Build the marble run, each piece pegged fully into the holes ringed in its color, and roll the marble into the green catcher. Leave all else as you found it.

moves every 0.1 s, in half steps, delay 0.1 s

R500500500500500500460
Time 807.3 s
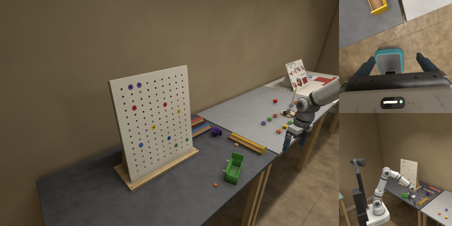C526 R649642435500600500592500540110e657521367

R482500500501494503460
R455500501503486508460
R423498504507476512460
R399498504512470517460
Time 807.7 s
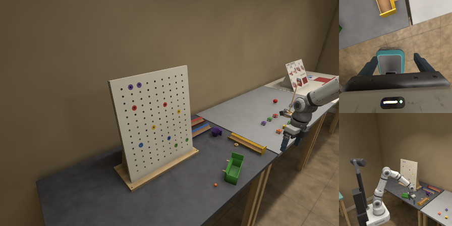C526 R642642436496600501589503546091e656521367

R382496502515466520460
R374494501518464519460
R372492500518464517461
R373490498520464518500
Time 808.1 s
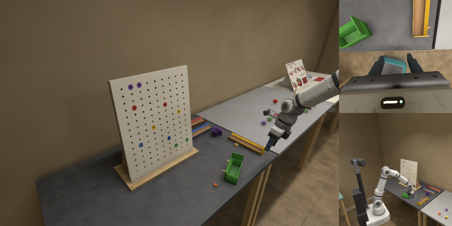C526 R616641436482598510573507568055e650521365

R384490499520468518500
R397490498519474516500
R413490497516478512500
R429492496514482509500
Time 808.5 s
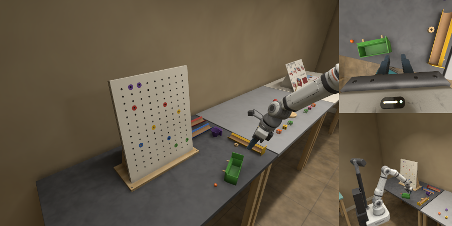C526 R592639436468593518555503583030e643522364

R455494497510490507500
hold
hold
R500498500
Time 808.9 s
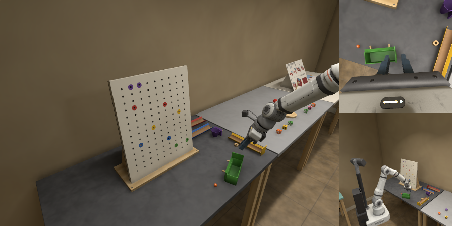C526 R584638435463591521550500587030e640522363

hold
hold
R497522501
R494556504500498500500
R491576505
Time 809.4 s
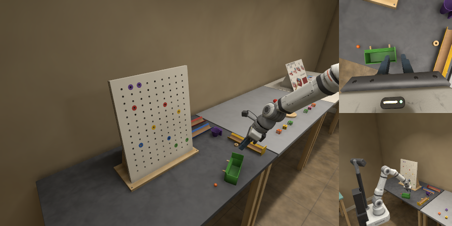C526 R584639435463590521550500587030e639523365

R491576505
R493560501
R496542500
R497524501
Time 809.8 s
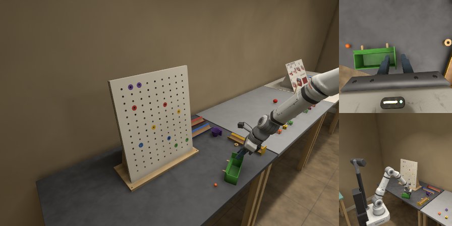C526 R582655436463591521549500587030e633529374

hold
R500500500
R501500498500500500470
hold
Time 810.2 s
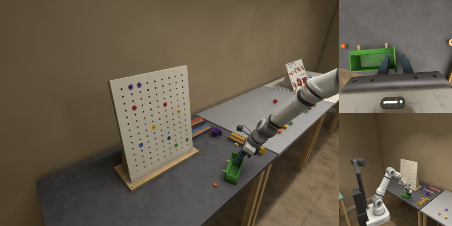C526 R582658436463590521549500587030e632531376

R500500500
hold
hold
hold
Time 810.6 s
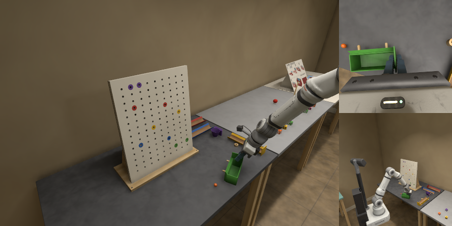C526 R582658436463590521549500587004e632531376

hold
hold
R500476500
R497452501
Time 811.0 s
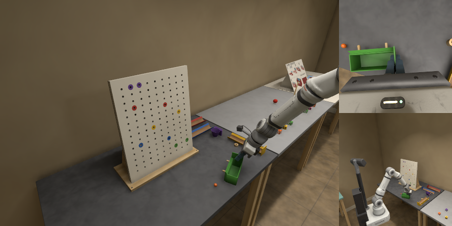C526 R582658436463591521549500587002e632531376

R483436503496504498500
R463436509492506498500
R436454519490512498500
R416474525487518494500
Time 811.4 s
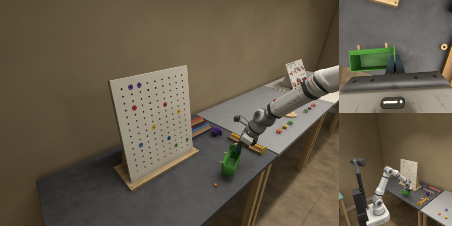C526 R576645438465592519552503585002e634527370

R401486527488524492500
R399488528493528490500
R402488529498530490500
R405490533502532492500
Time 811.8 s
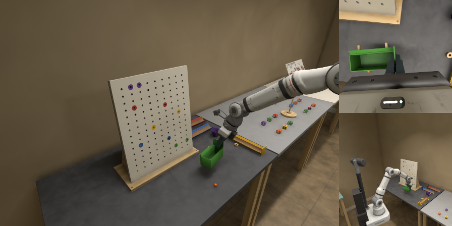C526 R555642443475595518567504574002e622533374

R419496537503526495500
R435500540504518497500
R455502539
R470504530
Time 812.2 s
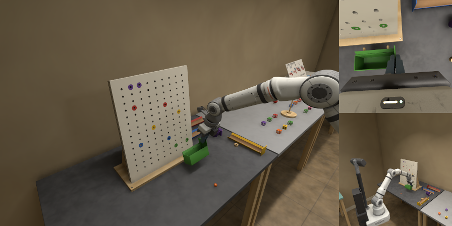C526 R538641452483596523578499562002e610544379

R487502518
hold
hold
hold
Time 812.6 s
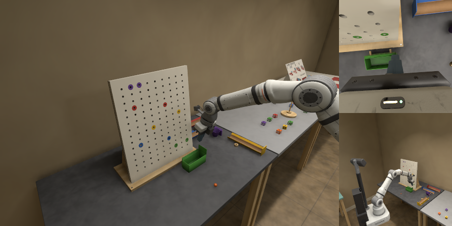C526 R536641455482596523578500562000e607549381

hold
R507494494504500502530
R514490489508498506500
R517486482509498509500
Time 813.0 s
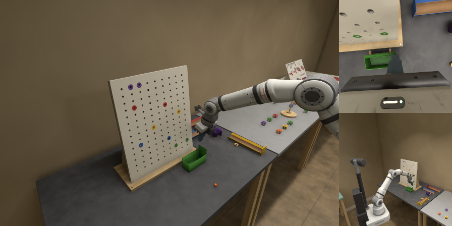C526 R537641454481595525578499562000e608547381

R520488481511498510500
R517492482509498509500
R516492485508498506500
R509496491
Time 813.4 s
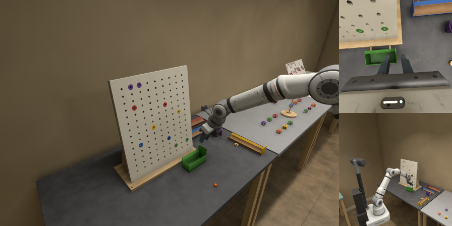C526 R541639450474591531577500563030e613540376

R502498496502500501500
R500500500
hold
R500506500
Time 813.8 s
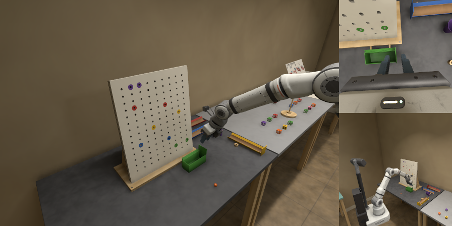C526 R541638450473591533577500563030e614538374

R496536503
R495568506
R494578508
R495570506
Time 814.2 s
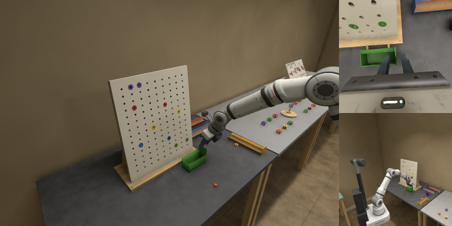C526 R541648451474591533577500563030e611542377

R498552504
R498536504
R499518502
hold
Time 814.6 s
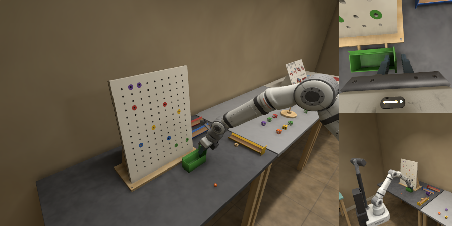C526 R540659452473591533577500563030e608548381

hold
R500498500500500500470
hold
hold
hold
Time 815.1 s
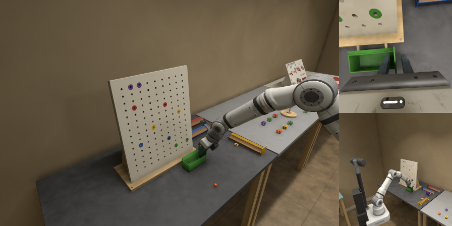C526 R540659452473591533577500563026e607548381

hold
hold
hold
hold
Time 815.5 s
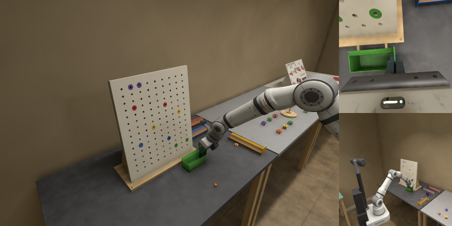C526 R540659452473591533577500563002e607548381

R500474500
R501446498498500499500
R501426494494500495500
R502424492489502490500
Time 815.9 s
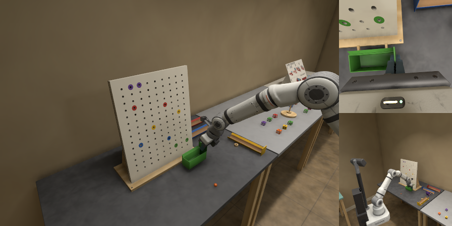C526 R540651452474591532577500563002e609546380

R494446499485504489500
R486474511487504490500
R479496521492502494500
R477502525
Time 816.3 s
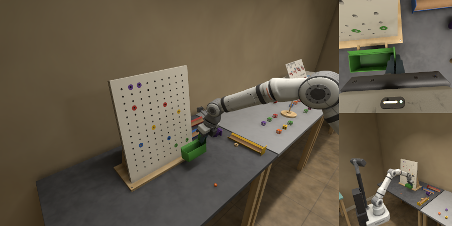C526 R538642453482595524579500562002e609545379

R488502516
hold
R500498500
hold
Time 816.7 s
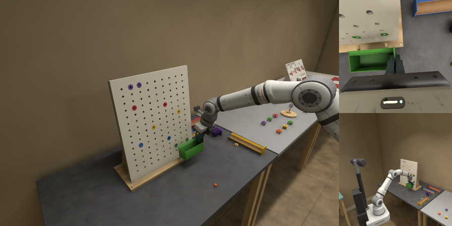C526 R536642455482596523579500562002e607549382

R499500502
R491502509
R484504515
R485506513
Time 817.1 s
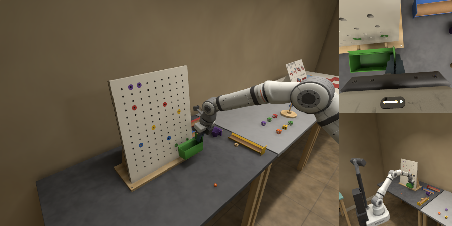C526 R534642457482596523579500562002e606550382

R491502509
R496498503
hold
R500500500
hold
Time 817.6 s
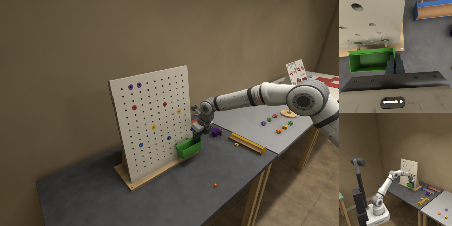C526 R533643458482596523579500562002e605553384

hold
R496500503
R496500505
R495502506
R494500508499502502500
R494500508
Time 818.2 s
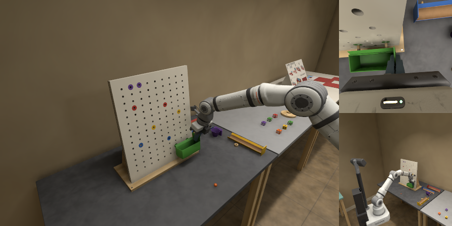C526 R532643459482596523579500562002e604554384

R494502508500500500500
R493502510
R493500510
R494500508
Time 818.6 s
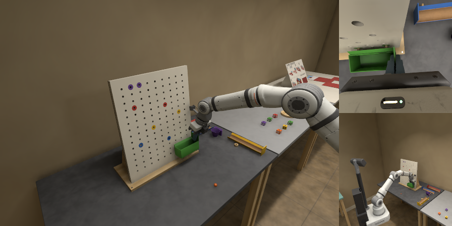C526 R530644461482596523579500561002e603557386

R494500508
R497500507
R498500504
hold
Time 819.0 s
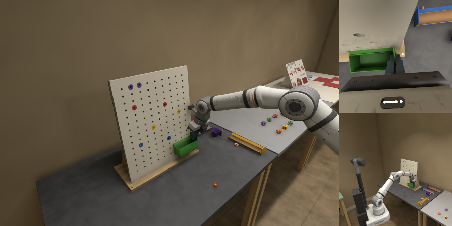C526 R529644463482596523579501562002e602559387

hold
R499500502500502500520
hold
hold
hold
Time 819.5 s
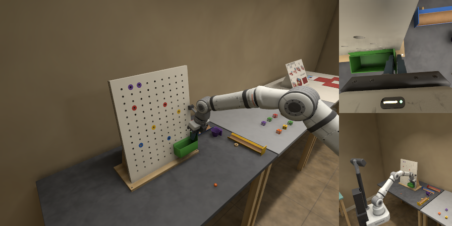C526 R529644463482596523579501562013e602559387

hold
hold
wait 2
R505474494
R510446487500500500508
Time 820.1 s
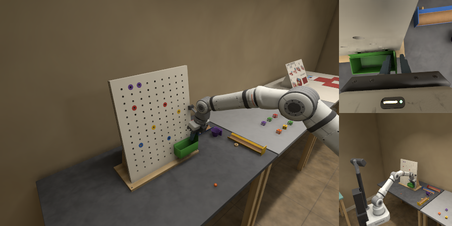C526 R529644463482596523579500561022e602559387

R521418483501502498500
R534408483500504496500
R559406492501506489500
R580410504499510484500
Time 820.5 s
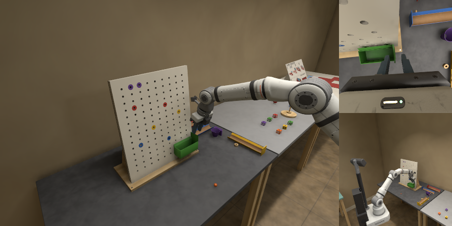C526 R533629460483596523580499560030e607550382

R592418510499514479500
R599424515501518478500
R601428516501520478500
R602430517502522477500
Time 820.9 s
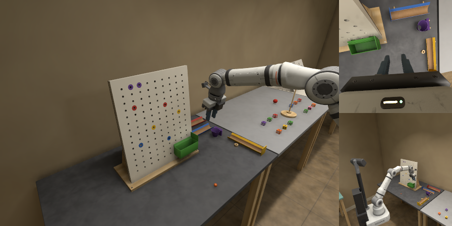C526 R552610462499597525584488552030e615541379

R594438515503520479500
R585444511504518482500
R573454510503516484500
R556464508503514488500
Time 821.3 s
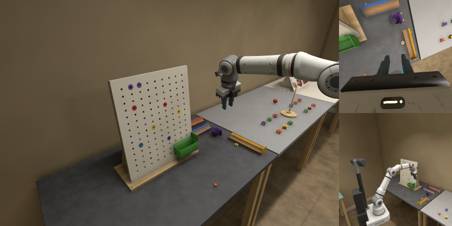C526 R573596465516595525589475539030e621536377

R529480505502508492500
R512492499
hold
hold
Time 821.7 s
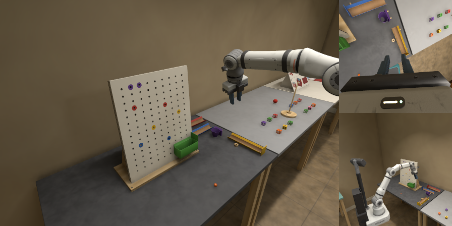C526 R580591466524594525589469533030e623535377

R500500500 B500500501
B500500508
B500500523
R498500499 B500500543
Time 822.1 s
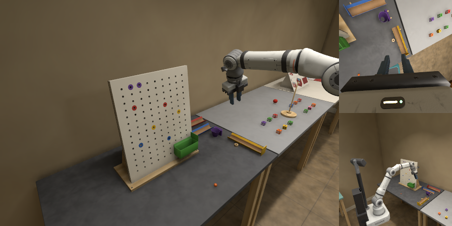C526 R579592465524594525589469534030e623535377

B500501560
R496500498 B501502576
R497500496 B502503587
B502505592
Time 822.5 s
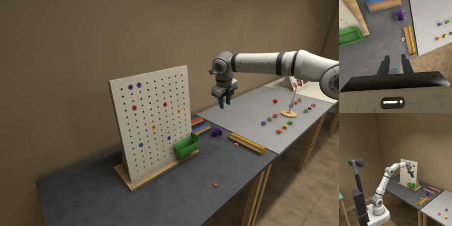C526 R561592452520594528583469545030e617535372

R498500499 B502507593
B502509587
B502511574
B501513556
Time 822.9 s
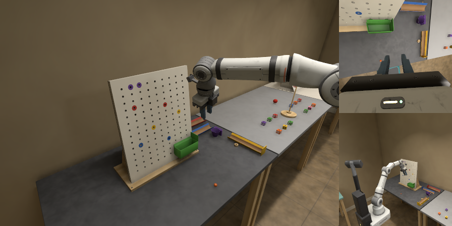C526 R534591428514594532572468562030e607535361

R503500504 B499515536
B499517517
R503500504 B503517513
B511518515
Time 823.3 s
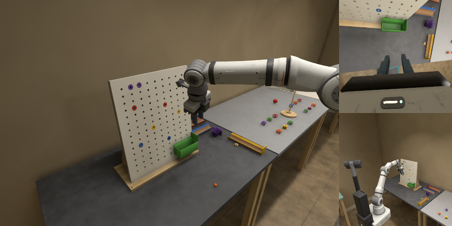C526 R526592418511594533567469568030e602535356

B520518516
R499502502 B529518514
B536518517
R499500502 B542518522
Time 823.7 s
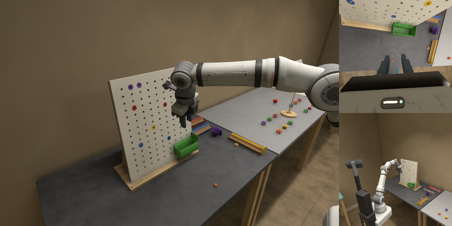C526 R512591413508594534561469573030e594535356

R498502499 B545518528
B548519531
B548519532
B547520531
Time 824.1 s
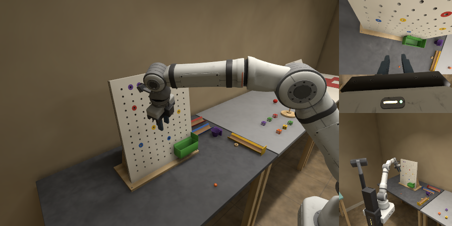C526 R488591408505594534554469578030e577535360

R500500500 B545521530
B542522525
B537523520
B531524514
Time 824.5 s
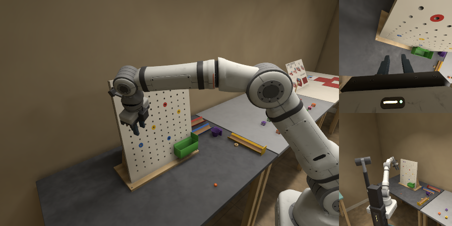C526 R466592401501594535545469584030e559535362

B524525506
R502498501 B515525497
hold
hold
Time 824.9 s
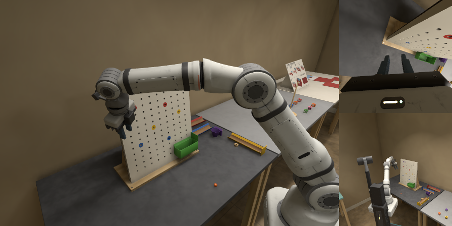C526 R457592397500594535541468586030e550535362

hold
hold
hold
hold
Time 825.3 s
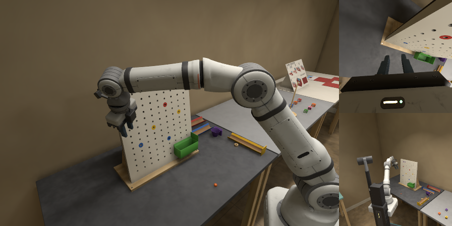C526 R458592399500594535542469585030e549535364

hold
hold
R513484519496510503540 B500500500
R531464539492520507540
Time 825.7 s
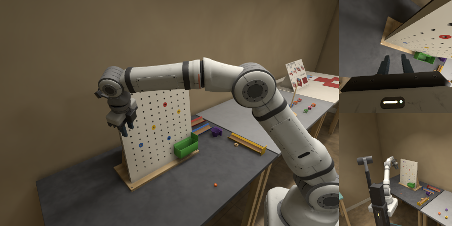C526 R458591400500594534543469585030e550535364

R549446556489530510540
R555438572486536511537
R558434578484540515500
R567428580485540517500
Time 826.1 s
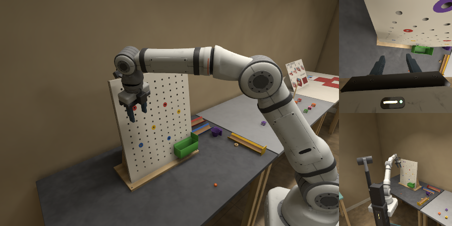C526 R469580413500597525564481574060e556531369

R570426577487540518500
R567428578488540516500
R567430578490540517500
R569430579491540520500
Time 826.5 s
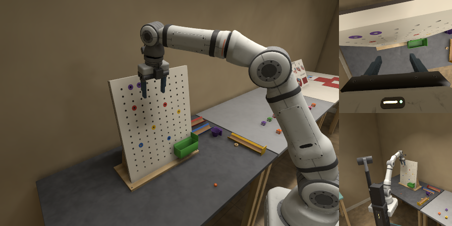C526 R483563430493598517585498552074e566527377

R571430580493540523500
R572436582496540522500
R571442588496542522500
R568452596497544525500
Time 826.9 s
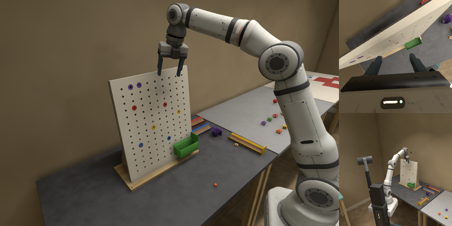C526 R499549448481597516596515523074e576524382

R565468606500546524500
R564484609499548522500
R558504611497546521500
R558524613496544518500
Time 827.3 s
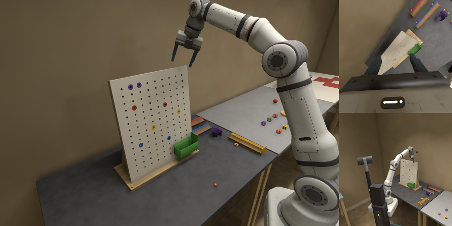C526 R513543471470593522594533489074e582524390

R556546603491540514500
R552568591487534509500
R547588575483528503500
R545600561480522500500
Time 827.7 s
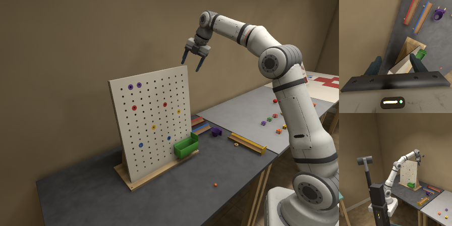C526 R525555493468592523583539460074e586529400

R543608549479518497500
R541614544479518497500
R538616537480516495500
R533620533482516492500
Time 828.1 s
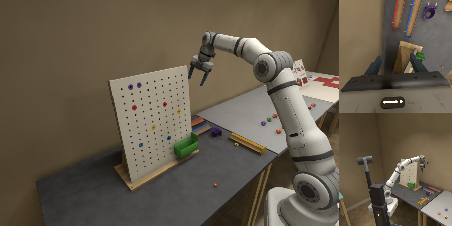C526 R534579504473595513577529443074e587535411

R528622529485514489500
R526624525487514485500
R525624523490512484500
R523624522492512485500
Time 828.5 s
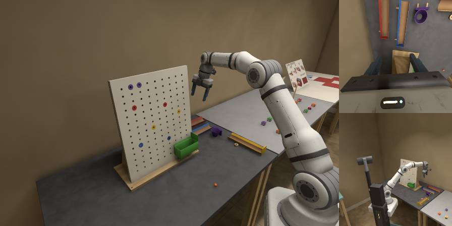C526 R540606510483598504572515432074e585544420

R522624519493510486500
R521622516496510485500
R518610513498508486500
R515596509499506488500
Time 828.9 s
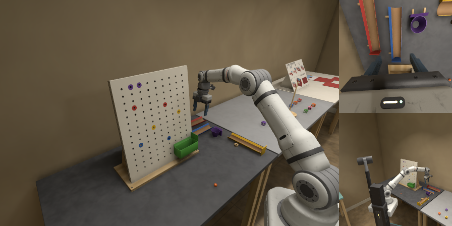C526 R545633514494600500567504426074e583554429

R514578509500506491500
R512560508501504494500
R507532503
hold
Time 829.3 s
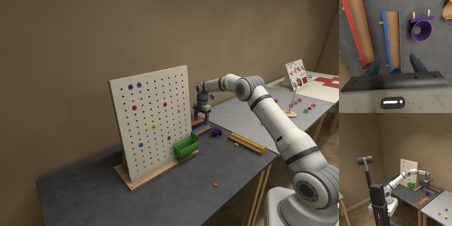C526 R548649516500600500565500424074e581562433

hold
hold
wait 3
R498498499
hold
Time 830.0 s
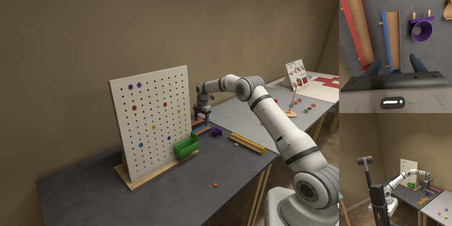C526 R548649516500600500565500424074e581563434

hold
hold
R502534505500502500500
R503570512500504500500
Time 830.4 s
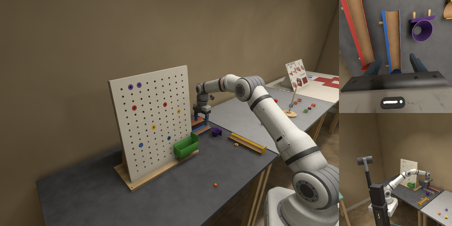C526 R547650516500600500565500424074e581563434

R503582512
R501570507
R500552500
R500536500
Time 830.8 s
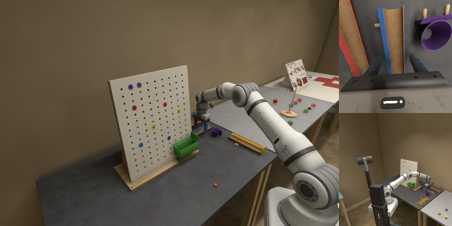C526 R548666518500600500564500423074e580571438

R500518500
hold
hold
R500498500500502500470
hold
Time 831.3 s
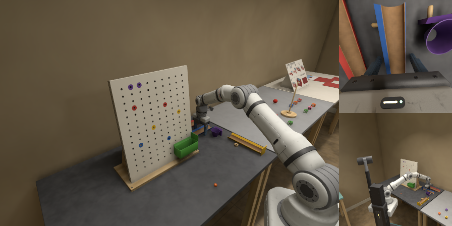C526 R548669518500600500564500423074e579573439

hold
hold
hold
hold
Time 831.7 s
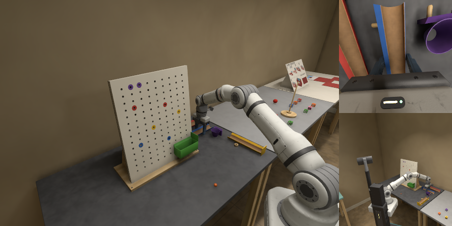C526 R548669518500600500563500422051e579573439

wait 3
R500500500500500500497
hold
hold
R500500500500500500497
hold
hold
R501472498
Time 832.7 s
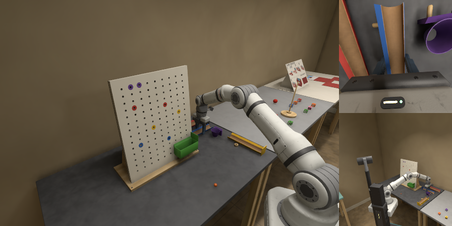C526 R548669518500600500563500422047e579573439

R502440496500498500500
R508412484499494497500
R516404466495490491500
R530418432489484486500
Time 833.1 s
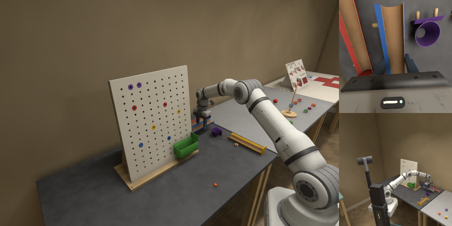C526 R549655515501600499565499424047e580567436

R543442403484480482500
R551462387481480480500
R550476380478480481500
R541482375477484483500
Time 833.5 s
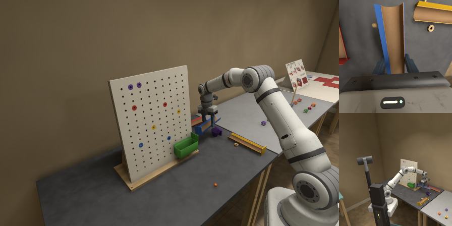C526 R558644494515598489574481435047e582550425

R526484373479488484500
R506486373484494488500
R487488372486502493500
R465490377490510498500
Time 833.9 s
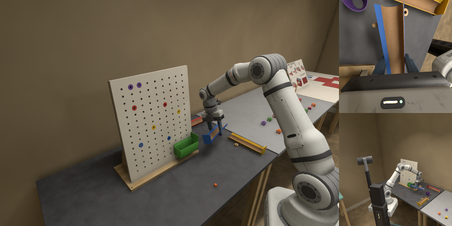C526 R562641467526594478576466444047e583537412

R448492385494514499500
R431498393496512498500
R420504401499508497500
R410510409501506498500
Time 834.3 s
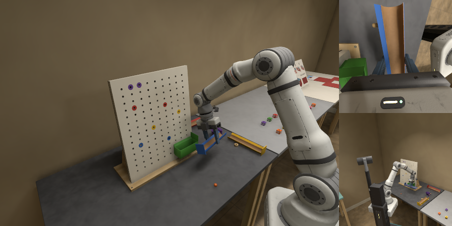C526 R550639442525593473571463440047e580530400

R405514416504506500500
R403518419505506503500
R402518421506504505500
R400518422510502507500
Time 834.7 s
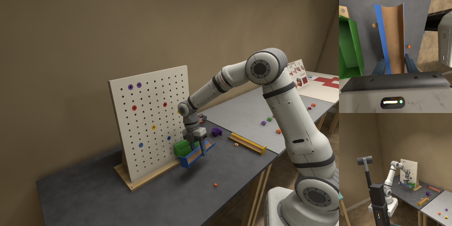C526 R530642424525594475568465436047e571530391

R398518421512502508500
R397520423512500512500
R395520427513496515500
R394518429514492518500
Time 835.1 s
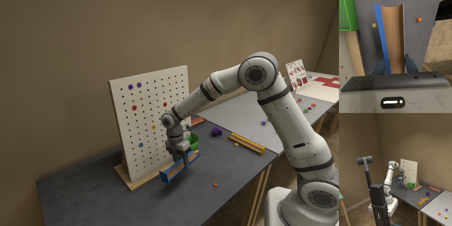C526 R508646407519597484571475434047e562531383

R393520430516490518500
R399530433515488520500
R407538439515488520500
R433552455510492516500
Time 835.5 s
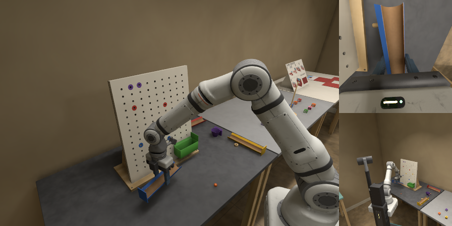C526 R486652393507600496578492438047e553535374

R459560474506494511500
R483558490
R495546497
R498526499
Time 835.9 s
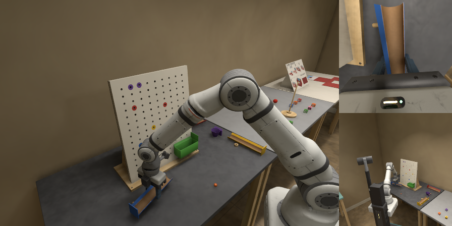C526 R479664388501600500580500441047e545541371

hold
R500500500
hold
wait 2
R500502500
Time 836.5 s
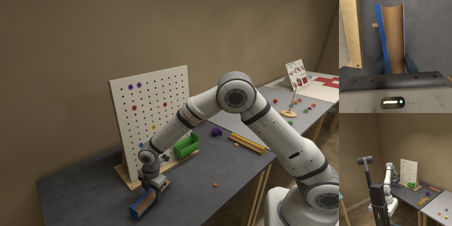C526 R478666388500600500580500441047e543543371

R500506500
R500510500
R500510500
R500510500
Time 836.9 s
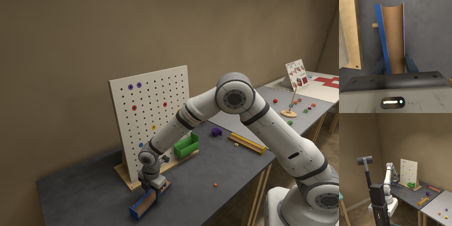C526 R478668388500600500580500441047e542543371

R500510500
R501510498
R501510498
R500500500
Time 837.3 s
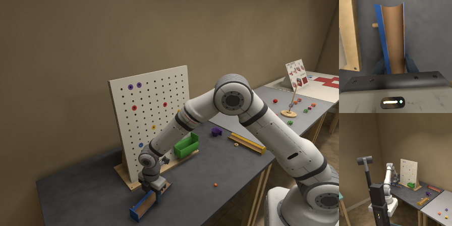C526 R478669388500600500580500441047e541544371

hold
hold
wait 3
R501500498500500500519
hold
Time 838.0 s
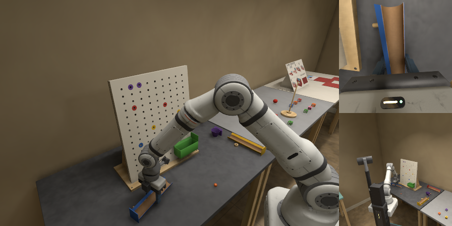C526 R478669388500600500580500441047e541544371

hold
hold
hold
hold
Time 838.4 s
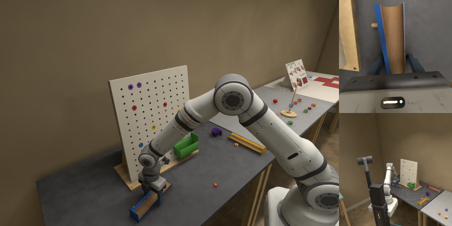C526 R478669387500600500580500441066e541544371

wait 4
R502500501
hold
hold
hold
R500470500
R500438500500500500464
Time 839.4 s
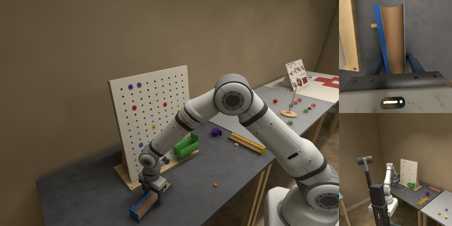C526 R479670387500600500580500441066e541544371

R502408501
R500396500500496500500
R493412488507472503500
R484442473517448506500
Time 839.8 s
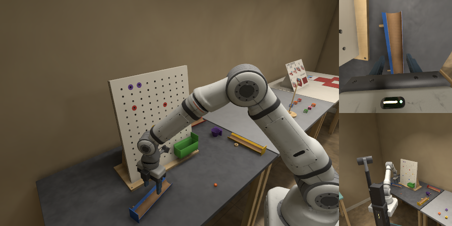C526 R478652388500600500581500442052e550536369

R479470466521438508500
R478490467522436506500
R477500469522434506500
R476502467520434505500
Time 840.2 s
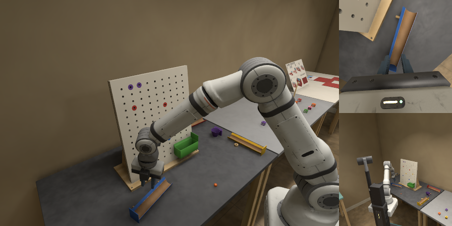C526 R474644381492599513598510482030e554532362

R479504466521436503500
R479506466522436501500
R478506463522436501500
R479506464522438501500
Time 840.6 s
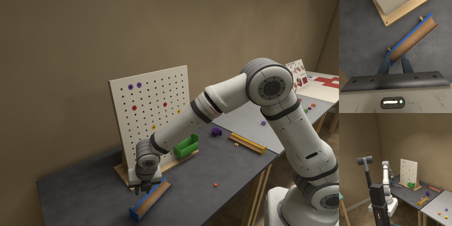C526 R469644374481596522594511533030e554531357

R482504467519442502500
R485504471517450501500
R488502474513460500500
R491504481510470498500
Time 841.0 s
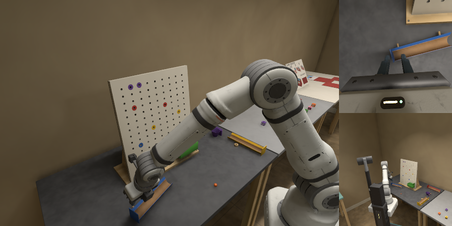C526 R465646367469592525570504571030e554531353

R496502489506484501500
R499500497502494501500
hold
hold
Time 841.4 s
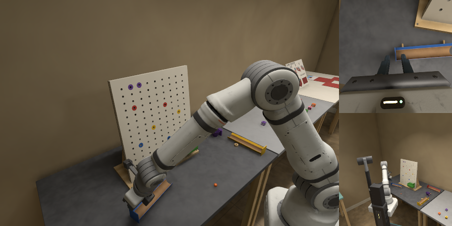C526 R464646364466591525559500581030e554531351

R496534503
R491568505
R490580507
R493568506
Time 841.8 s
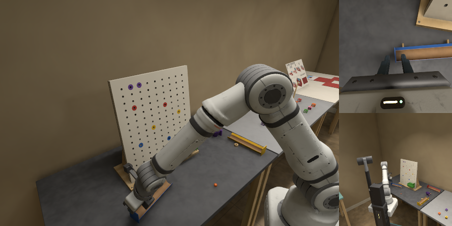C526 R463653364466591525559500581030e549535352

R496550503
R497536501
R499518502
hold
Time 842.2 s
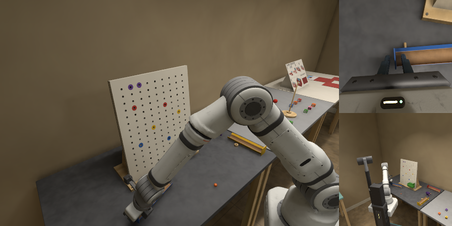C526 R462665365466591525559500581030e542541352

hold
R501500498500500500470
hold
hold
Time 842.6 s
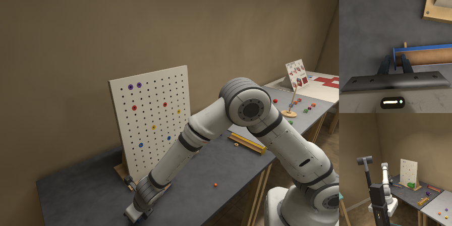C526 R462666365466591525559500581027e541542352

hold
hold
hold
hold
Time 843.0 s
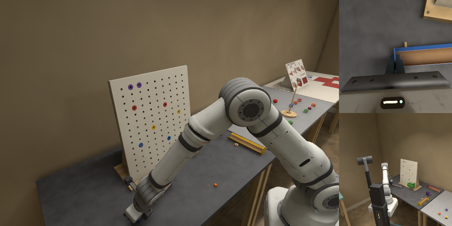C526 R462666365466591525559500581002e541542352

hold
R500472500
R500442504
R507416519498504499500
R514406535496510498500
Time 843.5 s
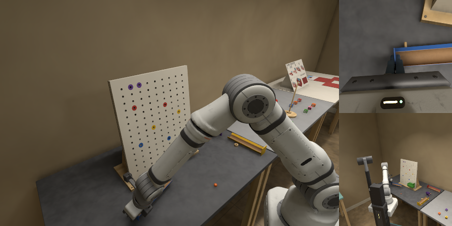C526 R462660366466591525559500581002e545538352

R522404557492516498500
R528408573488518497500
R529412580486518498500
R528416582487518500500
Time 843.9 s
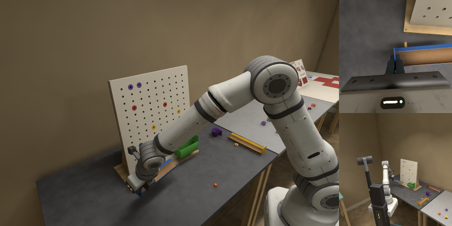C526 R466640377470593522567504574002e558529358

R528424582486516502500
R524434582485514504500
R506454578487512505500
R490474568491508505500
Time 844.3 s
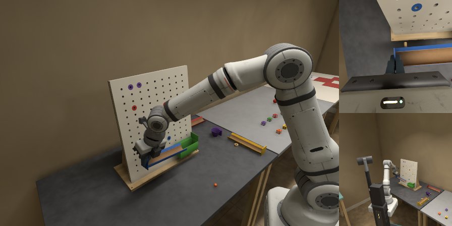C526 R472623395470594515575514564002e568523365

R480492552495504502500
R478500538499502502500
R484504519
hold
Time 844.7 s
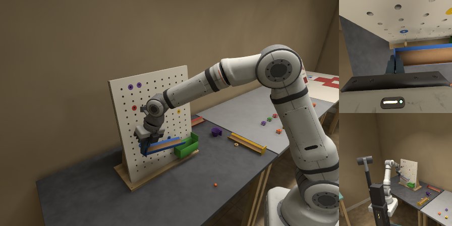C526 R469620407469594511578519560002e566525370

hold
hold
R493498506
R488498512
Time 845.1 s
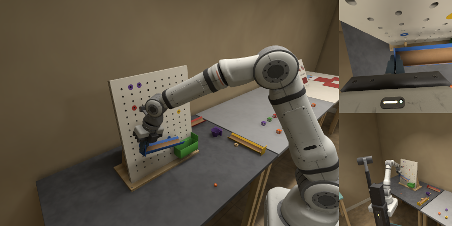C526 R468620407468594512578519560002e565526371

R490500513
R494500508
hold
hold
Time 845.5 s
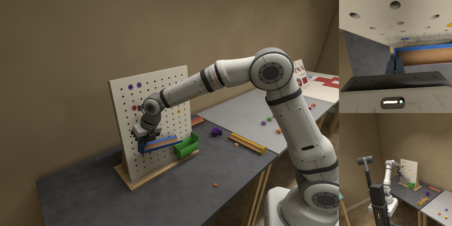C526 R466620410468594512578519560002e564527372

R500500500
R496500503502500501500
R493500506
R492500507
R494500508
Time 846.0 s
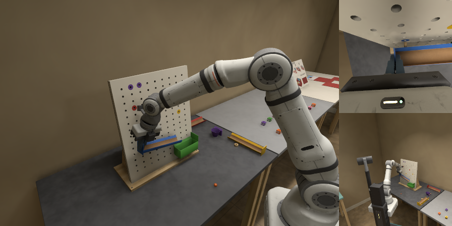C526 R465620410468594512577519560002e563528372

R494500508
R494502508
R494502508
R494500508
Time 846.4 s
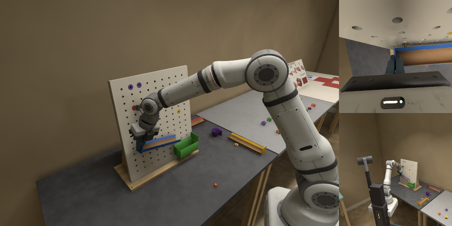C526 R464621412468594512578519560002e562529373

R493500510
R491502509
R495502506
hold
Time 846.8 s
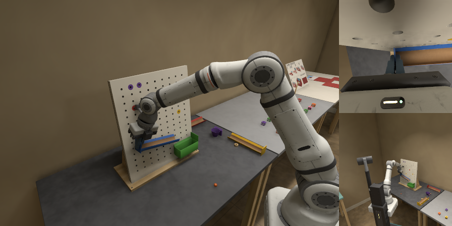C526 R462621414468594512578518560002e560530374

hold
R498500504502498501520
hold
hold
hold
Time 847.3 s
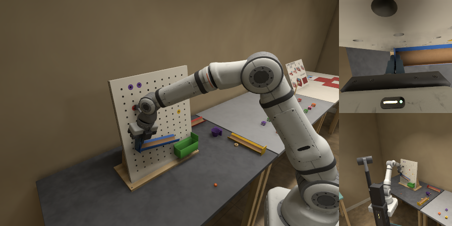C526 R462621414469594512578518560005e560530375

hold
R501498498500500500500
hold
R500500500
R500500500
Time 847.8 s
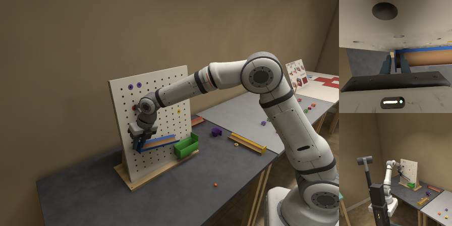C526 R462621415468594513578518560022e560530375

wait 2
R509470495
R523440493500502500508
R546420497498506499500
R567426507496512494500
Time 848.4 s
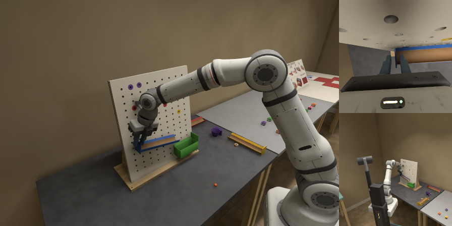C526 R464615414468594513578518560022e563528373

R595462529494524489500
R615502547493534486500
R621530557494540484500
R621540557494542484500
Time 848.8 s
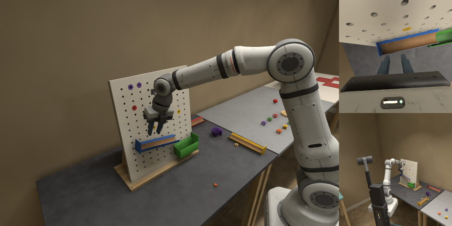C526 R483606419477596514588515545030e576521371

R620544554496542485500
R621546552496540485500
R621544552498540486500
R622544550501540487500
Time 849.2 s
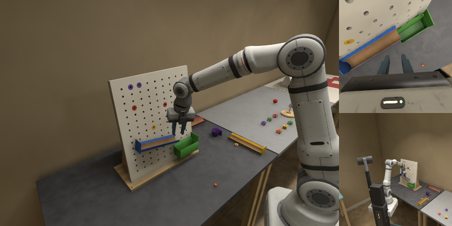C526 R509615431492599515599506516030e583519373

R624544547504540486500
R625542545504540486500
R625540545505538489500
R626540541507536490500
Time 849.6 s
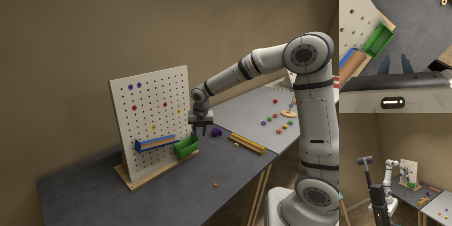C526 R536624441506598516599497486030e589518376

R628538538507536490500
R629536536509536491500
R628536533511534492500
R630534530511532492500
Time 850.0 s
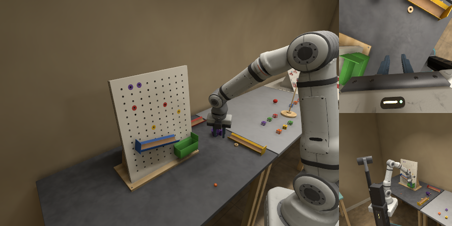C526 R564633450517597518591492459030e595518379

R630532528512530493500
R631532526514528493500
R631530522513528495500
R628528518513526495500
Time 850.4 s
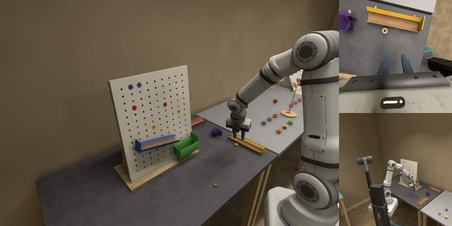C526 R592640456526594522579493439030e601518383

R619524514512522497500
R604520509512518499500
R585516507510514498500
R565512504507510499500
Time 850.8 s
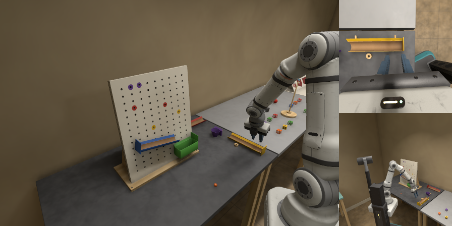C526 R618645459531592525567498426030e608519387

R536508504
hold
R500500500
hold
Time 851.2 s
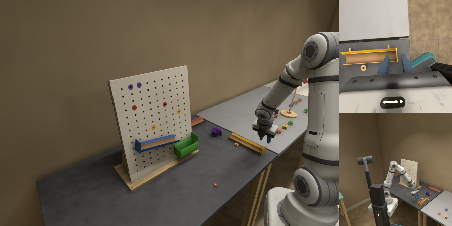C526 R627647460532591526564500423030e611519388

R502504501
R505534503
R508566502
R510576502500502500500
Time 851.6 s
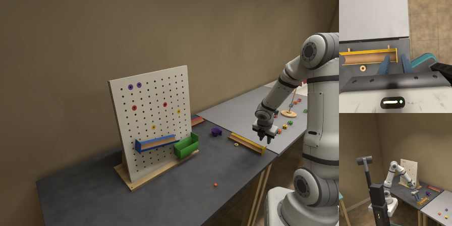C526 R627650460533591526564500423030e611520391

R507568503
R505552503
R502536501
R500516500
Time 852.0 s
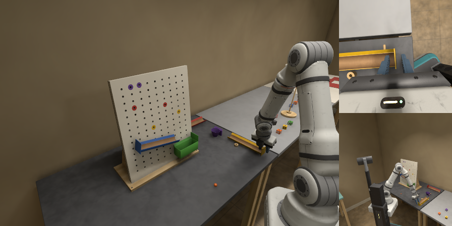C526 R629664460533591526563499422030e611527405

R500504500
hold
R500500500500500500470
hold
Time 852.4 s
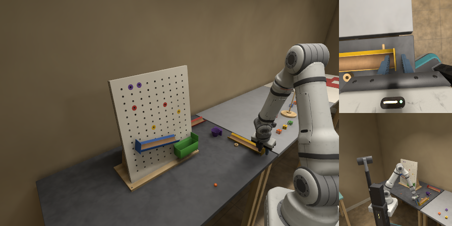C526 R629667460533591526563500422030e611529407

hold
hold
hold
hold
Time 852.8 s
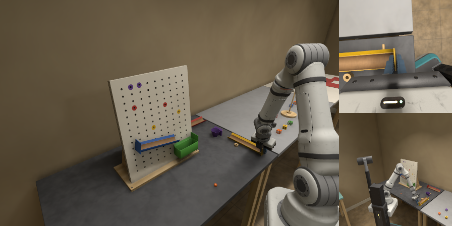C526 R629667460533591526563500422003e611529407

hold
hold
R500480500
R499458502500498500500
R490434502501496498500
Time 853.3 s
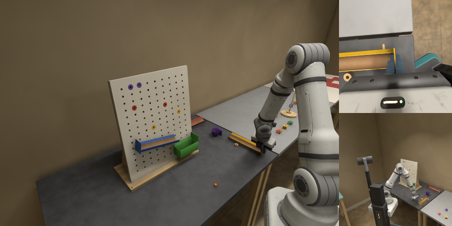C526 R629665460533591526563499422002e611528406

R476418500497490496500
R450408499494480493500
R428408499491470491500
R416412496488464492500
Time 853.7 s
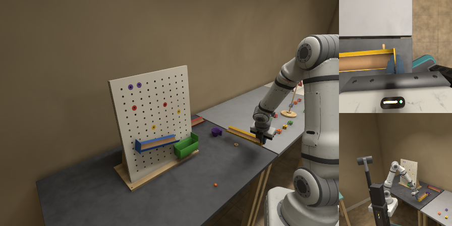C526 R623648460533590527569496428002e609520390

R410414493487462494500
R410414489489458495500
R407416487488454497500
R406420485487452499500
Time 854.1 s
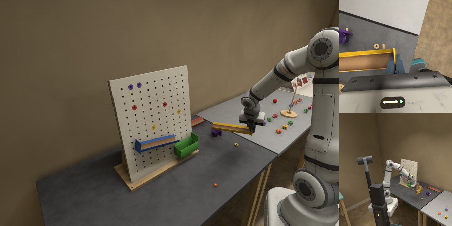C526 R604629459530591529587487452002e606515374

R402426483487448499500
R393436483487444499500
R385446486490442498500
R382456489494444499500
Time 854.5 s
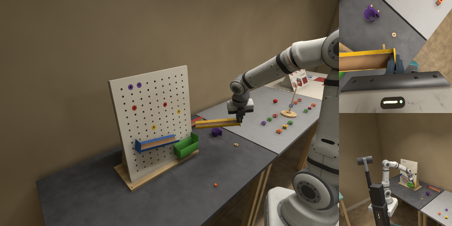C526 R582613455520593530598483490002e606513364

R379462490495446502500
R379464490496448503500
R378468492497450501500
R380472492500452500500
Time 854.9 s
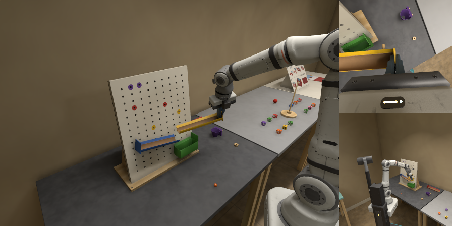C526 R556603452507595532594483531002e604514364

R386474498503454499500
R403482510504464500500
R424492522502476501500
R445500532
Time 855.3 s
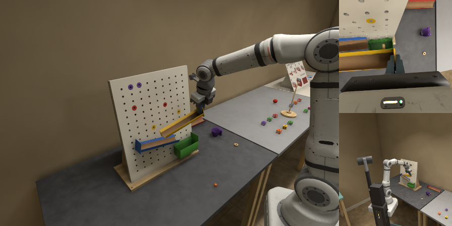C526 R532598451497594533579482559002e596515369

R467504533502496501500
R486504520
hold
hold
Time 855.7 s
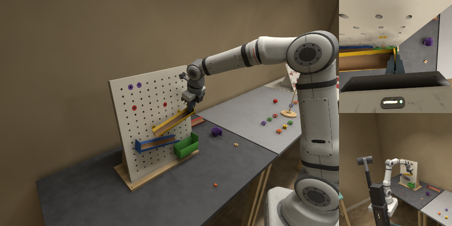C526 R523598457495594533575482563002e590517375

R500500500
R499500502
R495500506499502502500
R490500511
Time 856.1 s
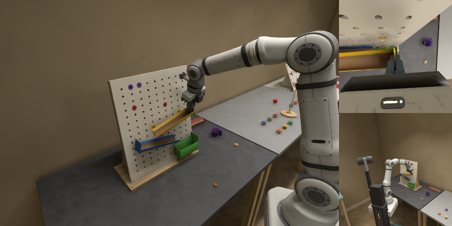C526 R523598457495594534575481563002e590517375

R489500508
R493500506
hold
hold
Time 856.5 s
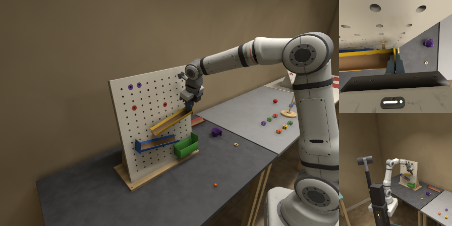C526 R521598459495594533576482563002e588518376

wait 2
R499500502
R497500505
R495500506
R494500508
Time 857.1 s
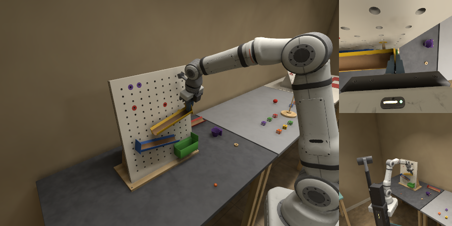C526 R521598459495594533576482563002e588518377

R492502507
R491502509
R493500510
R494500508
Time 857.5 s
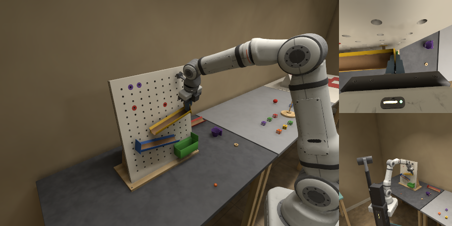C526 R519599461495594533576482563002e586519378

R494500508
R494502508
R495500506
R496500503
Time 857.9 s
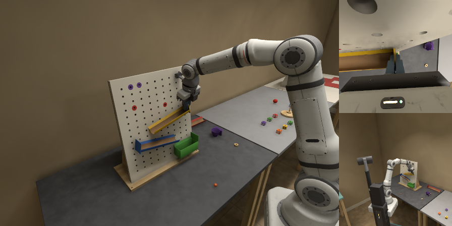C526 R518599463495594533576482563002e585520380

R499500502500502500500
hold
hold
R499500502500500500520
hold
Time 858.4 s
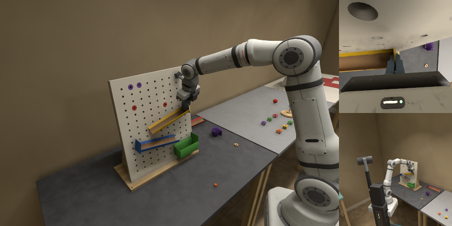C526 R518599463495594533576482563002e585520381

hold
hold
hold
hold
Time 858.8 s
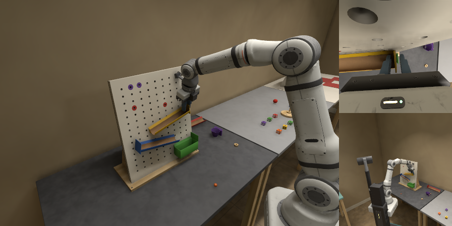C526 R518599464495594533576482563022e584521381

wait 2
R500474491
R504446482500502500508
R513422477
R526416486496502500500
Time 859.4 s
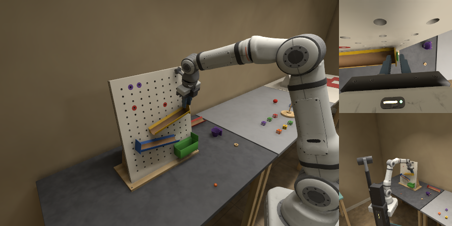C526 R518591461495594533576482562026e586519379

R552452520490506502500
R575500557485510504500
R578538578483510503500
R570554581485508504500
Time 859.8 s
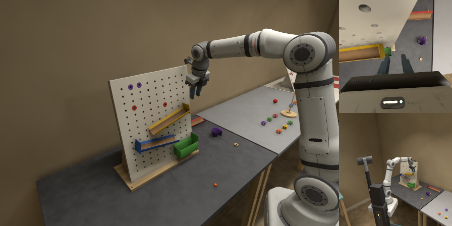C526 R531585468494597525579489560030e591518379

R558562580489506506500
R544568585492506507500
R526576587497504507500
R508580587500502509500
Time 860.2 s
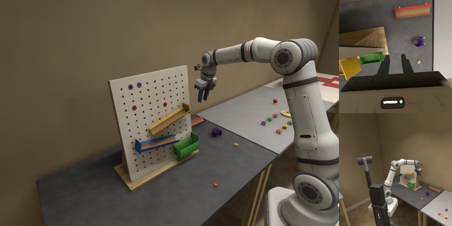C526 R542599486491598518582498557030e590523393

R485584584503500508500
R468586578507500508500
R453586573509498509500
R446584568509496509500
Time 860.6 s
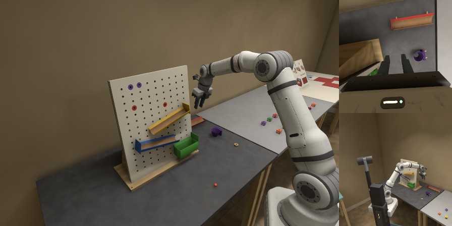C526 R538617504485597520582501556030e586534409

R443586566512496508500
R442584563514496507500
R448574555514496507500
R454564547512496508500
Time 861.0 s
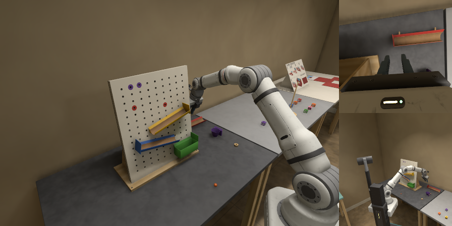C526 R526636518479594527581501559030e579549422

R463552538510496507500
R469540529509498504500
R482520516507500503500
hold
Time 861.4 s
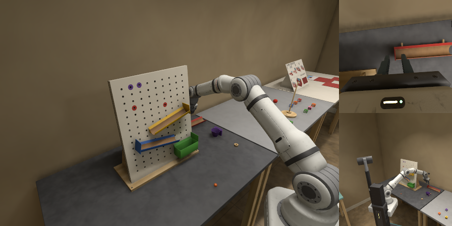C526 R519646526475591532580500561030e574560429

hold
hold
R496536503
R493570506
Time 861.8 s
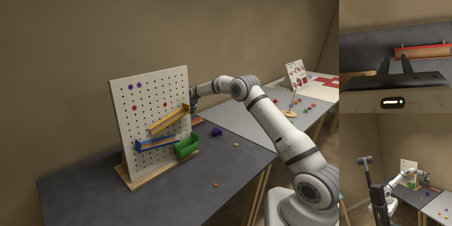C526 R519647526474591534580500560030e574560429

R492582507
R493568506
R496550503
R498536504
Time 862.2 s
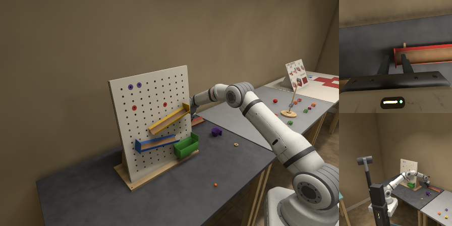C526 R517663527474591533580500560030e571569433

R499518502
hold
hold
R500498500500500500470
hold
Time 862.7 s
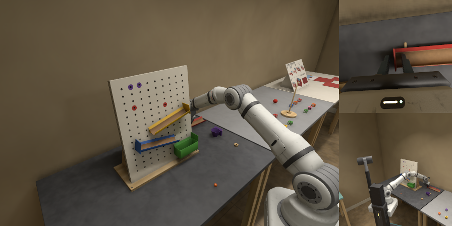C526 R517667528474591533580500560030e571572434

hold
hold
hold
hold
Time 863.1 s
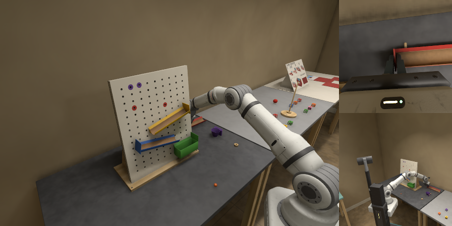C526 R517667528474591533580500560003e571572434

hold
hold
R503470499
R500436500
R500404500499502502500
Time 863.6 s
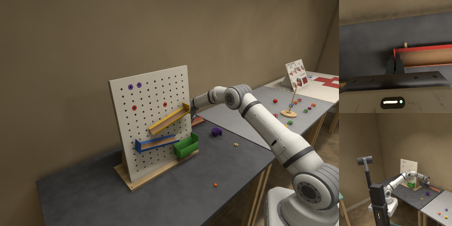C526 R517665528474591533580500560002e571571434

R498386499500504504500
R497372496499508506500
R496368494500510509500
R496368494502510510500
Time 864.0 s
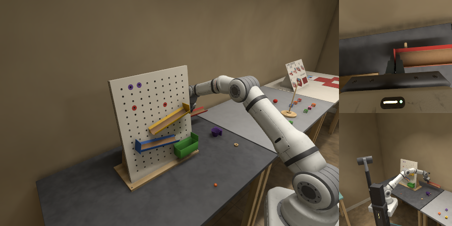C526 R517641528473590534582503558002e574560429

R496368494501512512500
R496368489501512512500
R497368488503512512500
R496368485505510513500
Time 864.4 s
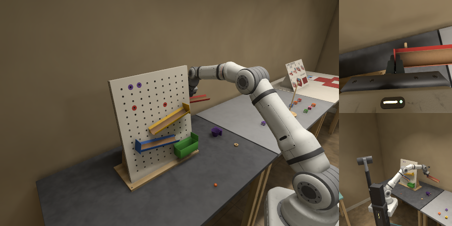C526 R516612526468587538586509550002e577549422

R496368480507510514500
R494372475507508512500
R491372467508506511500
R485376457510502507500
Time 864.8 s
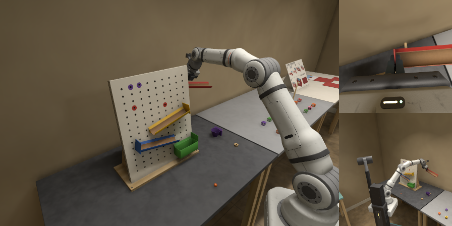C526 R515583521463582544588516544002e580540414

R479384446513498501500
R471392435515494496500
R469400426515492492500
R466408416516490490500
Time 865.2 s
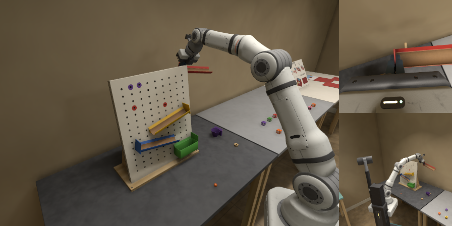C526 R511557510461577551587514547002e582532403

R466416407516490490500
R467428396511490490500
R468442388505490489500
R471460383497494492500
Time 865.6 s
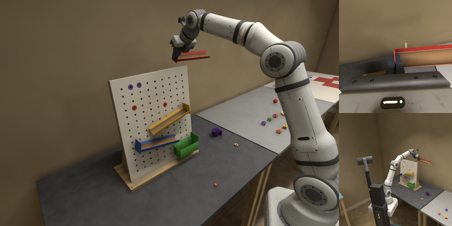C526 R503539489463574556584502554002e582524389

R472478376492496494500
R472498372485498495500
R472516370480498495500
R467538376476498495500
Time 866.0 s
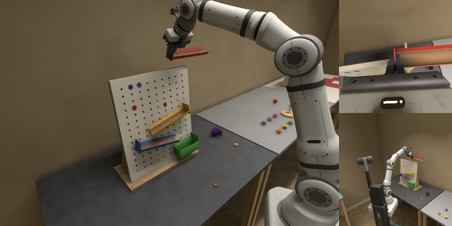C526 R497534462465578551583500556002e584519376

R460554382473498496500
R454570390473496496500
R450578399473494496500
R447582407476494495500
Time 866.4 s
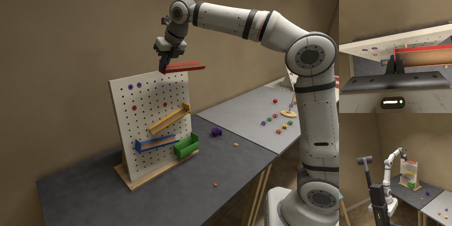C526 R489544436467587536582508557002e585518369

R444586412479494497500
R441588417481492498500
R444582425484492497500
R447572449487494499500
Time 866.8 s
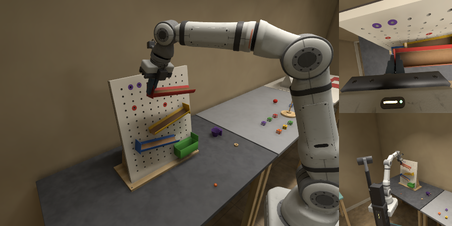C526 R477563417468593520579515559002e580519367

R448556474489496499500
R459532503
R469514523
R485504522
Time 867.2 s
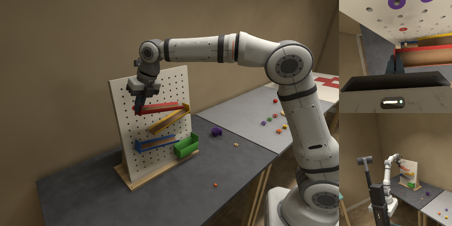C526 R466575410468594512578519560002e571523369

hold
hold
hold
R493500506
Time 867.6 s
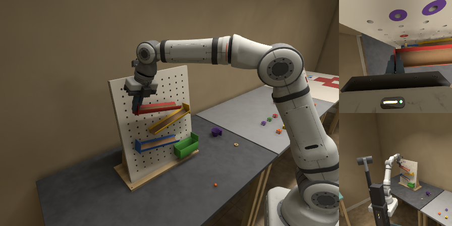C526 R464576413468594512577519560002e568524371

R485500508
R488502507
R495500506
R498498504502500501500
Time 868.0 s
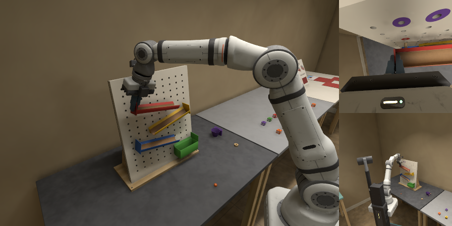C526 R462576414468594512577519560002e566526372

hold
hold
hold
hold
R499500502
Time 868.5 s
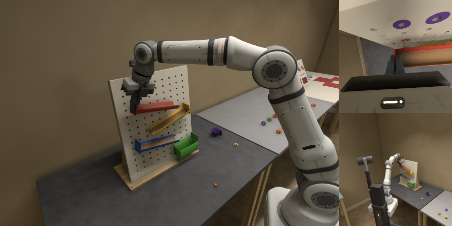C526 R461576415468594512577519561002e566526372

R497502505
R496502509
R494500508
R494500508
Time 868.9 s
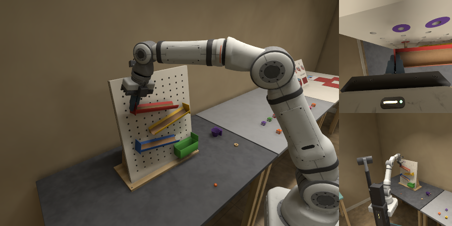C526 R460576416468594512577519561002e565527373

R494502508
R493502510
R494502508
R494500508
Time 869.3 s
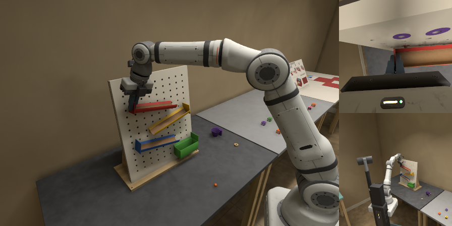C526 R459577418468594512577519561002e563528374

R494500508
R495500506
R496500503500500500500
R499500502
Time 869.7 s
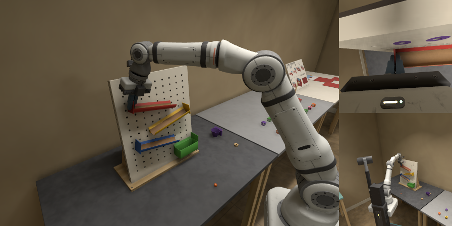C526 R458577419468594512578518560002e561529375

hold
hold
R499500502500500500520
hold
hold
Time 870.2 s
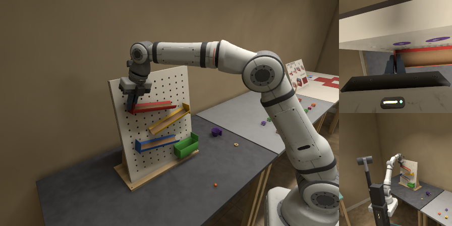C526 R458577420469594512578518560010e561530375

hold
hold
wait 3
R509472495
R520444494500500500540
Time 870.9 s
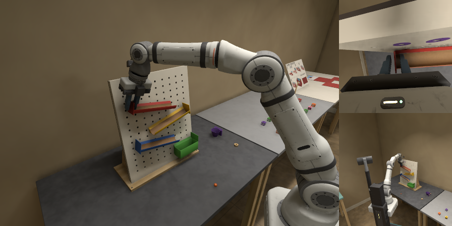C526 R458577420468594512578518560022e561530375

R539422496498504499540
R557420507497510496540
R580452531493522490540
R602492556492536485540
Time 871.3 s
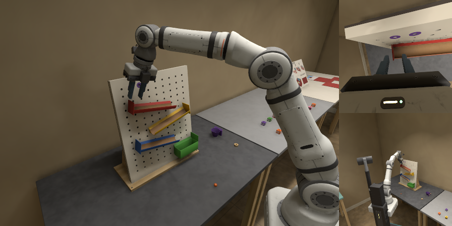C526 R465562419470594512580518557038e566527374

R607520568491542482535
R607532568491544482500
R606538567492544483500
R606540567496544485500
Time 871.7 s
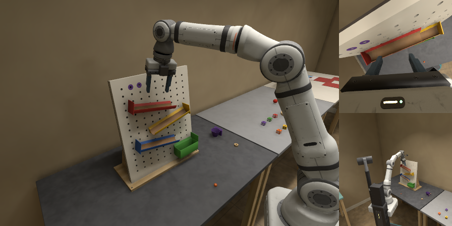C526 R488564433485598512595511530074e574523377

R605542564499544484500
R605542563499542484500
R605544563500542487500
R604546560501542487500
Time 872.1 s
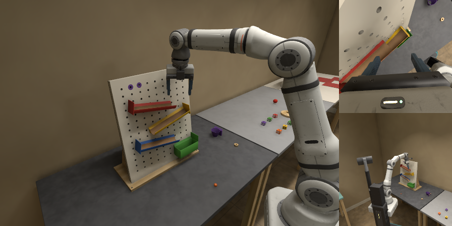C526 R511573447500599512600500497082e581521379

R605548558504540486500
R602552556506540487500
R599558557506538487500
R595564557508536488500
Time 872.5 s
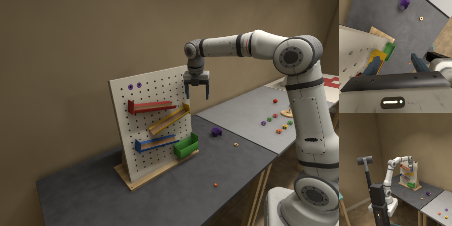C526 R534584460513598512594492466082e587520383

R584570561510532489500
R574576568512530488500
R563584574514526489500
R553588576517520488500
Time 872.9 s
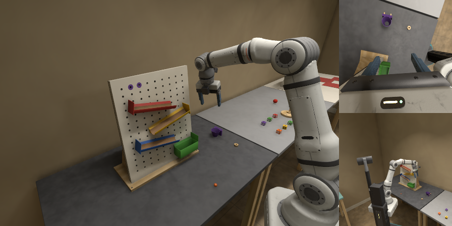C526 R553600474524596514581488443082e588523390

R549588576518514489500
R543590578520512490500
R537592577522508490500
R530594573521506492500
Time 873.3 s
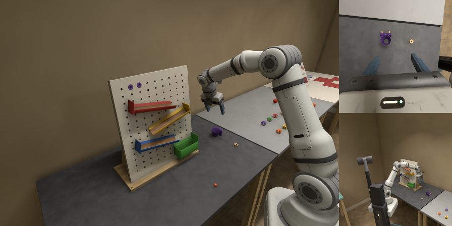C526 R564619490535591522572489431082e585530402

R522586566520504494500
R515576558518502495500
R507562547515500496500
R503548537512500499500
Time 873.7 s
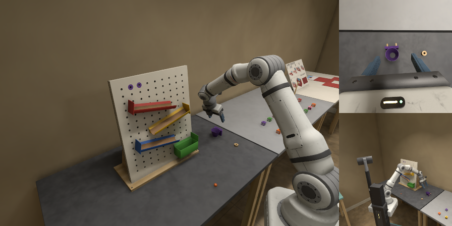C526 R570638505540585533568496427082e582540414

R502526519
R502508505
R500498500502498501500
hold
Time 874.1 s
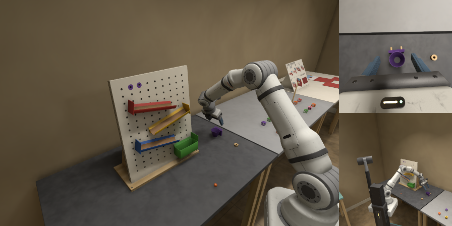C526 R571645510541583537568499427082e581544419

hold
R506534501
R512566503500502500500
R511576505
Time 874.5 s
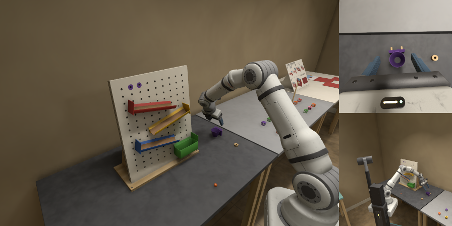C526 R571647510540583538568500427082e581545419

R509566504
R505550503
R504534502
R501516503
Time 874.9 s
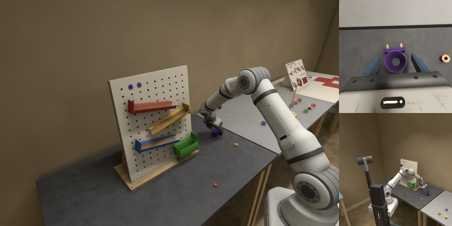C526 R573662511541583537568500426082e579552425

hold
hold
R501498498500500500469
hold
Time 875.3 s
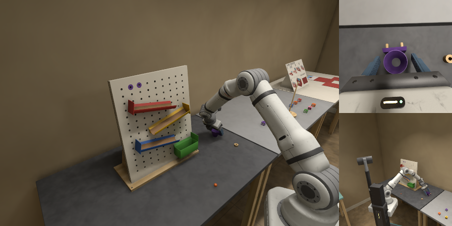C526 R573664511541583537568500427082e579553426

R500500500
hold
hold
hold
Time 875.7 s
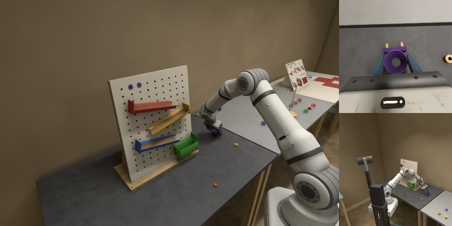C526 R573664511541583537568500426057e579553426

hold
hold
R500470500500500500495
R499438497
R496408485497500501500
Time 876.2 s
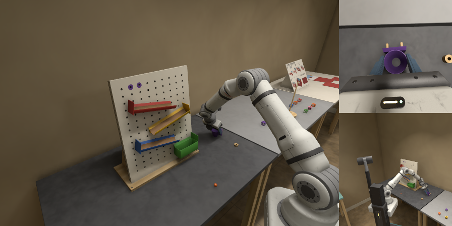C526 R573662511541583537568500427055e579552425

R490394469494500499500
R482392449487498500500
R477396432482496500500
R472400423481494502500
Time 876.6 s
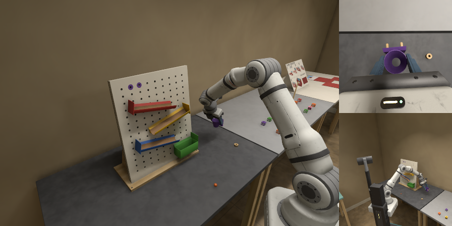C526 R571640504540585534569496427055e582540415

R467404419479492501500
R463408414479488501500
R458412414479484501500
R452414414480480500500
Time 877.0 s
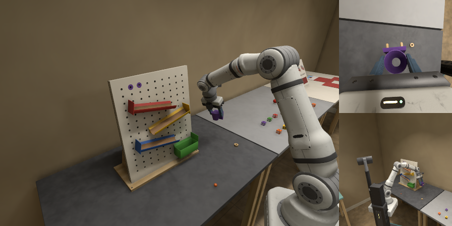C526 R564619487537590524574488434055e585528400

R447418416480476500500
R437422418482472500500
R432424419487470500500
R426426421488466501500
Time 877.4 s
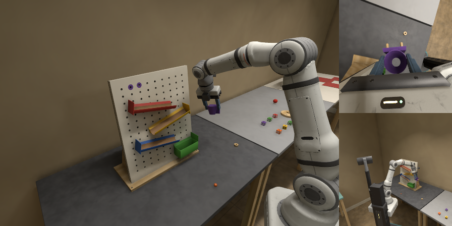C526 R552601468533593518584480450055e587522386

R424428422488462501500
R419432422491460505500
R413434426494458508500
R410438429496456509500
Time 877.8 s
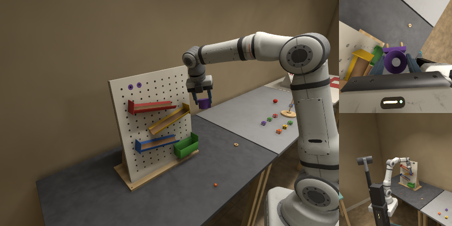C526 R536585451526595520595479477055e588518376

R403442433499454513500
R398446435502454514500
R395448437506452516500
R390450438508450517500
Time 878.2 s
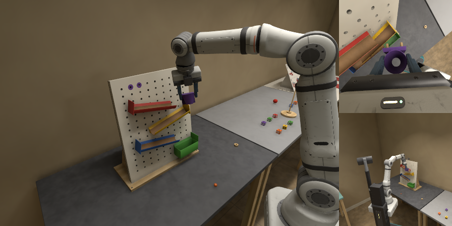C526 R515572436510596525599487511055e586517370

R389452439509450519500
R389456444511452518500
R393458450512456517500
R402468469511464514500
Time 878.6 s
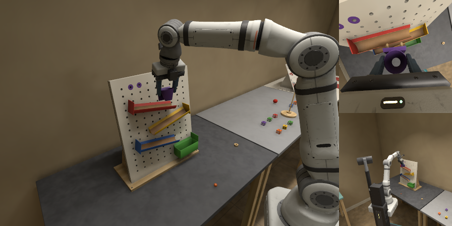C526 R492561423487594532589497546055e583518366

R417478492509474513500
R442492515505486509500
R465502528
R483504523
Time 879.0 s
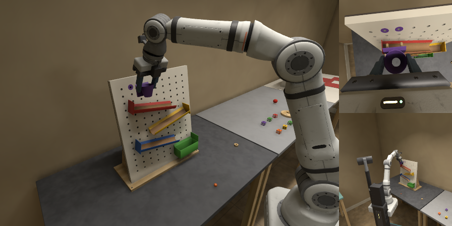C526 R474556420473590533578500563055e575521367

hold
hold
hold
R493502506501498498500
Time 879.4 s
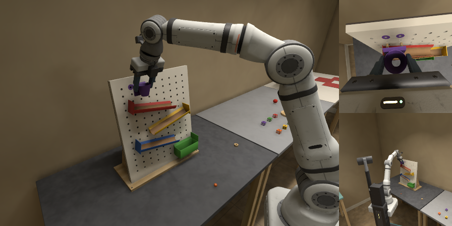C526 R472557422473590533578501563055e572522369

R487500509
R489500510
R495500506
hold
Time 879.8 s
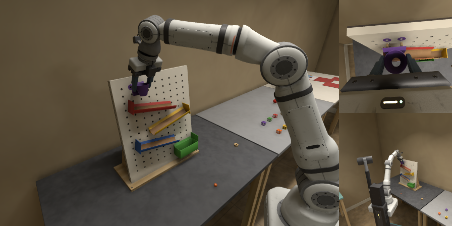C526 R470557424473590533577500563055e570524370

hold
hold
R499500502
R497502505501500503500
R494504508
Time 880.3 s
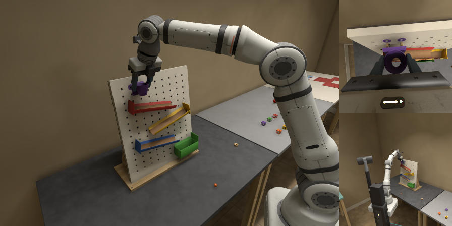C526 R469557424473590534577500563055e569524370

R494502508
R494502508
R494502508
R491502509
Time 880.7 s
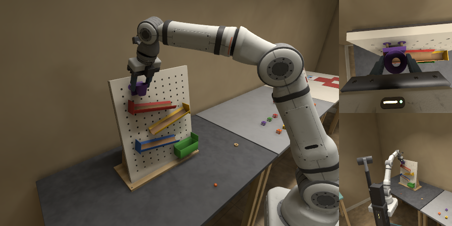C526 R468557426472590534578500563055e568525371

R490502513
R490504511
R494500508
R494500508
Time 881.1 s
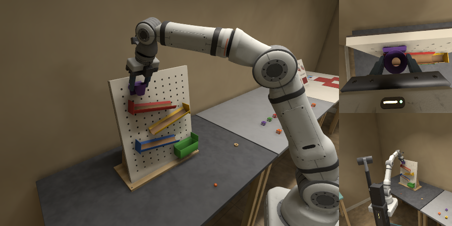C526 R466558428472590534577500563055e566526373

hold
hold
R500500500500500500500
hold
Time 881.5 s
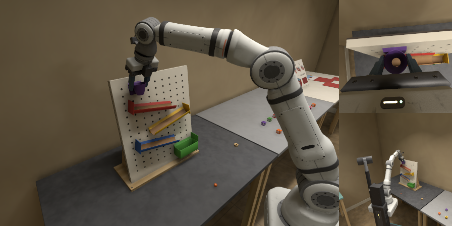C526 R466558429472590534578500563056e565527373

hold
hold
R499500502500500500514
hold
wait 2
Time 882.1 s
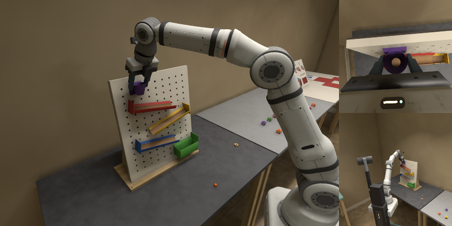C526 R466558429472590534578500563062e565527373

hold
hold
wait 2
R509474491
R518448480500500500470
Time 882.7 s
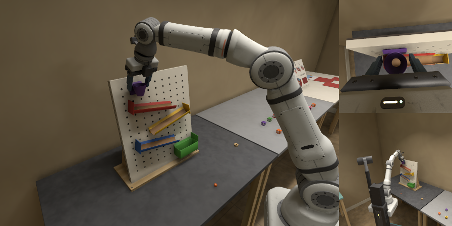C526 R466558429472590534578500563070e565527373

R538434465497500496500
R557444458493498488500
R575502462484494477500
R585564469478490467500
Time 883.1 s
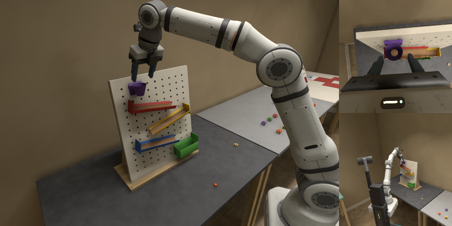C526 R473546422475592531577499564059e568524371

R582600481476490467500
R572612487478492472500
R570616491479494475500
R570614491480496477500
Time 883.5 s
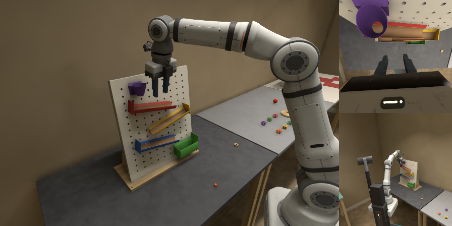C526 R491565418495599515572493569040e577521370

R568612492481496480500
R566610491482496481500
R566608491485496484500
R569608488485496489500
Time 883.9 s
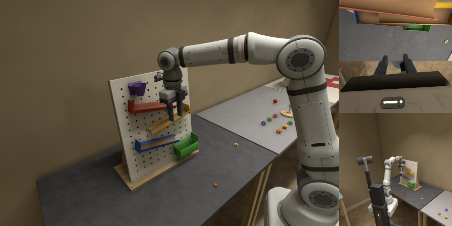C526 R506590416510599501568492573040e580520371

R572606487485498489500
R572606487485500489500
R571604485486500491500
R575602482489498495500
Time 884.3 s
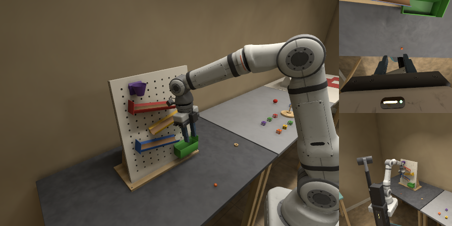C526 R521613413519598490566495575040e581519373

R577598481491498496500
R576596480491500496500
R568586481493500497500
R561574482496500498500
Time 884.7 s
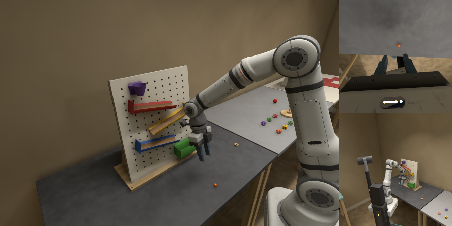C526 R538636409523596482566498575040e581520376

R551558484497500501500
R541542488497500501500
R523522493498500499500
hold
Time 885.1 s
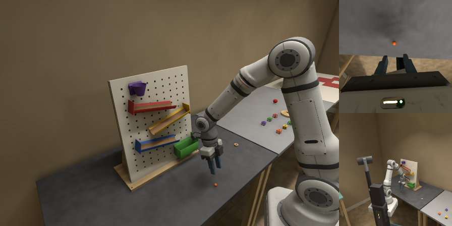C526 R549649406523595479566501575040e581521380

R500500500
hold
R500506500
R500534496
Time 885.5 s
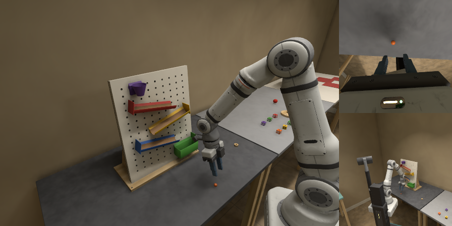C526 R550650405523595479566500575040e580522380

R499564493
R499576493
R501570494
R503552495
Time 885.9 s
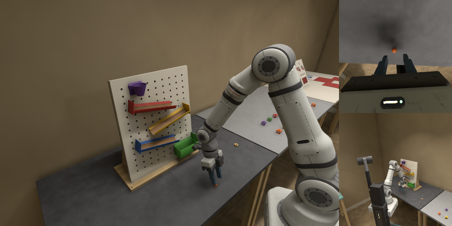C526 R550664404524595479566500575040e573527386

R502534496
R501518498
hold
hold
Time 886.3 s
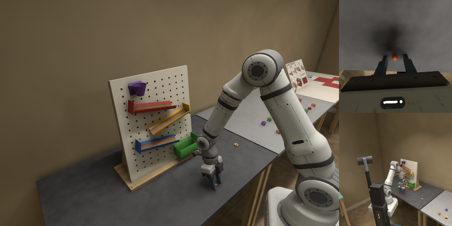C526 R550670403523595479566500575040e568531390

R500502500500500500460
hold
hold
hold
hold
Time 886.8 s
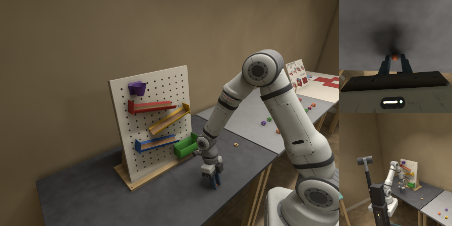C526 R550670404523595479566500575022e568531390

hold
hold
hold
R502472501
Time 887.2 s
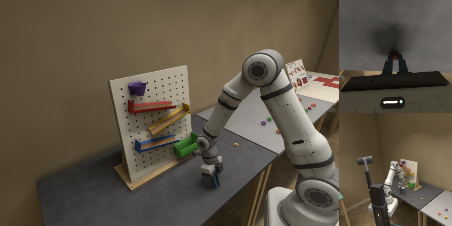C526 R550670403523595479566500575014e568531390

R496440503502500501500
R480412510506502505500
R459400523513504510500
R440396534519506516500
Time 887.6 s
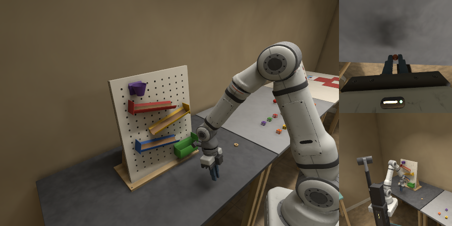C526 R547656405520596483567499575013e575525383

R429396539521508521500
R423396541524510524500
R423396541526510525500
R424394540525510527500
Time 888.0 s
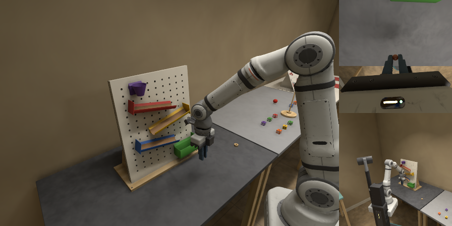C526 R531633414504600499571498570013e587518372

R425392538524510529500
R428390537523508531500
R429386533523508531500
R430384531522510533500
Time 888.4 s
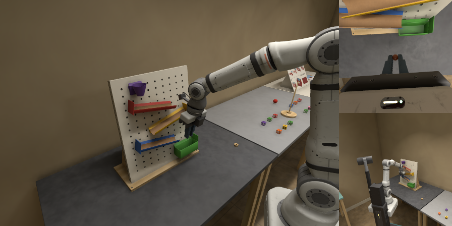C526 R515609422483597517576502565013e595515365

R430386531521508534500
R432388532521508536500
R432396532521508536500
R434424533517506530500
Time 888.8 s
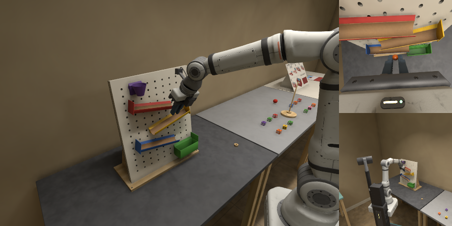C526 R500584429461586533579512560013e599514361

R438456533513504524500
R453496529
R471520520
R488520512
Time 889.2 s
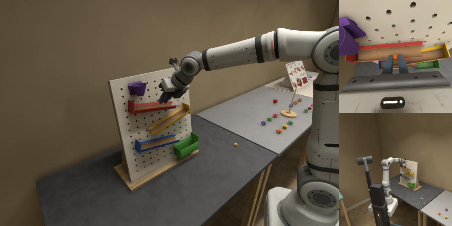C526 R489577435451577541578518560013e596514363

R497508505
hold
hold
R493506501
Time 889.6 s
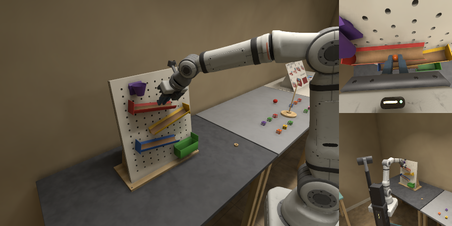C526 R488579436451577541578518560013e594515364

R487512505
R483518508
R484520510
R489518510501500503500
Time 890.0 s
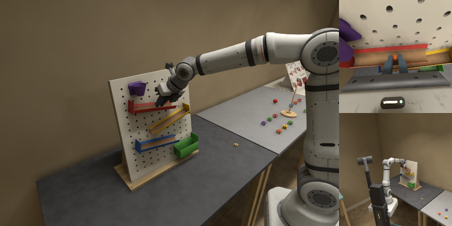C526 R485582437451577541578518560013e591516366

R491516509
R493512506500500500500
R496506505
hold
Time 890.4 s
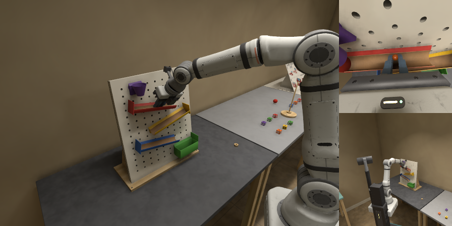C526 R483585439450576541578519560013e588516368

R499502502500500500510
R499502502500500500504
hold
hold
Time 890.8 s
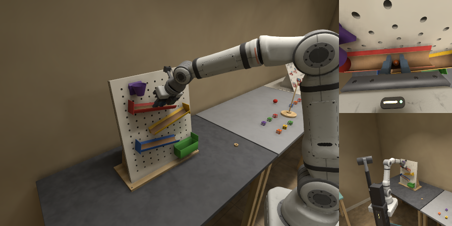C526 R483585439450576541578519560018e588517368

hold
hold
R511480490
R526456477500500500540
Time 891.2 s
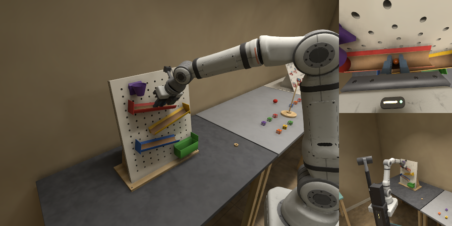C526 R483585439450577541578519560017e588517368

R537430462496504505540
R535414454489508510540
R518404447476514518540
R501396441464520525540
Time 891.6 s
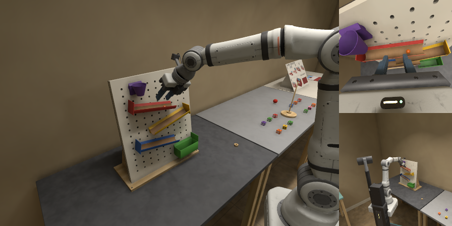C526 R490569430448576539579527555042e598514361

R484394440455520530533
R477396441454518532500
R476408447458516529500
R478418452461512526500
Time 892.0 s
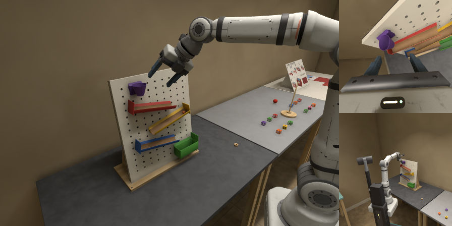C526 R487546417436573523576558529078e604513357

R482432463468508521500
R487448472477504516500
R492472483487502509500
hold
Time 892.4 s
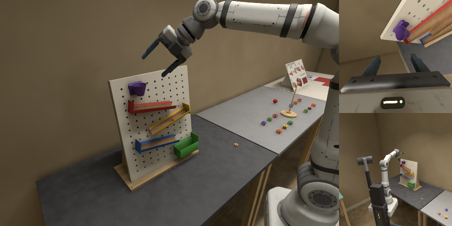C526 R483533410427567512568572511080e605513357

hold
R499500502
hold
hold
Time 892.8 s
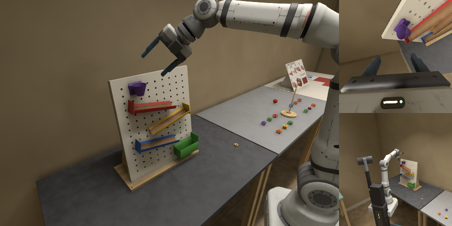C526 R483532409427567511568573510080e605513357

hold
hold
hold
hold
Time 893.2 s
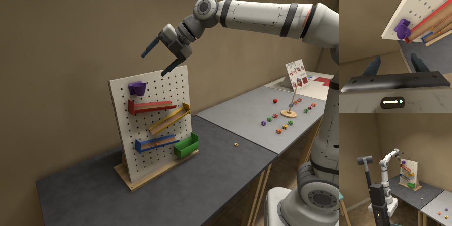C526 R483532410427567511568572511080e605513357

hold
hold
hold
hold
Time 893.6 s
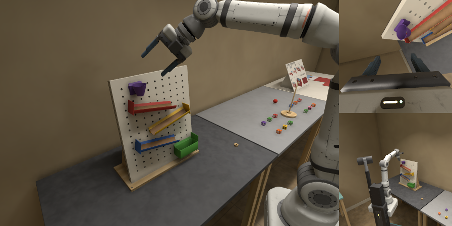C526 R483532410427567511568572511080e605513357

hold
hold
hold
hold
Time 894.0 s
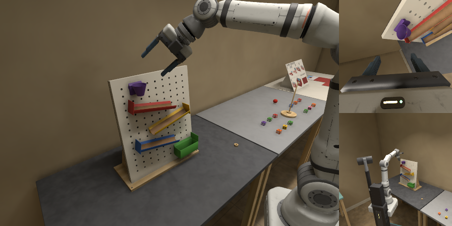C526 R483532410427567511568572511080e605513357

hold
hold
hold
hold
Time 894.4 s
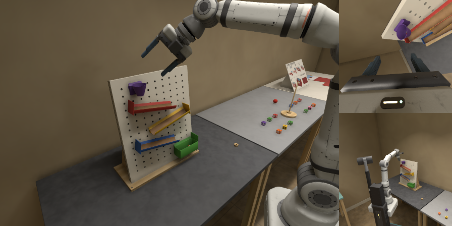C526 R483532410427567511568572511080e605513357

hold
hold
hold
hold
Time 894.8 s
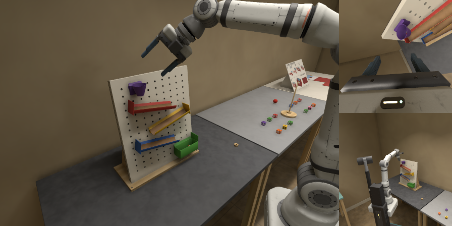C526 R483532410427567511568572511080e605513357

hold
hold
hold
hold
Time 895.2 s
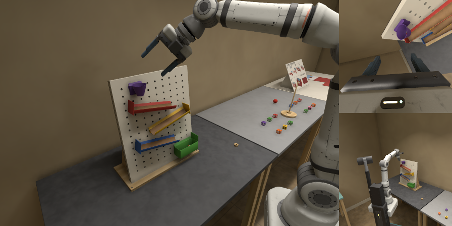C526 R483532410427567511568572511080e605513357

done
